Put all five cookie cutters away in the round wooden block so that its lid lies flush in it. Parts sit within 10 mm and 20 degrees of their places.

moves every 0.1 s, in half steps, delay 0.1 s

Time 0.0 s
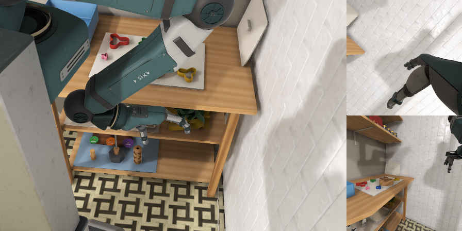C546 R505666400546588509588453508096t515488623i521606624m504606625e519570397

hold
Rm500498500
Ri498500500m500481499
Ri496500500m500456485
Ri495500500m501444462
Rm502457456
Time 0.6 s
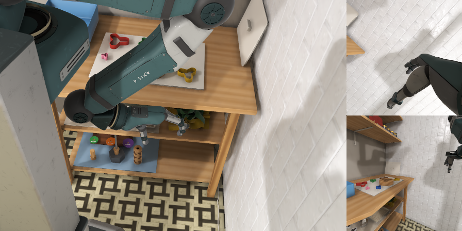C546 R505666400546588509588453508087t515488623i519605624m504574618e519570397

Ri498500500m502480467
Rm501495486
Rm501498493
Rm500500495
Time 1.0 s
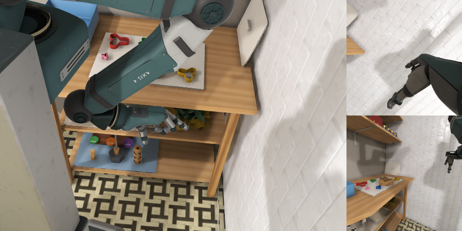C546 R505666400546588509588453508072t515488623i516605624m506543579e519570397

R500498500
Re502500501
R502500501e504500501
Re504502501
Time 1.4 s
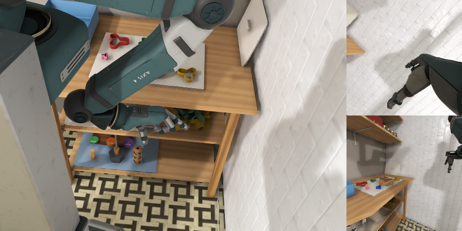C546 R505666400546588509588453508072t515488623i516605624m506543574e519570397

Re503500502
R500500500
hold
hold
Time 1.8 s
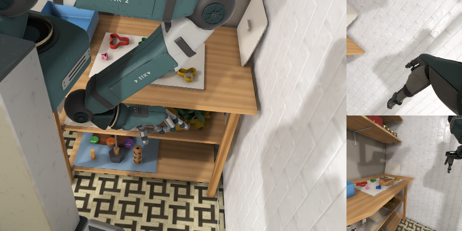C546 R506666400546588509588453508072t515488623i516605624m506543574e519570397

R500504500e503502500
R500512500e502510501
R500524500e501524498
R500538500e501536498
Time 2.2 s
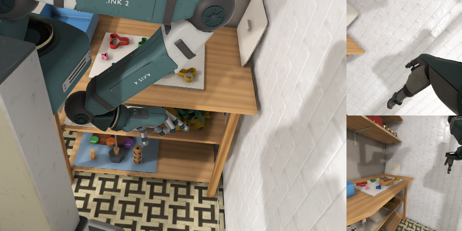C546 R506668400546588509588453508072t515488623i516605624m506543574e519572397

R500550500e500548500
R500550500e500548500
R500544500e500544500
R500542500e502540501
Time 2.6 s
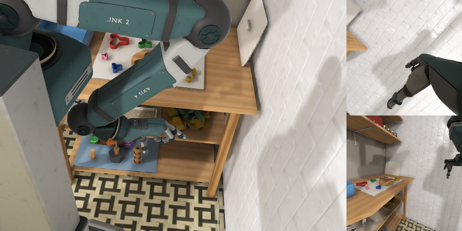C546 R506678400546588509588453508072t515488623i516605624m506543574e519581397

R500542500e502540501
R500542500e502540501
R500542500e502540501
R500542500e502540501
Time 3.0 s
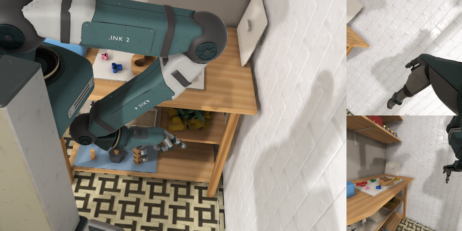C546 R506687400546588509588453508072t515488623i516605624m506543574e519590397

R500542500e502540501
R500542500e502540501
R500540500e501540498
R500536500e502536501
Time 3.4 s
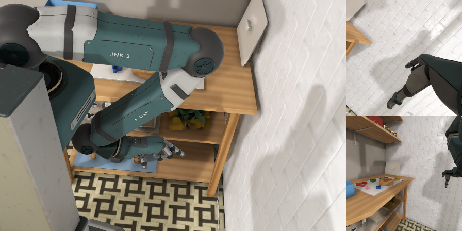C546 R506694400546588509588453508072t515488623i516605624m506543574e519599397

R500526500e502526501
R500512500e502512501
hold
hold
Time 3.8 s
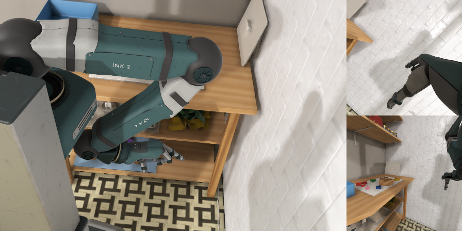C546 R506700400546588509588453508072t515488623i516605624m506543574e519604397

hold
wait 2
B509500500
B523500500
B538500500
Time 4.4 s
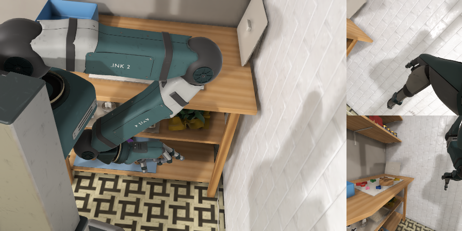C546 R506700400546588509588453508072t515488623i516605624m506543574e520604398

R501502506499500502500 B543500500
B537500500
B522500500
hold
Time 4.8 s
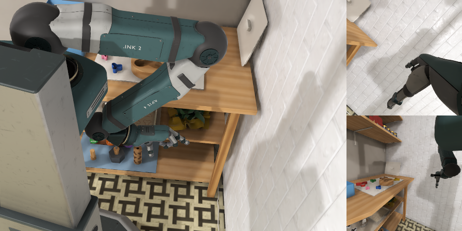C546 R510700416545589508588454508072t515488623i516605624m506543574e524604413

hold
hold
hold
hold
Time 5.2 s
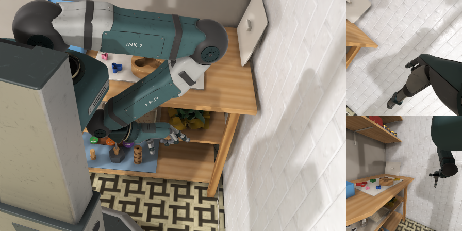C546 R511700417546589509588454507072t515488623i516605624m506543574e524604415

hold
R502500501
R506498515499494502500
R512496531498488503500
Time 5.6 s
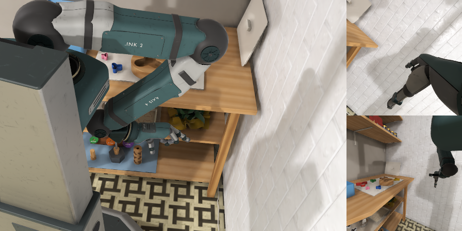C546 R511700418546589509588454508072t515488623i516605624m506543574e524604415

R517494555496478505500
R519494579497470508500
R513492597496464509500
R503492607494462508500
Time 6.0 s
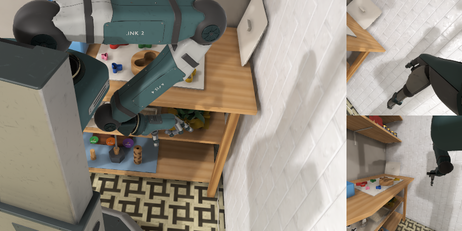C546 R514699428541590513588457521072t515488623i516605624m506543574e523595427

R493492610494462508500
R485494611491462508500
R475494611491462508500
R469496609492462507500
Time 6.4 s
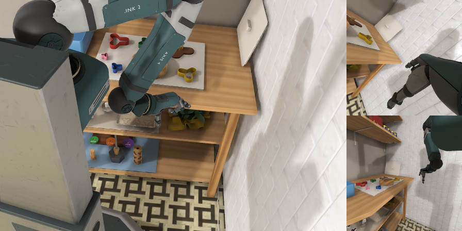C546 R513698451531593518581464546072t515488623i516605624m506543574e513582446

R464496608492464507500
R460496607491464506500
R457496605491466506500
R452498604491466506500
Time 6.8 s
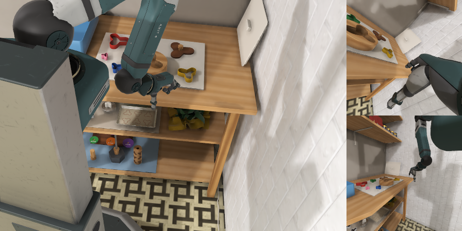C546 R506697473522596519567471568072t515488623i516605624m506543574e499571461

R451498603489468504500
R447498601490468503500
R445498601490470503500
R443498600490472503500
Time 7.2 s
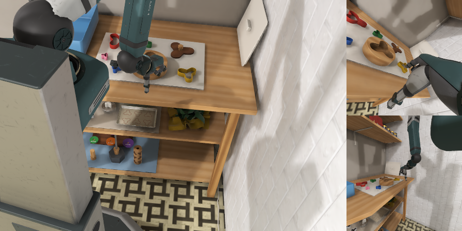C546 R497697494515598515550479584072t515488623i516605624m506543574e484564470

R443498600490472503500
R443500600489474502500
R443500600489476502500
R441498599492476501500
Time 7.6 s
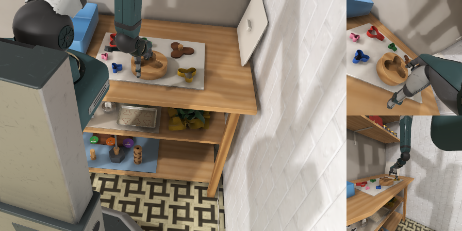C546 R487697512512599511534485593072t515488623i516605624m506543574e471561476

R441498599490478500500
R441498599490478500500
R441498599490480500500
R441500599490480500500
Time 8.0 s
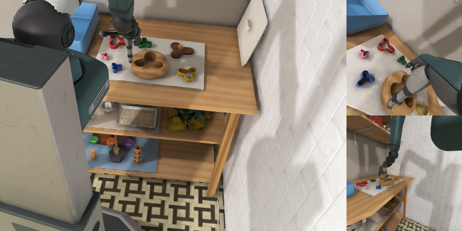C546 R474697535510599504516494599072t515488623i516605624m506543574e461561480

R441500599493482500500
R441500596497482498500
R441502596500482497500
R443510593500484497500
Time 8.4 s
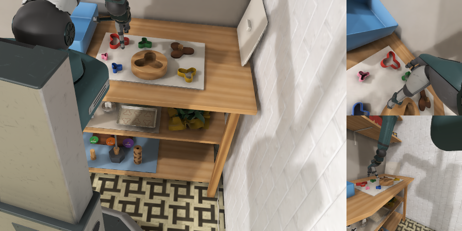C546 R463697555510599500503500600072t515488623i516605624m506543574e453567484

R451526579501486498500
R464542558501490498500
R479544532501494498500
R490534513
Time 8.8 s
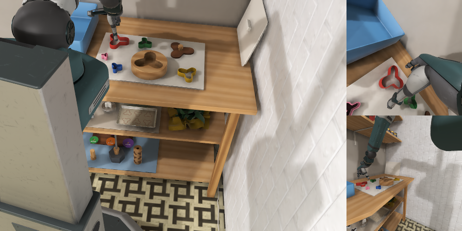C546 R453702572512599500493501600072t515488623i516605624m506543574e448580488

R497520500
R500510500
R500504500
hold
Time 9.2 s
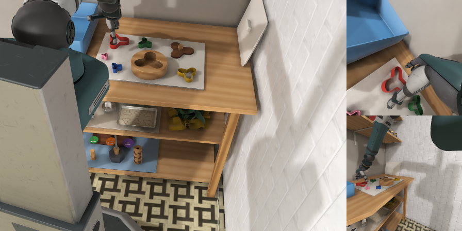C546 R452707573513599501491501600072t515488623i516605624m506543574e447586489

hold
hold
hold
R495508504
R491518506
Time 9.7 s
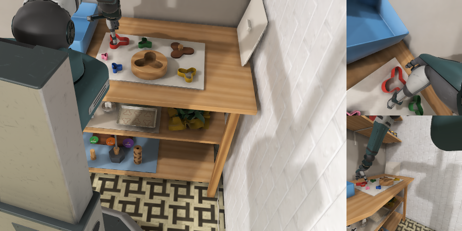C546 R452707573513599501491500600072t515488623i516605624m506543574e447586489

R487526508500500500500
R488526506
R492522504500500500500
R497516500
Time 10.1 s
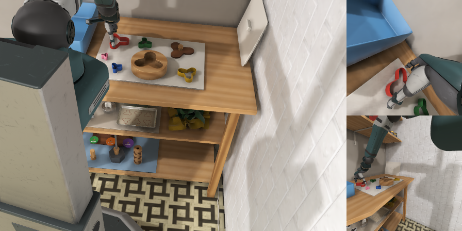C546 R449712575512599501491500600072t515488623i516605624m506543574e446591489

R498508499
hold
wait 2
Rt500510501i499490501
Rt500503501i499497501m500500499
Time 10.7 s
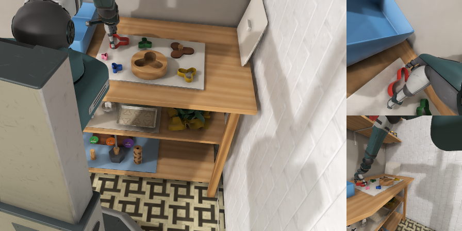C546 R449714575512599501491500600072t515488623i516605624m506543574e446593489

Rt500502501i500498501m501500500
Rt500502501i500497501m500500501
Rt500505501i500494501m500500499
Rm500500497
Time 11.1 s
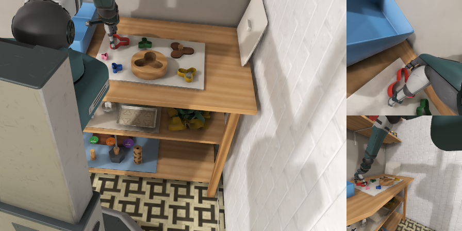C546 R449714575512599501491500600065t515492624i515601625m507543574e446593489

Rt500501500i500499500m500500499
Rm500500499
R502500501500504503500
R502500501500510507500t500503501i500497501m500500498
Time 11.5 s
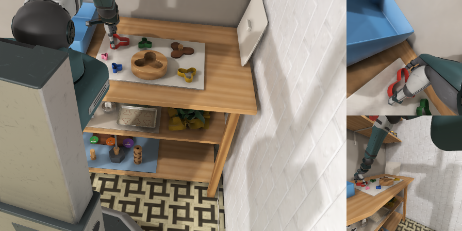C546 R449714575512599501491500600063t515493624i515599625m506543573e446593489

R503500502500518513500
R504500505500528520500
R505500506501536526500
R506500505502540527500
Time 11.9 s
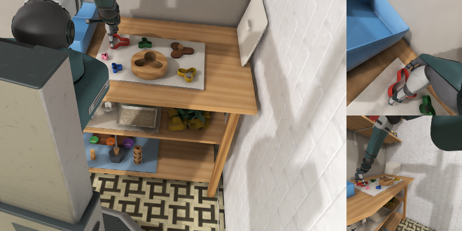C546 R449714575503600500503500600062t515493625i515598626m506543571e446594489

R508500503505538526500
R506500502506536525500
R504502501507530520500
R504502501505520514500
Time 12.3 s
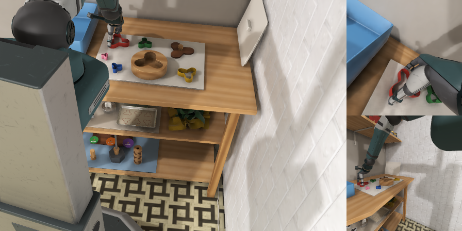C546 R450714576484599505530500595062t515494625i515598626m506543571e448594489

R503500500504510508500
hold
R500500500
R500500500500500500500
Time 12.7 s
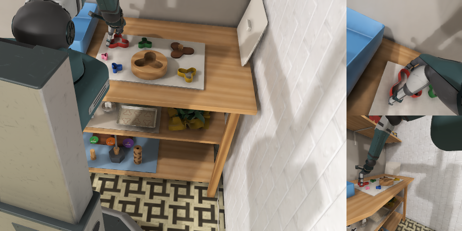C546 R450714577478597510539500592062t515494625i515598626m506543571e448594489

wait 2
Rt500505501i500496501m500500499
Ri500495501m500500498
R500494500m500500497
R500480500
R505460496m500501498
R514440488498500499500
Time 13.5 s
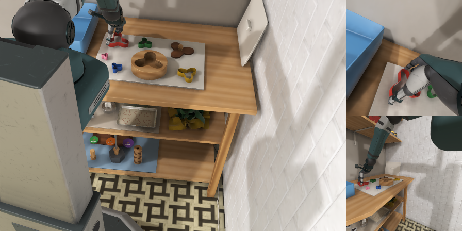C546 R450711577478597510539500592059t515495625i515596626m506544568e448593489

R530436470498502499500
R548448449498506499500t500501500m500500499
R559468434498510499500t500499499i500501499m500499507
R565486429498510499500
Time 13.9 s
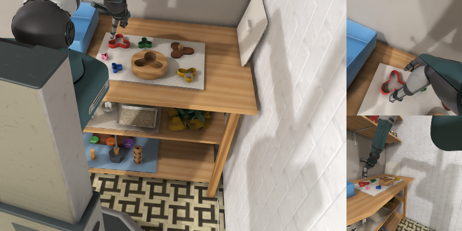C546 R457699569479597510542500591055t515499626i515593627m506544567e451578487

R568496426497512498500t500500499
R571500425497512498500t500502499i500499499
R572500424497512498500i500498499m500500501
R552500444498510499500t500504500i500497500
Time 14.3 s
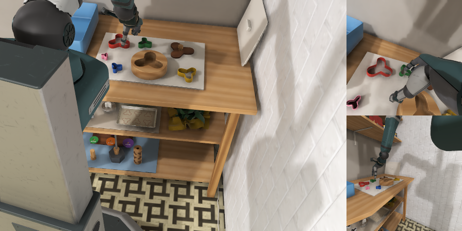C546 R471698553481598511550500587054t516500625i515593626m506543574e459570483

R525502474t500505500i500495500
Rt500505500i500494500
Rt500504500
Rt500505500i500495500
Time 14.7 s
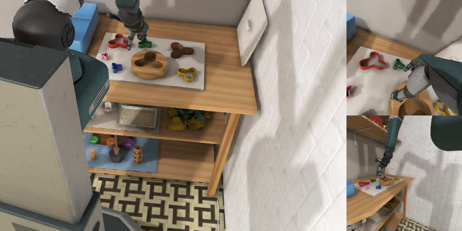C546 R476699548482598511553500585046t516505624i515587625m506543574e463567482

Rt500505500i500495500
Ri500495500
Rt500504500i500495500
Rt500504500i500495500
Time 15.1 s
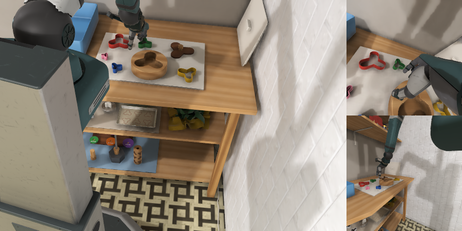C546 R476699548482598511553500585038t516509624i515581625m506543574e463567482

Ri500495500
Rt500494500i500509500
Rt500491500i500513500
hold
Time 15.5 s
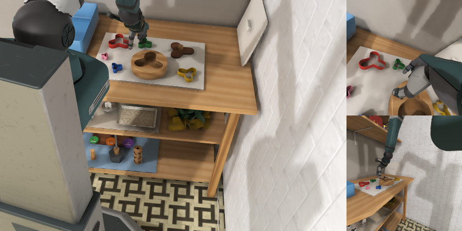C546 R476699548482598511553500585038t515510625i515582626m506543574e463567482

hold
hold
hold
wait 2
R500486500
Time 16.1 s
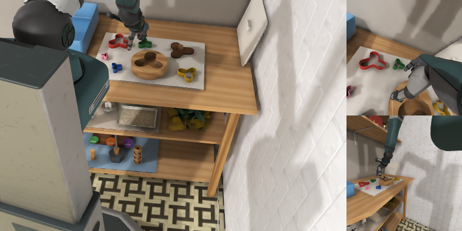C546 R476699548482598511553500585049t515503624i515590625m506543574e463567482

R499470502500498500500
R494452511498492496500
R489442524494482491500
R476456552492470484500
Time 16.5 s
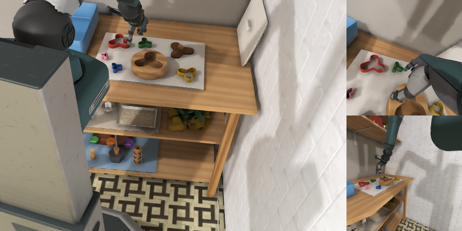C546 R475691549484598509550500587049t515503624i515590625m506543574e462563480

R464476575493462480500
R463494580494462481500
R467504568495468484500
R479512542498480489500
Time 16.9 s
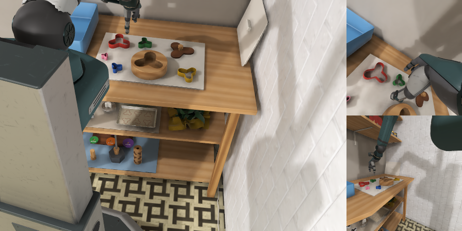C546 R470687563496600501526500596049t515503624i515590625m506543574e457563481

R487516520499488494500
R495514506
R498508503
hold
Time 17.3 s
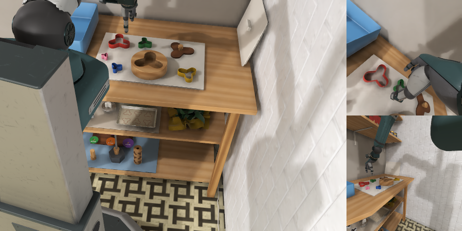C546 R468690568500600500519500598049t515503624i515590625m506543574e455569484

hold
hold
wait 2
R489510504502504504500t500489500i500511500
R476522512503508510500t500485498i500515498
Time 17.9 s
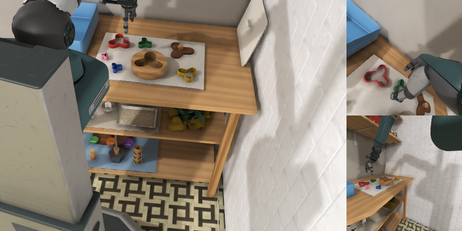C546 R467690568500600500519500598049t515503624i515591625m506543574e455569484

R460540520504516515500t500487498
R448552526506522522500
R445562527508524523500
R450560523509522522500
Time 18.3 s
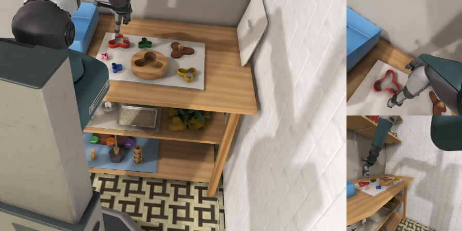C546 R458699572487599504531500595069t515489623i515601625m506543574e452577487

R469550514507518518500
R485536506504512511500
R496520502
R498510499
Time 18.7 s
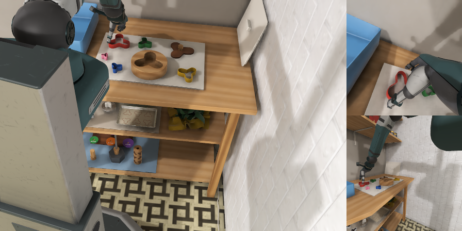C546 R452709575477597510541501591069t515488623i515601625m506543574e449588489

R500502500
hold
hold
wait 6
R500512500
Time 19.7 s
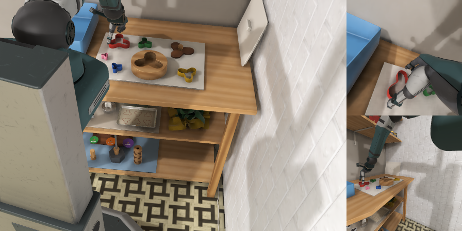C546 R452709575477597510541500591069t515488623i515601625m506543574e449589489

R500522500
R500524500
R500516503
R500510500
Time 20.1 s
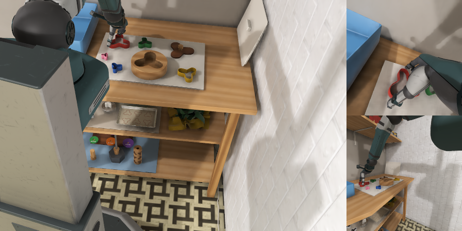C546 R452713576477597510541500591069t515488623i515601625m506543574e449593489

hold
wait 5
Rt500510501i500496500
Ri500496500
Rt500508501i500497500
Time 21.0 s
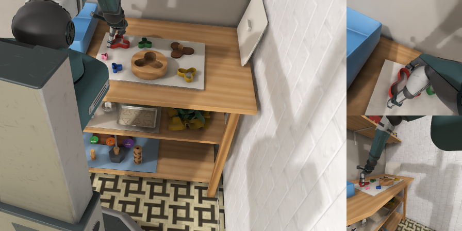C546 R452714575477597510541500591067t515490623i515600625m506543574e449594489

Rt500505502i500501500m500500499
Rm500500498
R498500499498494496500m500500497
R498500499497486490500
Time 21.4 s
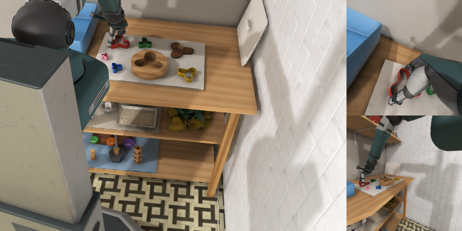C546 R452714575477597510541500591063t515493624i515599626m506543573e449594489

R497500500496480485500
R496500499495476484500
R497500498495480486500t498503500i500498501m500500499
R498500499497488490500
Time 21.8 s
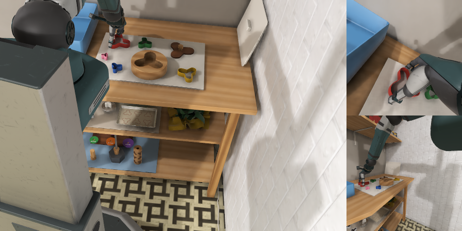C546 R452714575486599505529500596062t516495625i515601625m506543571e449594489

hold
hold
R500500500500500500500
hold
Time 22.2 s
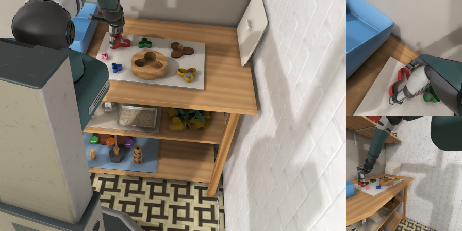C546 R452714575489599502524500597062t515495624i515601625m506543570e448594489

hold
Rt501503501i500495502m500500499
Rt501504501i500494502m500500498
R500494500t501505501i500493502m500500497
R501480498
R505460494500502500500m500501498
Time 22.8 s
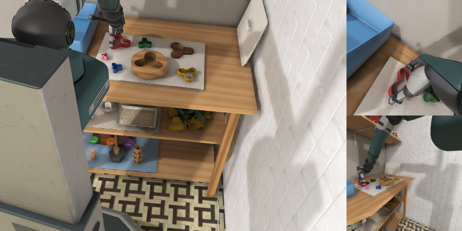C546 R452714575489599502524500597062t515494624i515599626m506543569e448594489

R517438480500506503500i500496501
R534430465500510503500
R553448442500514503500
R568472426500518503500
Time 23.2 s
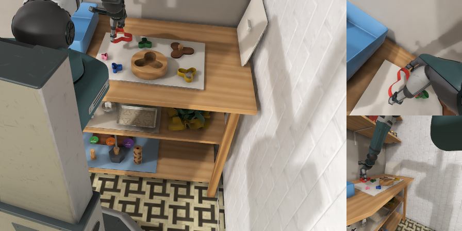C546 R455702571488599504528500596062t515494624i515599626m506544567e450581488

R577490417501522506500
R578496416501524506500
R579500414500524503500
R577502417500522503500
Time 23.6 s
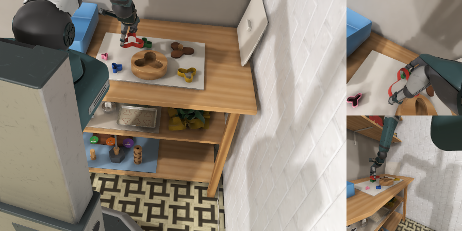C546 R469699555486599507542500591062t515494624i515599626m506544567e459570483

R573504422500522503500
R562508434500520503500
R543512455502514501500
R525514476500508500500
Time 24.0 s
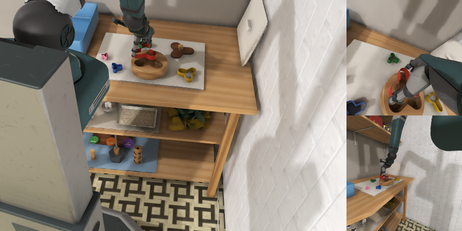C546 R483699539485598510556500583062t515494624i515599626m506544567e468566479

R513512490
R505508496
hold
hold
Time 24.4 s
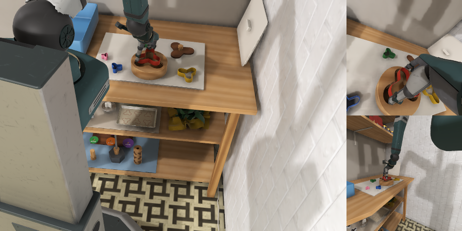C546 R487702536485598511558500581062t515494624i515599626m506544567e470567479

hold
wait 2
R500506500
R502514501
R502516501
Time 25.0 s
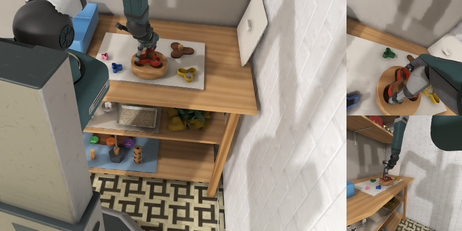C546 R487703536485598511558500581062t515494624i515599626m506544567e470568479

R502514501
R500512500
R500508500
R503504500
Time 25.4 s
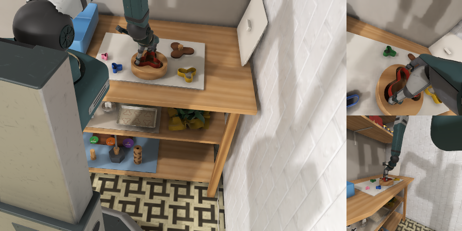C546 R487706536485598511558500581062t515494624i515599626m506544567e471571480

hold
hold
R501500498
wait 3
Rt500503501i500498501
R500502500t501500500i500501500
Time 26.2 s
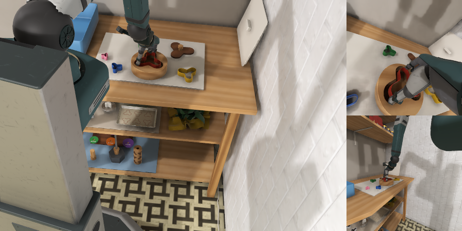C546 R487706536485598511559500581062t515494624i515599626m506544567e471571480

R500500500t500498500i500502499
R501498498499502502500t500497500i500502500
R512492497502508504500
R529486494505516506500t500498499m500500502
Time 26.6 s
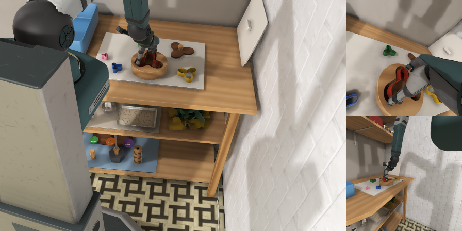C546 R487706536485598511559500581065t515492624i515599626m506544567e471571480

R557490487510530510500i500502500m500499504
R580496483514542515500t500499500i500502500m500499505
R597502477520548517500m500500505
R602502477524550515500i500501500
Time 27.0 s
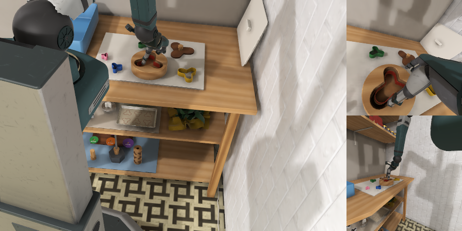C546 R495704534482597518571500571068t515490623i515602625m506544569e477571477

R602504474528550516500m500500502
R599504474531550516500m500500501
R591508475532544511500
R576514479531536508500
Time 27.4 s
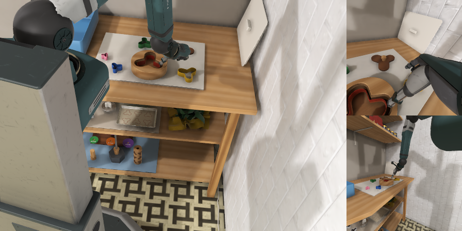C546 R518704530482587545593500537068t515490624i515602625m506544574e488576472

R546522485524526505500
R522528491515514504500
R506520495
R501510498
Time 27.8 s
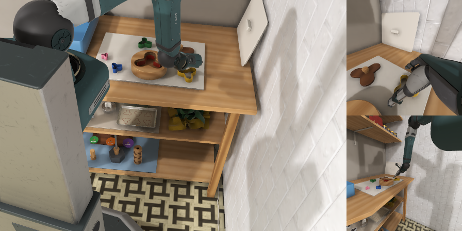C546 R529708528488577563598500518068t515490624i515602625m506544574e493584470

R501504498
R500502500500500500500
R500500500
hold
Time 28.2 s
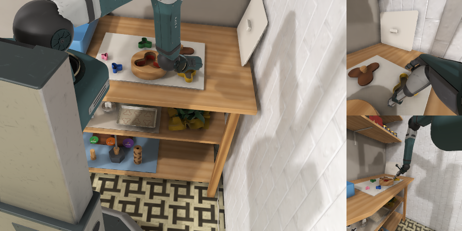C546 R529710528488577563598500518068t515490624i515602625m506544574e494586470

hold
R500510500t500514501i500488501
R500522500
R499524502t500512500i500489500
R500518500t500499500i500502500
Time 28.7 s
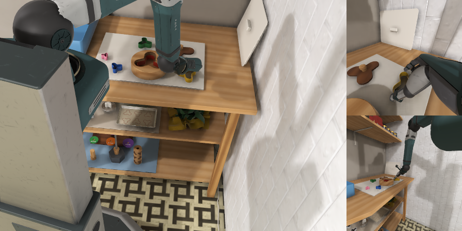C546 R529712528488577563598500518050t516502625i515591626m506544574e494588470

R500508500t500498500i500502500m500500499
Rt499502500i500497500m500500498
Rm500500497
hold
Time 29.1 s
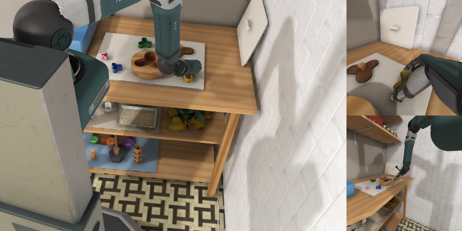C546 R529714528488577563598500518052t515501625i515592626m506544573e494590470

hold
hold
R500500500494496498500t501502500
R500498503487490498500
R499496504476482495500
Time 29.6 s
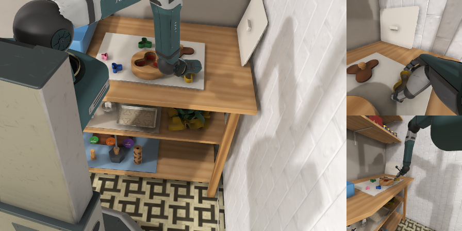C546 R529714528488578562598500519050t515502625i515590626m506544571e494590470

R498496506469474492500
R498496506465468486500
R496496505465464486500
R496498505466462485500
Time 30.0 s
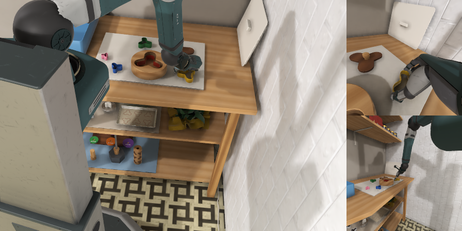C546 R528714528485589542594499535050t516502624i515590626m506544571e493585470

R495498504469460484500
R495498504473462482500
R495498504479466484500
R496500502484474488500t499503500m500500499
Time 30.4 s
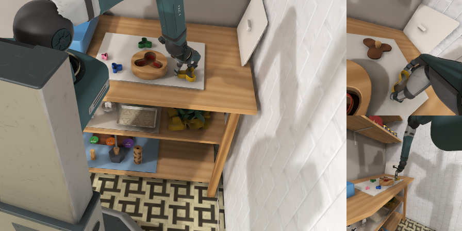C546 R528714528487598517580500560050t516502624i515590626m506544571e492582471

R496500502490484493500
R497500500496492495500
hold
R500500500500500500500
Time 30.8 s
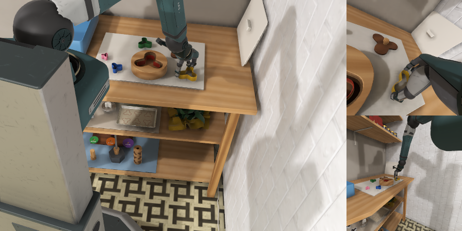C546 R527714528492599508572500570049t515503624i515591626m506544570e491582471

hold
hold
hold
Rt500504500i500495500
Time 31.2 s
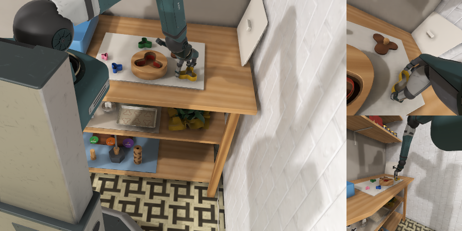C546 R527714528492599508571500570049t515503624i515591626m506544570e491582471

Rt501505500m500500498
R498490499i500494500
R497474500t500506500m500500497
R488454503502500501500
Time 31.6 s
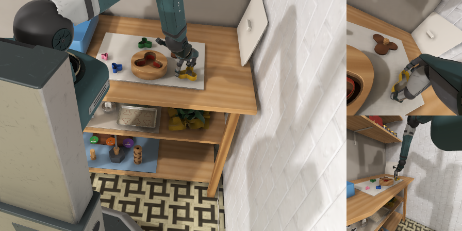C546 R527713528492599508572500570049t515503624i515590625m506544568e491581471

R468434506502498501500
R442436511503494502500
R414458518502490504500
R396482522502486504500
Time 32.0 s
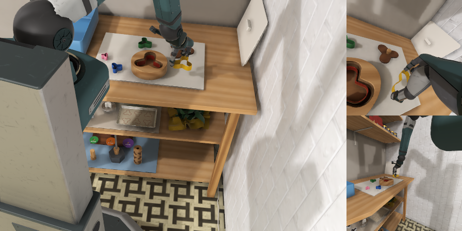C546 R519701529491599510570499572048t515503624i515590625m506544567e487570471

R388494524502484504500
R390500523502484504500
R397504521502486504500
R418508519502488504500
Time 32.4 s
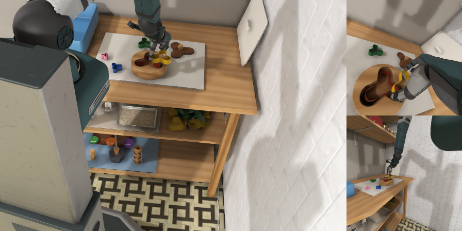C546 R497699534487599510561500579048t515503624i515590625m506544567e476566476

R446512512
R472512507502496501500
R488510503
hold
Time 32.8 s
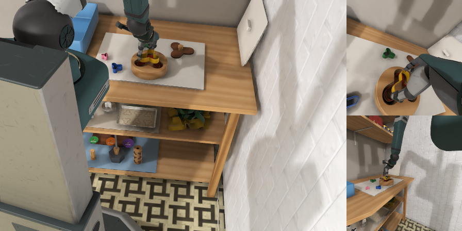C546 R487701536486598510558500582048t515503624i515590625m506544567e470567479

hold
R500500500
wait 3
R498508499
R498516499500498500500
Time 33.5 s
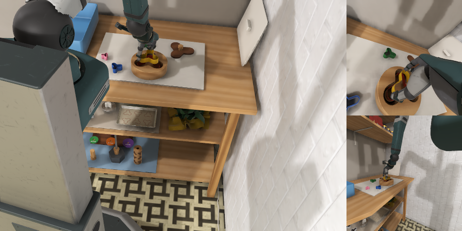C546 R487702536486598510557500582048t515503624i515590625m506544567e470568479

R500518500
R500514500501498498500
R501512498
R500512500500500500500
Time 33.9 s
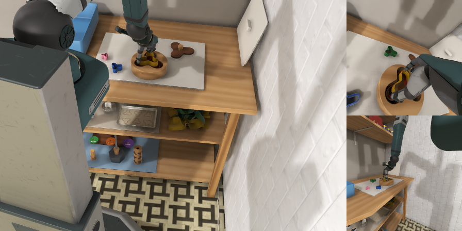C546 R486706536486599510556499583048t515503624i515590625m506544567e470571480

R500512500
R500512500
R501506498
hold
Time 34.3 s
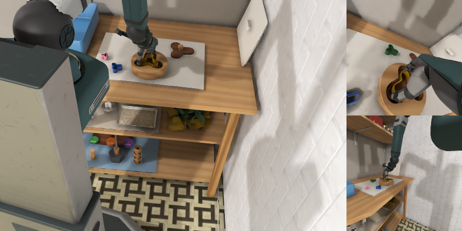C546 R486708536486599510557500582048t515503624i515590625m506544567e471573481

R503500500
hold
hold
hold
hold
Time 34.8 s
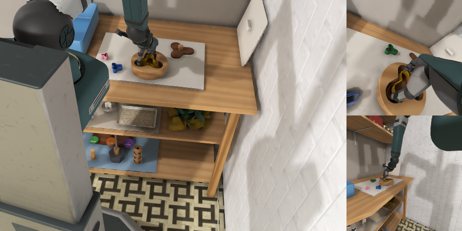C546 R487708536486599510557499582048t515503624i515590625m506544567e471573481

Rt500503500i500497500
Rt500501500i500499500
Rt500498500i500502500
R500498500t500496500i500504500
R499486502t500494500i500506500m500500502
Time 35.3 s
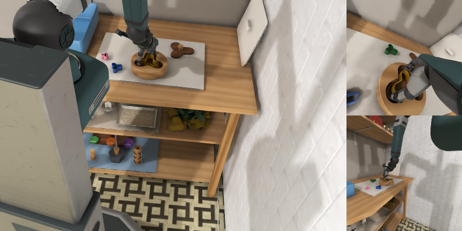C546 R487708536486599510557499582050t515503624i515591625m506544567e471573481

R498474509500498500500m500500505
R494478538498492496500t500498500i500502500m500500506
R489490569496486495500m500500505
R485496594496482495500
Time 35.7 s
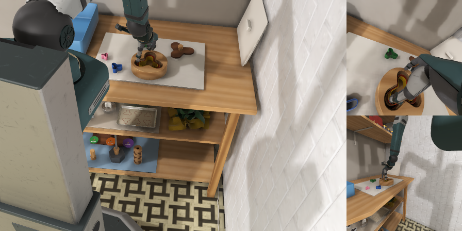C546 R486704541487599509553499585058t515497624i515596625m506544572e470571480

R483498602495482494500m500500502
R482498604496480492500
R482500601498482493500
R483506590498484493500
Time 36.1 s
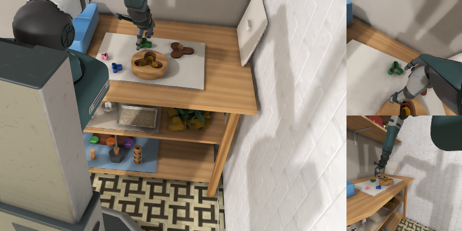C546 R483704559490599504543500590058t515497624i515596625m506544574e465578484

R487512575499486494500
R491520546501492496500
R497522518501496498500
R500518503
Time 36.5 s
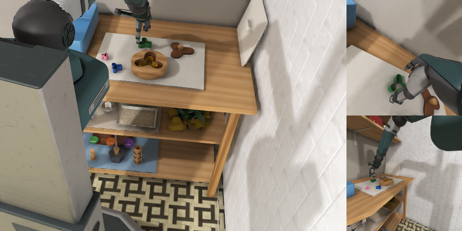C546 R481707575494600502534500594058t515497624i515596625m506544574e462590487

R500510500
hold
hold
hold
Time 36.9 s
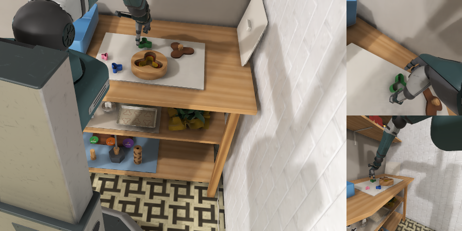C546 R481709575494600502533500594058t515497624i515596625m506544574e462593487

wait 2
R502512501t500514500i500488500
R503522500
R501524498t500513500i500488500
R500516500t500502500i500498500
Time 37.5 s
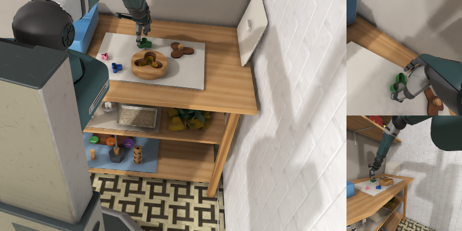C546 R481711575494600502533500594044t515507624i515587625m506544574e462596487

R500508500t500502500i500498500m500500498
Rt500503500i500498500
Rt500503500m500500497
hold
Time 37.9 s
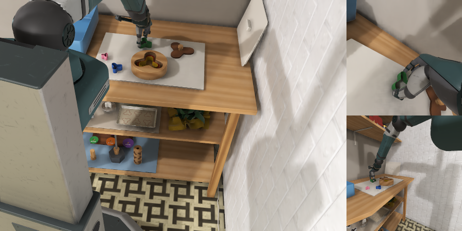C546 R481714575494600502534500594038t515511624i515584625m506544572e462598487

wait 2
R500500500500504503500
R503500500502510507500
R503502500504516511500
R504502501506522515500
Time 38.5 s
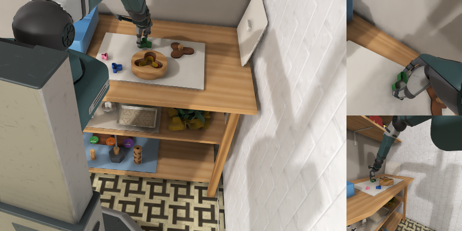C546 R481713575491600504538500593038t515511624i515584625m506544571e462598487

R503502500508524516500
R503502500508522513500
R503500500507516510500
R503500500504510508500
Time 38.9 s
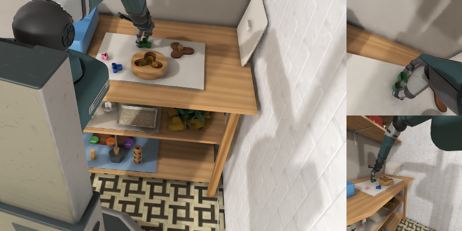C546 R481714575482598511552500586038t515511624i515584625m506544571e463598486

hold
hold
R500500500500500500500
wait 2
Rt500504500i500495500m500500499
Rt500505500m500500497
R500492500i500494500
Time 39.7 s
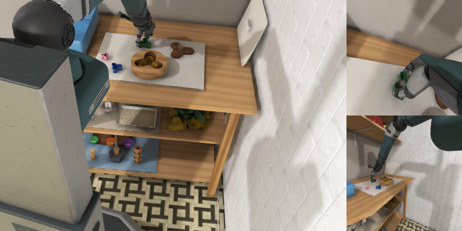C546 R482714575480597513555500584038t515511624i515583625m506544571e463597486

R498476499t501506500m500500497
R501452488500498497500
R506434469i501495500
R510434443498500496500
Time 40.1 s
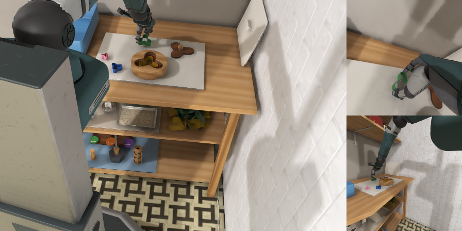C546 R482707574481597513554500584037t515511624i515583625m506544567e463592486

R513456415497502498500
R518478396497504498500
R518492389497504498500
R517500390495504496500
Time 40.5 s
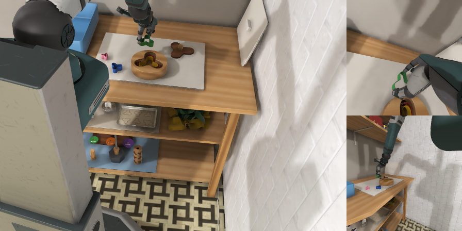C546 R485699556483598512556499583037t516511624i515583625m506544567e466573483

R517506400495504496500
R513510422497504498500
R510514450
R505514474
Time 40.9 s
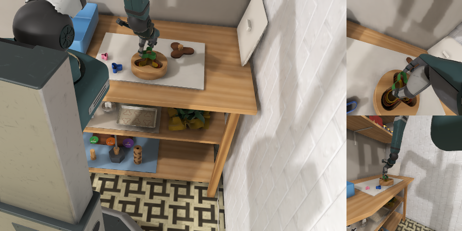C546 R487700537486598511558500582037t516511624i515583625m506544567e470566479

R503512490
hold
hold
hold
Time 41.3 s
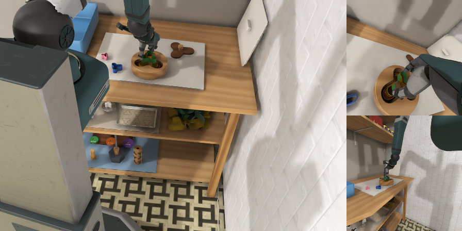C546 R488702535486598510558500581037t516511624i515583625m506544567e471567479

hold
R500500500500500500500
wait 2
R500508500
R500516500498498499500
R500520500
R500516500
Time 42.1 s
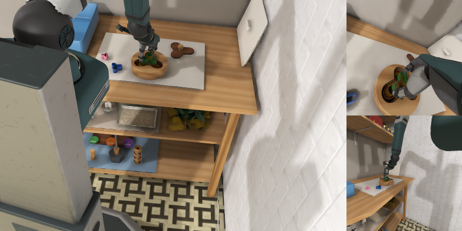C546 R488704535486599509557500582037t516511624i515583625m506544567e471568479

R500514500
R500514500
R500512500
R500512500t499506500m500501499
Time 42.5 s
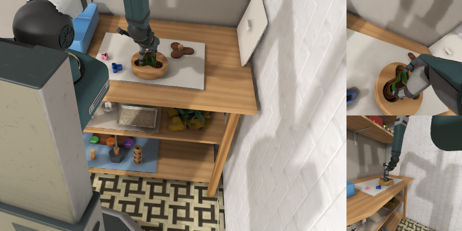C546 R488707535486599509557500582037t516511624i515583625m506544567e471571480

hold
R501502498
hold
hold
hold
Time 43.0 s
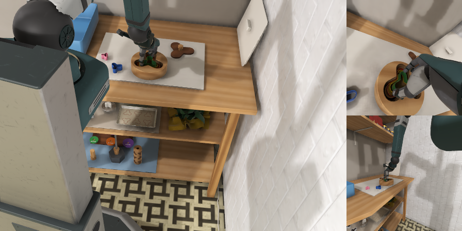C546 R488708535486599509557500582038t514511625i515583625m506545566e472573480

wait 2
Rt500503500i500497500
R500502500t501500500i500499500
Rt500498500i500502500
R500498500t500496500i500504500
R498484499498498499500
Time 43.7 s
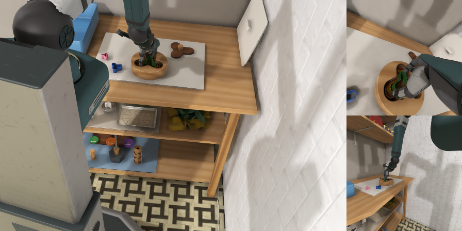C546 R488709535486599509557500582039t515510625i515584626m506545566e472573480

R491476498498494496500m500500502
R471478496494480491500m500499505
R450488493492466484500
R436496489491456478500m500499505
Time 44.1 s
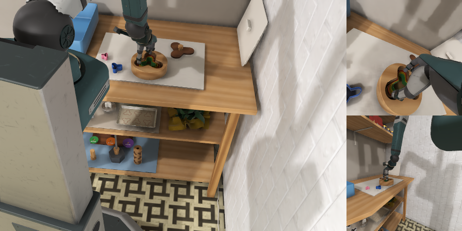C546 R484704534490599506549500587044t515507625i515587626m506544569e470569480

R430498487491452476500
R428498486491450476500m500500503
R425500487494450475500
R425502487498450476500t501500500
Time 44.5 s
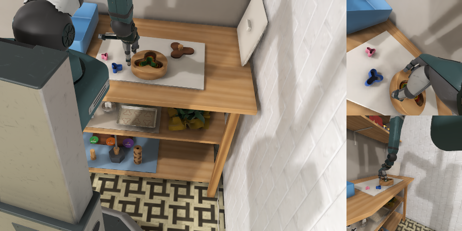C546 R471704531507600499516500599044t515507625i515587626m506543574e462566481

R428504483501452476500
R436508485502456477500
R447516488503462480500
R466520492504474485500
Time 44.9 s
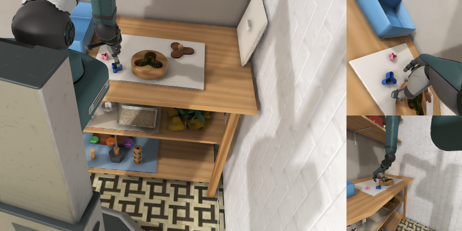C546 R458705528525597504483500599044t515507625i515587626m506543574e453566483

R482522497502486491500
R493516500501494496500
R497510500
R498502499500500500500
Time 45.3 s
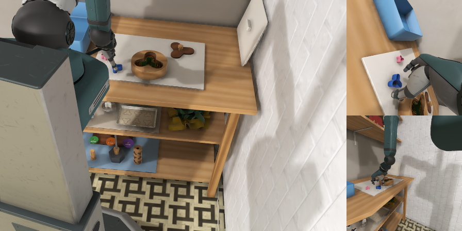C546 R455709528530595508473500596044t515507625i515587626m506543574e449570485

R500500500
R500500500
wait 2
R500510500t500511500i500489500
R500520500
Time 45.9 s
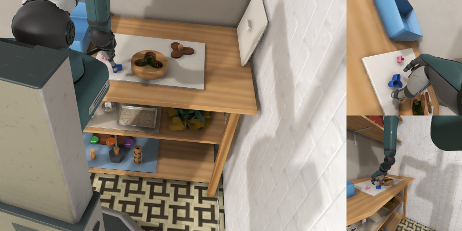C546 R455709528530595508473500596044t515507625i515587626m506543574e449571485

R500522500t500510500i500489500
R500518500t500509500
Rt500501500i500494500
Rt500497500i500499500
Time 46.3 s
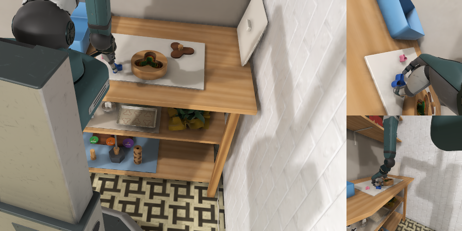C546 R455713528530595508473500596027t515518625i515575626m506543574e449574486

Rt500498499i500497499m500500499
Rt500502499i500497499m500500498
Ri500497500
R500500500499502502500t500503500m500500498
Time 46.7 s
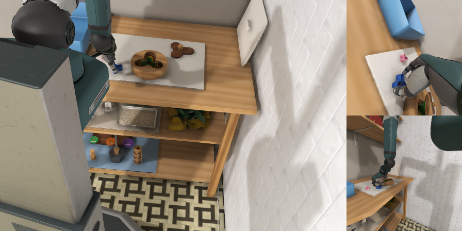C546 R455714528530595508473500596027t515516624i515573625m506544573e449575487

R500500500499506504500i500497500
R502500501498512509500
R503500502497522518500
R504500505496530522500
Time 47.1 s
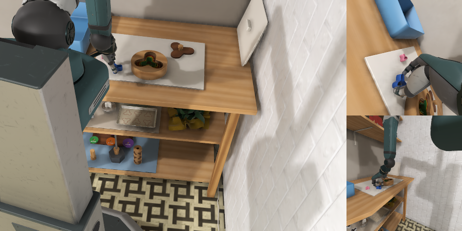C546 R455714528527596506477500597027t515517624i515573626m507544572e450575486

R505500506497536528500
R505500504498540529500
R506500502501542528500
R506500502503542530500
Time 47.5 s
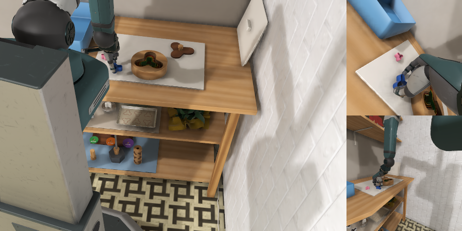C546 R455714529509600500502500600027t515516624i515573625m507543571e451574486

R506502502506542529500
R507502500507540528500
R506502499508536526500
R506502499509532522500
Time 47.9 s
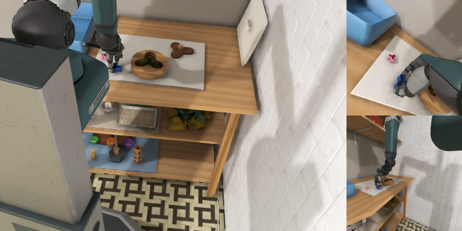C546 R455714529489599504532500595027t515516624i515573625m507543571e454575486

R506502499508524516500
R503502500506514509500
R501502498502506504500
hold
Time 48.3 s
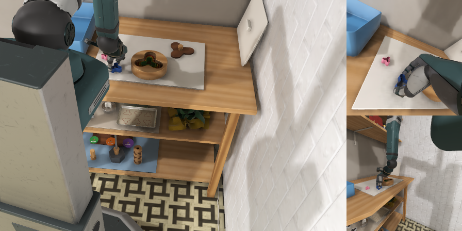C546 R456714529478597512548500588027t515517624i515573625m507543571e455576486

hold
R500500500500500500500
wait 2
Rt501505499i501495499m500500499
Rm500500497
R502492501t501506499i501494499
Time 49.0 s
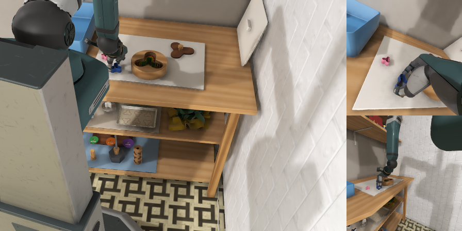C546 R456714529477597512549500587026t515517624i515572625m507544571e455576486

R502478501t500506500m500500497
R508460503m500500498
R519442504500504500500
R542438507500508500500
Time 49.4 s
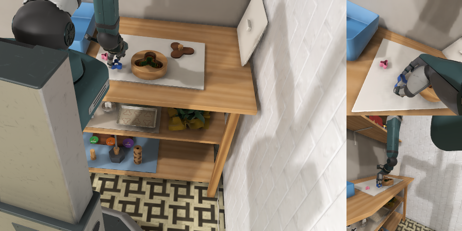C546 R457708530478597513549500587026t515517624i515572625m507544568e455572485

R569450511498512499500
R588472516498516499500
R598488519498518499500
R595498516498516499500
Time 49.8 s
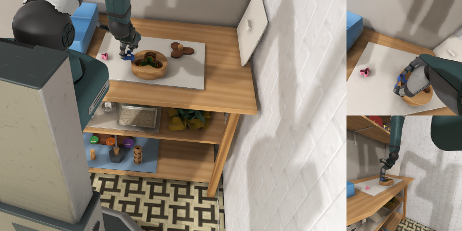C546 R471699532479597514557500582026t515517625i516572625m507544567e461564480

R586504515500514497500
R567508510501510498500
R542512507500506500500
R523512502500504500500
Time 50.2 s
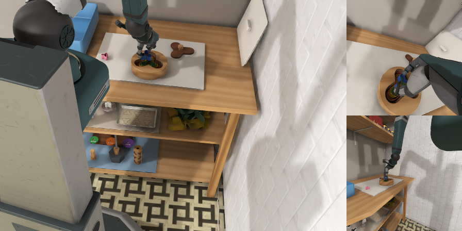C546 R487700535482597515564500576026t515517625i516572625m507544567e470566478

R508510499
R503506500
hold
hold
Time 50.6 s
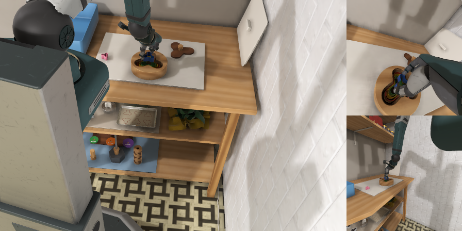C546 R489702535482597516565500576026t515517625i516572625m507544567e472568479

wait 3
R501506498
R501514498499502502500
R500518500
R498516499
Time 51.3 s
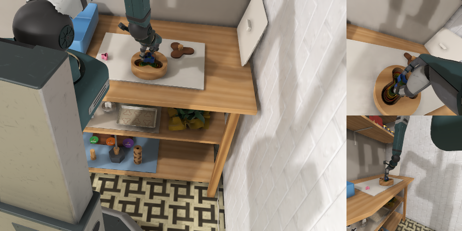C546 R489703535482597516565500576026t515517625i516572625m507544567e472569479

R498514499
R500512500
R500510500
R501510498t502506499i500495499m500501499
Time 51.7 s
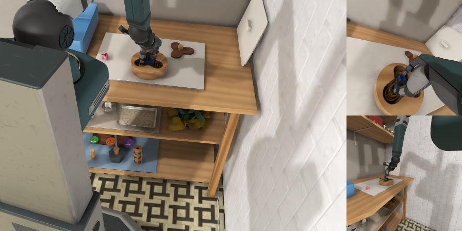C546 R489707535481597515566501575026t515517625i516572625m507544567e472572480

hold
hold
hold
hold
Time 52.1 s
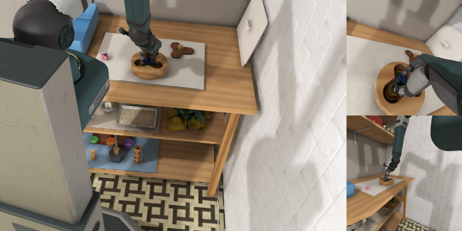C546 R489708535481597515566501575026t516518624i515572625m507545566e473573480

hold
Rt499505499
hold
hold
R501502498t500503500i500497500
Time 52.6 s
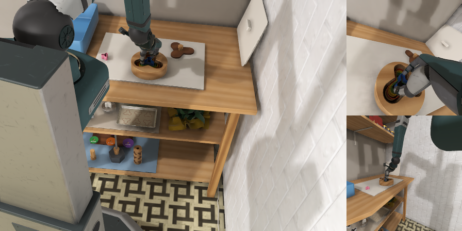C546 R489708535481597515566501575026t515517624i515572625m507545566e473573480

Rt501500500i500501500
R502500501t501498500i500502500
R499496502t501496500i500504500
R497486500
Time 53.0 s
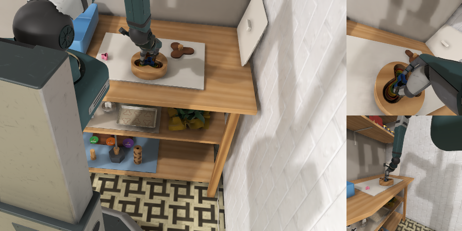C546 R489708535481597515566501575029t516516624i515574625m507545566e473573480

R492476501498496499500t500499500i500504500m500500502
R464478508496484495500m500499504
R434488515494472491500t499501500m500499505
R411496519492462487500m500499505
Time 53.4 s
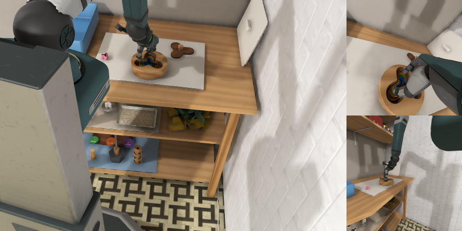C546 R484704536482598512560501580032t516514624i515578625m507544569e470570480

R403500520492458487500m500500504
R397500521494458485500
R394500521495458486500
R394500521495458486500
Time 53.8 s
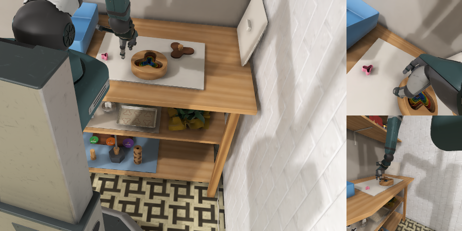C546 R467704539489599504538500593032t515515624i515579625m507543573e459568483

R396500519498458486500
R408506516500462487500
R426512512500470490500
R454518508499482494500
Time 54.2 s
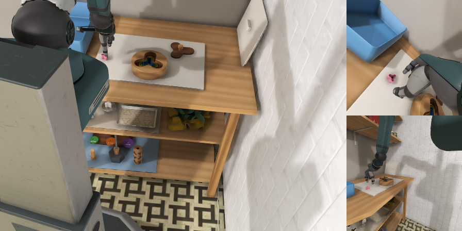C546 R446705544500600500506500600032t515515624i515579625m507544574e447569485

R478522503500490497500
R494518501
R498510499
hold
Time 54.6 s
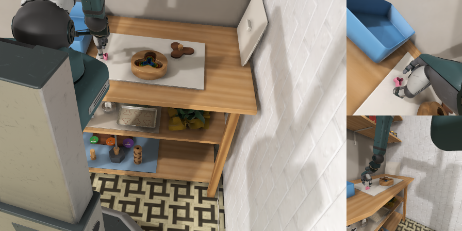C546 R442709544503600500500500600032t515515624i515579625m507544574e443573486

hold
R500500500500500500500
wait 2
R500510507t500505500i500495500
R499520512
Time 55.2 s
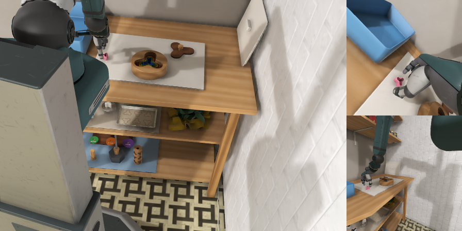C546 R442709544503600500500500600032t515515624i515579625m507544574e443573487

R500524510t500505500i500495500
R499518504t500504500i500495500
R500510500t500504500i500495500
Ri500495500
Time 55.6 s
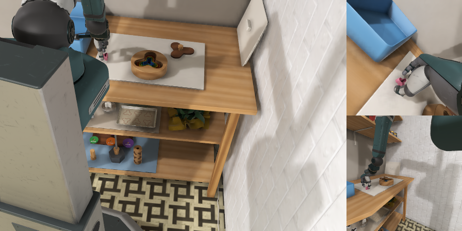C546 R441713546503600500500500600023t515520624i515572625m507544574e443577488

Rt500504500i500495500
Ri500495500
Rt499504500i500495500
Rt499504500i500495500
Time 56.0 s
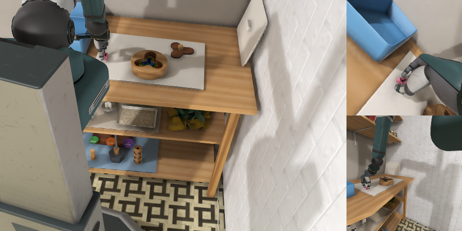C546 R441714546503600500500500600016t516524624i515566625m507544574e443578488

Rt500504500i501495500
Rt500504500i500495500
Rt500504500i500495500
Rt500504500i500495500
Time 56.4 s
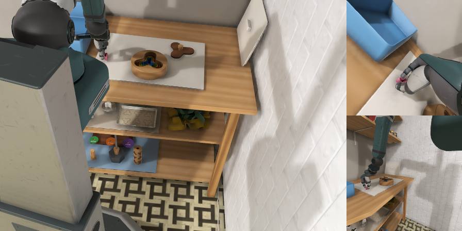C546 R441714546503600500500500600009t515529624i515561626m507544574e443578488

Rt500504500i501494500
Rt500504500i501494500
Rt500504500i501494500
Rt500502500i500497499
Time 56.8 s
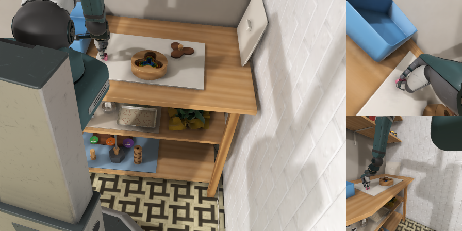C546 R441713546503600500500500600003t515532625i516556626m507544574e443578488

R498500499501494496500m500500499
R498502499500486490500m500500498
R497502498500476483500t500502499
R496502495502468477500
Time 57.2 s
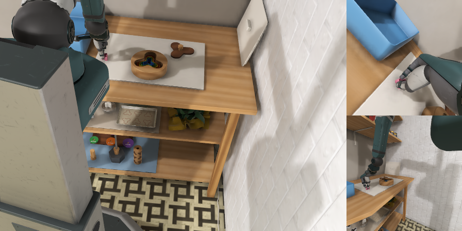C546 R441714546507600500493500600003t515532625i516555626m507544573e443578488

R496502495506462472500
R496502495510460470500
R495504494509462472500
R498504493509468474500
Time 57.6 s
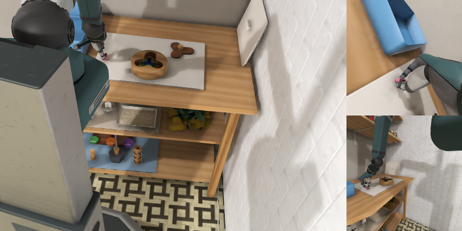C546 R441714545526596510466500594003t515532624i516555626m507544572e441578488

R498504496509476482500
R498502496507486488500
hold
R500502500501498498500
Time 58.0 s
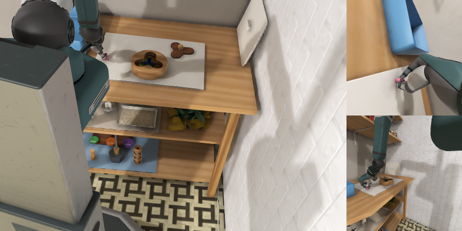C546 R441714545535592519453500588003t515532624i516555626m507544572e440579488

hold
hold
R500500500
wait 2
Rt500501500i500499500
Rt501500500i500499500
Rt500498500i500502500
Rt500496500i500504500
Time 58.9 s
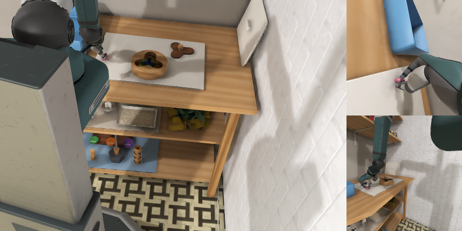C546 R441714545535591520452500588003t515531625i516556626m507544572e440579488

Rt500494500i499510499m500500501
Rt500497500
Rt500501500i499505500m500500502
hold
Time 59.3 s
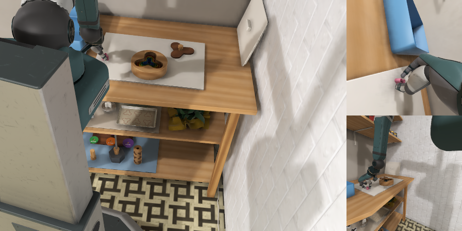C546 R441714545535591520452500588012t515527625i515564625m507544573e440580488

hold
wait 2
R500488500499502502500t500495500i500505500
R500476500498504503500
R503476502494514511500
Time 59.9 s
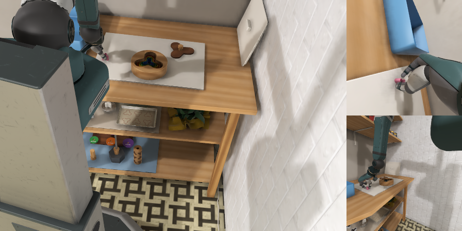C546 R441713545535592519453500588011t515528625i515565626m507544574e440579488

R505484504490526520500
R505488504488536529500
R506488502489542532500
R507488500492544531500
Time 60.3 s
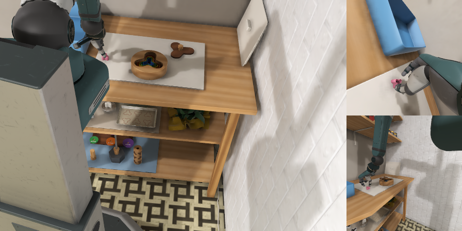C546 R441710545525596509468500595017t515524625i515569626m507544574e441574487

R509490502494544531500
R510490500499544532500
R511492496500544530500
R513494492503544530500
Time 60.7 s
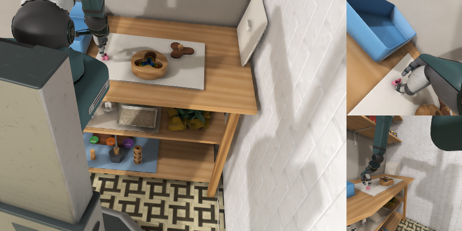C546 R442708545503600500499500600017t515524625i515569626m507544574e443572486

R514498491504544531500
R512500491507544530500
R513502490510544530500
R513504490511540528500
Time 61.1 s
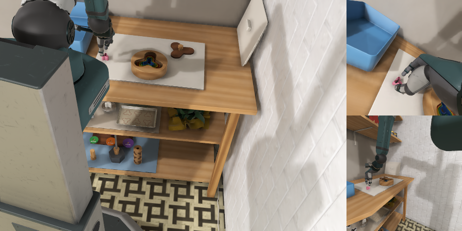C546 R444707544485599504527500596017t515524625i515569626m507544574e446572486

R509506492512532524500
R505508494510520517500
R502508497506512509500
R501508498
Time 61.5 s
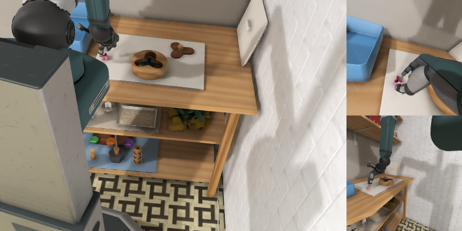C546 R445708542468593519552500585017t515524625i515569626m507544574e448574487

R502508501
R502504501
hold
hold
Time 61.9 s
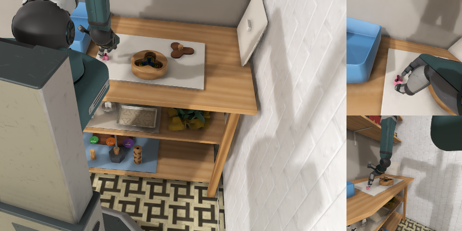C546 R445709542467592521554500584017t515524625i515569626m507544574e448576487

hold
hold
R502510507500498497500t500507500i500493500
R505520514496494495500
R504522511t500507500i500493500
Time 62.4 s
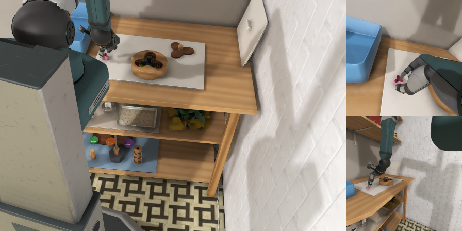C546 R445710543468593520553500585013t515527625i515566626m507544574e448577487

R502518504t500505500i501493500
Rt500505500i501493500
Rt500505500i501493500
Rt500505500i501493500
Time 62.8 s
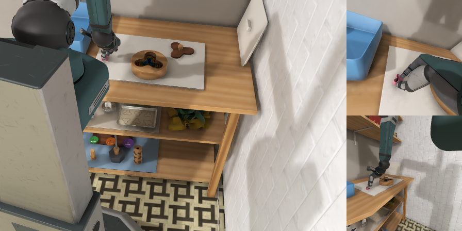C546 R446713544469593518552500586003t515533625i516558626m507544574e448580488

Rt500503499i500496499
Rm500500499
R500502500501498498500m500500498
R499502502499494494500
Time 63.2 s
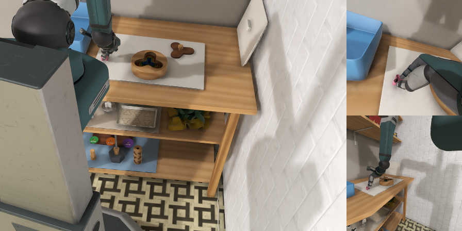C546 R446713544469593518552500586001t515534625i516557626m507544574e448580488

R500500503494486491500
R499498504490476483500
R496500505488468476500
R495500506490464473500
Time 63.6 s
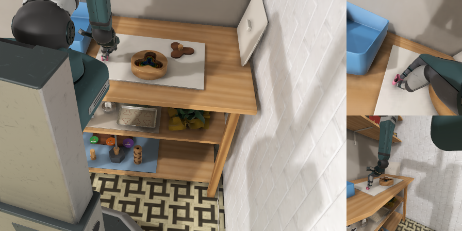C546 R446714544477597511541500591002t515534625i516557626m507544572e448579488

R496500505492466474500
R498500503494474481500
R498500503497482488500
hold
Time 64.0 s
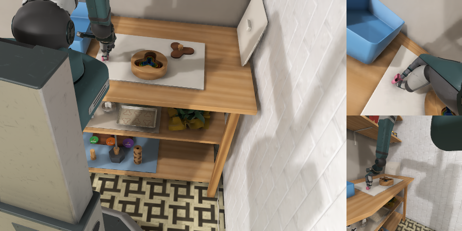C546 R446714545491600502520500598002t515534625i516556626m507544572e447578488

hold
hold
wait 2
Rt501506498i501495498m500500498
R500498500i501494498m500500497
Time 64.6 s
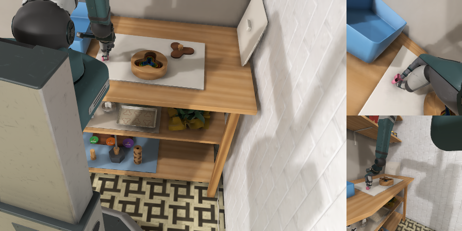C546 R446714545492600501518500598002t515534625i516557626m507544572e446578488

R500486500t501507498i501493498m500500497
R504468498500502500500m500500497
R518446496500506503500m500500497
R536434492500512503500
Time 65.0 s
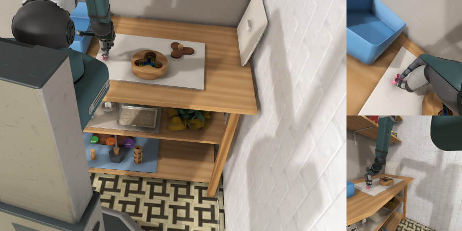C546 R446711545492600501518500598001t515534624i516556626m507544569e446575487

R562444484500518503500
R586464479500524503500
R601484475501528506500
R605494476502528504500
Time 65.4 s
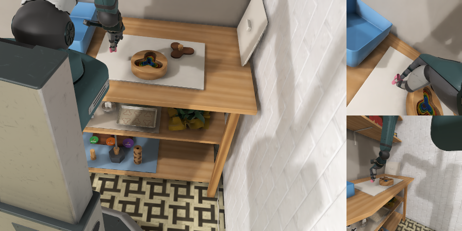C546 R457700542490599503530500595001t515534624i516556626m507544567e453565483

R608500473502528504500
R605500473502528504500
R596504475500526503500
R584506478500522503500
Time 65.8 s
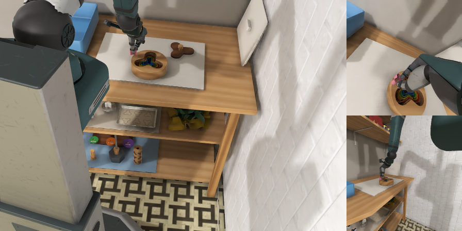C546 R478699537488599507549500587001t515534624i516556626m507544567e465564479

R561510485502514501500
R537514490500508500500
R516512495500504500500
R507508498
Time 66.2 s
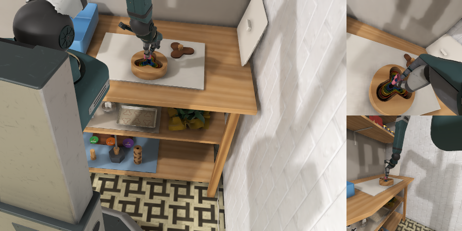C546 R491701533487599509558500581001t515534624i516556626m507544567e473566477

hold
hold
hold
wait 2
R500508500501500498500
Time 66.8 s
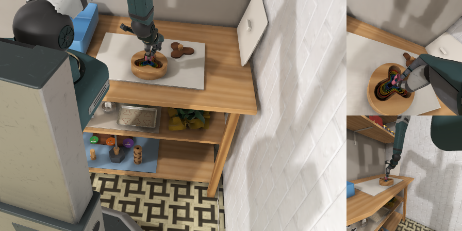C546 R492702533487599509559500581001t515534624i516556626m507544567e473567478

R500516500
R500518500
R500514500
R498514499
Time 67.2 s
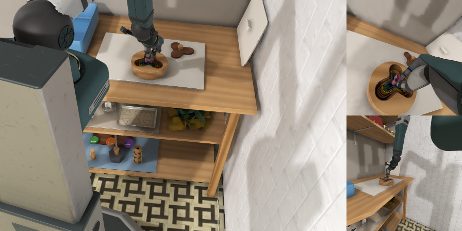C546 R492705533487599510559500581001t515534624i516556626m507544567e474569478

R500512500
R500512500
R500510500
hold
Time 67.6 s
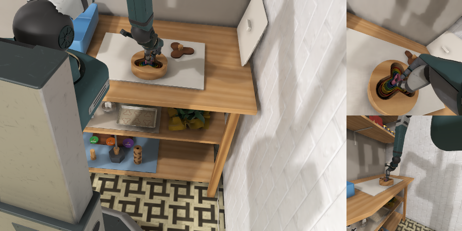C546 R492707533487599510559499581001t515534624i516556626m507544567e474572479

R501502498
hold
hold
hold
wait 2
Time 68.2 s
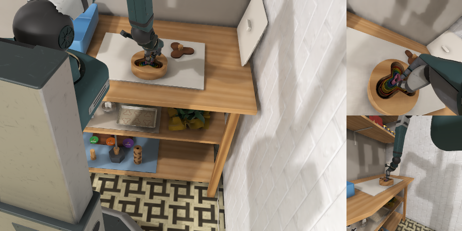C546 R492708533487599510559499581001t515534624i516556626m507544567e474572479

Rt500503500i500496499
R500502500t499500500i500499500
Rt500498500i500502500
R500496500t500496500i499504500
R502484504498498499500t501490500i499513499m500500502
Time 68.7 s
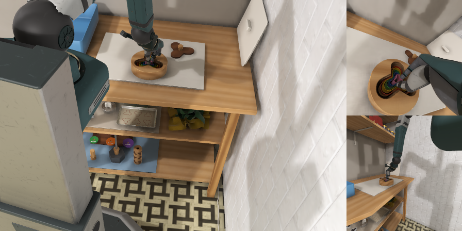C546 R492708533488599510559499581003t515533625i516557626m507544567e474573479

R509474512498494496500t500483500i499519499m500500505
R528476536494484488500t500489499i499515499
R551482563488472479500i500508500m499500505
R563492579485464474500
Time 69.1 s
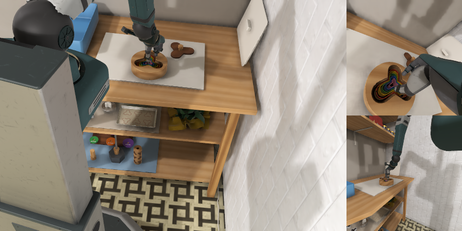C546 R495704536491599507555499584024t515519625i515573625m507544571e474570478

R568496586486462472500
R569500584488460469500t500500501m500500501
R568500583491460468500i500499500
R563504577494464468500
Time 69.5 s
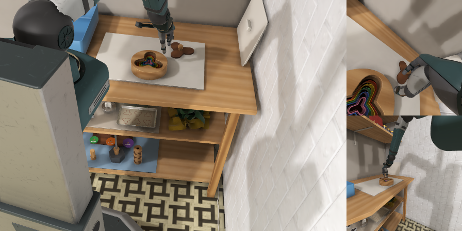C546 R509703553510599497530500595026t515518624i515576626m506544573e476579480

R555508566497468470500
R538514543498478479500
R520516523500486487500
R507514510
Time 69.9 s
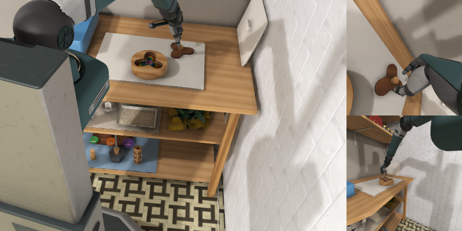C546 R521705566530595497508501600026t515519625i515575626m506543574e478593481

R502510504502498497500
hold
hold
hold
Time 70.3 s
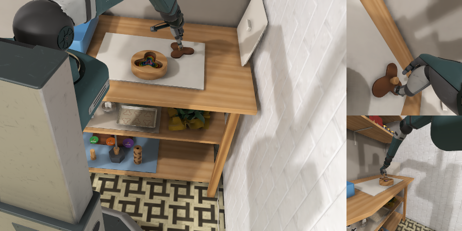C546 R522707567533594498505500600026t515519625i515575626m506543574e478597481

hold
hold
R500512500t500513500i500487500
R500526500
R500528500t500513500i500487500
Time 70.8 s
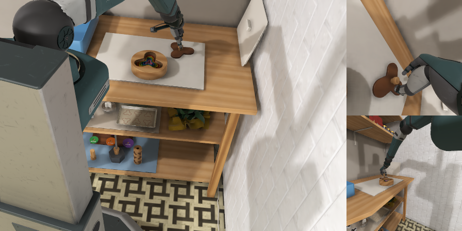C546 R522708567533594499505500600018t515524625i515569626m506543574e478598481

R501522498t500504499i500495499
Rt501503499i501497499m500500498
R500506500
R500502500m500500497
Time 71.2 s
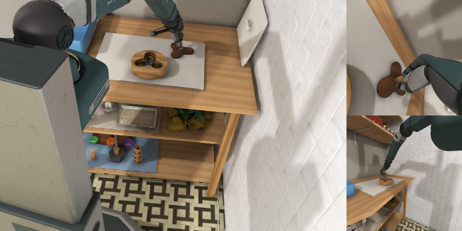C546 R523712567533594499505500600008t515530625i515563626m506544573e478602480

Ri500497499
hold
R500500500499502502500
R500498500501506506500
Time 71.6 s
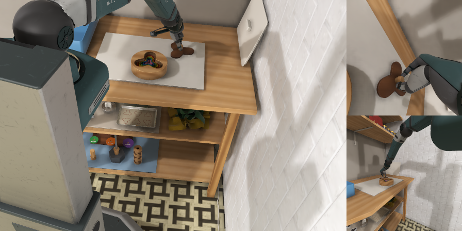C546 R523712567533594498505500600008t515530625i515563625m506544571e478602480

R502498501502512511500
R504496501503522520500
R506494502504532525500
R506496499506538529500
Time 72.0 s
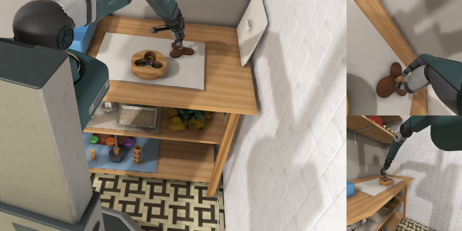C546 R523712567523597496517500599008t515530625i515563625m506544571e479603480

R506498499508542529500
R507500498511544528500
R507500498514544528500
R505500496515542526500
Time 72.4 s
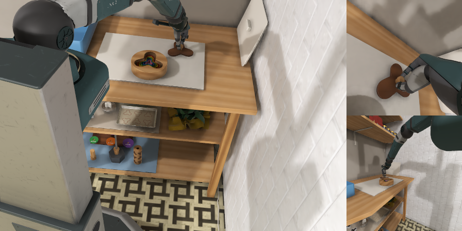C546 R523711567501600500546500589008t515530625i515563625m506544571e480604479

R505500496516542525500
R504502495518538523500
R504504495517534520500
R504504495515524514500
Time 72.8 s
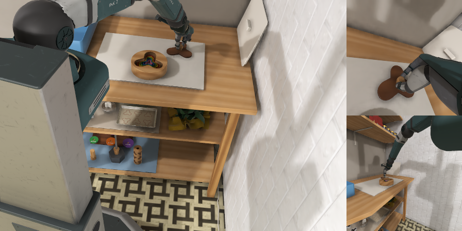C546 R523712567486598514569500572008t515530625i515563625m506544571e481603479

R502502497508516509500
hold
R501502498502502501500
hold
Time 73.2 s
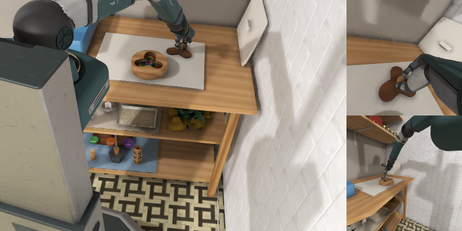C546 R523712567482596521576500565008t515530625i515563625m506544571e482602479

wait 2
Rt500505499i501496499m500500498
Ri501495499m500500497
R500492500t500506499
R500478500m500500498
R495456496501498498500m500500498
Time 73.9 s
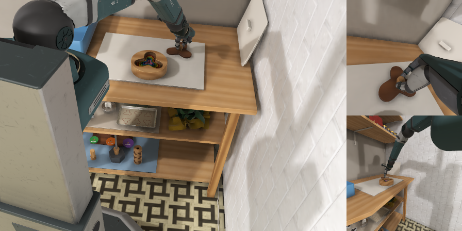C546 R523712567482596521576500565008t515530625i516563625m506544568e482601479

R485434486501496496500
R467428468502492494500
R448444446502492494500
R433466433502490494500
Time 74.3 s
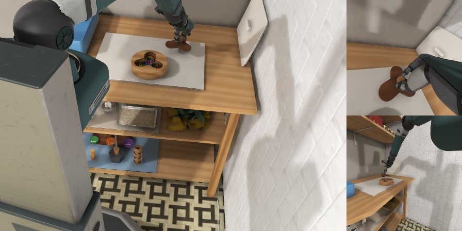C546 R520700564484596522574497567008t515531625i516563626m506544567e481586479

R425486427502488494500
R422498424500488493500
R421502421500488493500
R425502427502488494500
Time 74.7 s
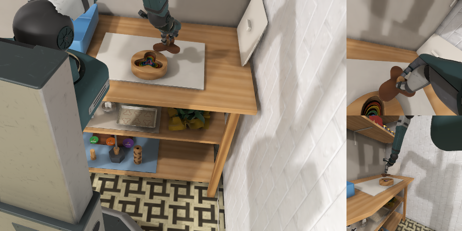C546 R506696549487597523569492572008t515531625i516563626m506544567e477570477

R432506434501488496500
R447510451501492496500
R466512469501494498500
R481514486
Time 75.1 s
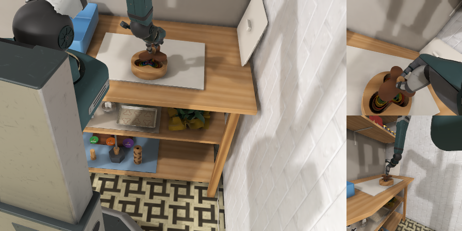C546 R493696535490597523562488577008t515531625i516563626m506544567e473565477

R492510494
R498506499
hold
hold
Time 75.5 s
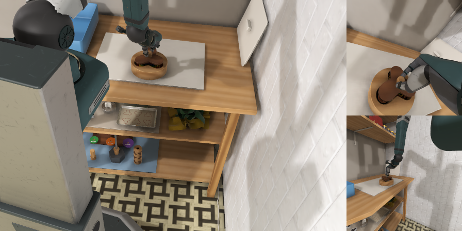C546 R490698533490597523562488578008t515531625i516563626m506544567e473566478

hold
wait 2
R500504500
R498508499
R498512499
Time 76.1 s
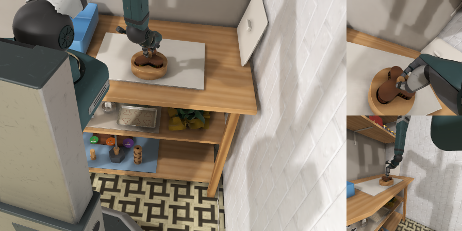C546 R490699533490597523562488578008t515531625i516563626m506544567e473567478

R498512499
R500510500
R500506500
R500504497
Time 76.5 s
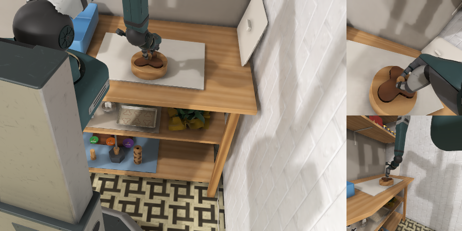C546 R490701533490597523562488578008t515531625i516563626m506544567e473569478

R498504496
R498504499496500502500
R500506503489500504500
R502508507485500506500
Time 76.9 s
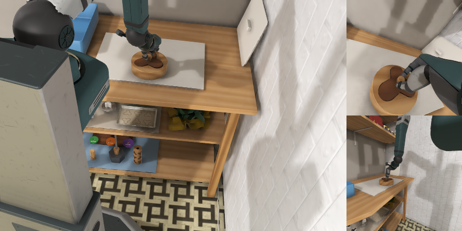C546 R490702533489597521562490578008t515531625i516563626m506544567e473569479

R502506507486500505500
R502504504492500504500
hold
R500500500
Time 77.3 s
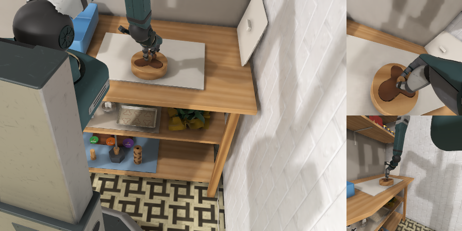C546 R490704533485598514562498579008t515531625i516563626m506544567e473569479

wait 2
Rt501502499i500497499
R500502500t501500500i500499500
Rt500498500i500502500
R500498500t500496500i500505500
R500486500t500489500i500511500m500500502
R500472500t500485500i500514500m500500505
R498452496496492495500t500489500i500510500
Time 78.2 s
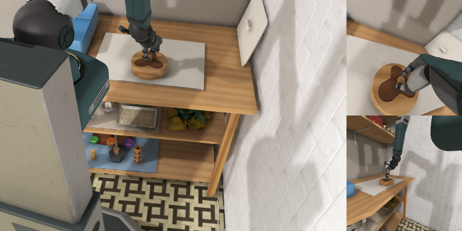C546 R490703534485598514562498578015t515526625i516568626m506544567e473568478

R494434491492484491500m500500505
R488422479490478487500
R484422465489474484500
R481432458489476484500m500500501
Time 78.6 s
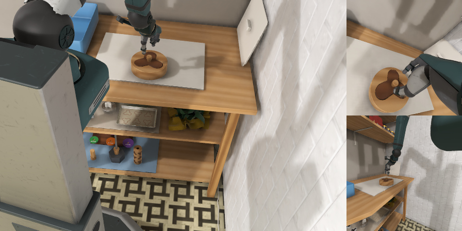C546 R489690531490599508554498584030t515516625i516578626m506544573e470556474

R481446461490478487500m500500501
R484464471493484492500
R490478483496490495500
R496490492
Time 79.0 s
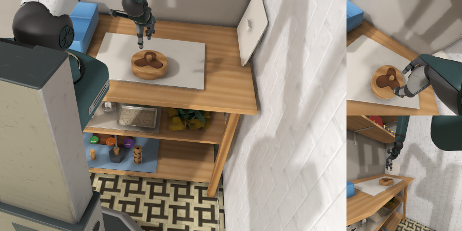C546 R486679523499600501541500591031t515515625i516578626m506544574e466544467

hold
hold
hold
hold
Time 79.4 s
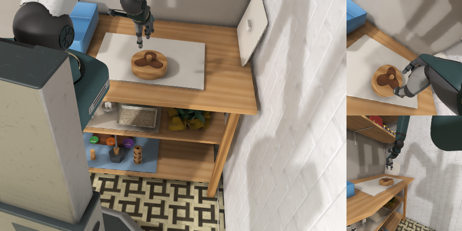C546 R485677522500600500539500592031t515515625i516578626m506544574e466542466

hold
hold
hold
hold
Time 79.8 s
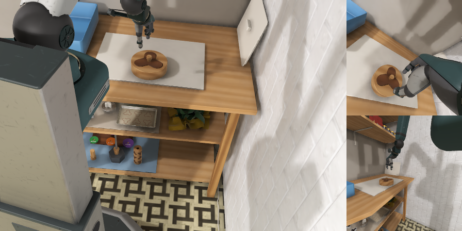C546 R485677522500600500539500592031t515515625i516578626m506544574e466542466

hold
hold
hold
hold
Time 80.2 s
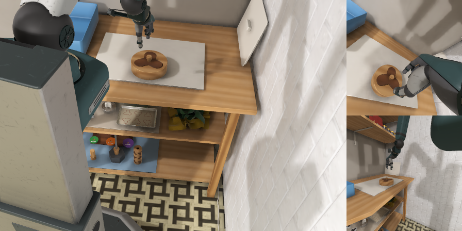C546 R485677522500600500539500592031t515515625i516578626m506544574e466542466

done
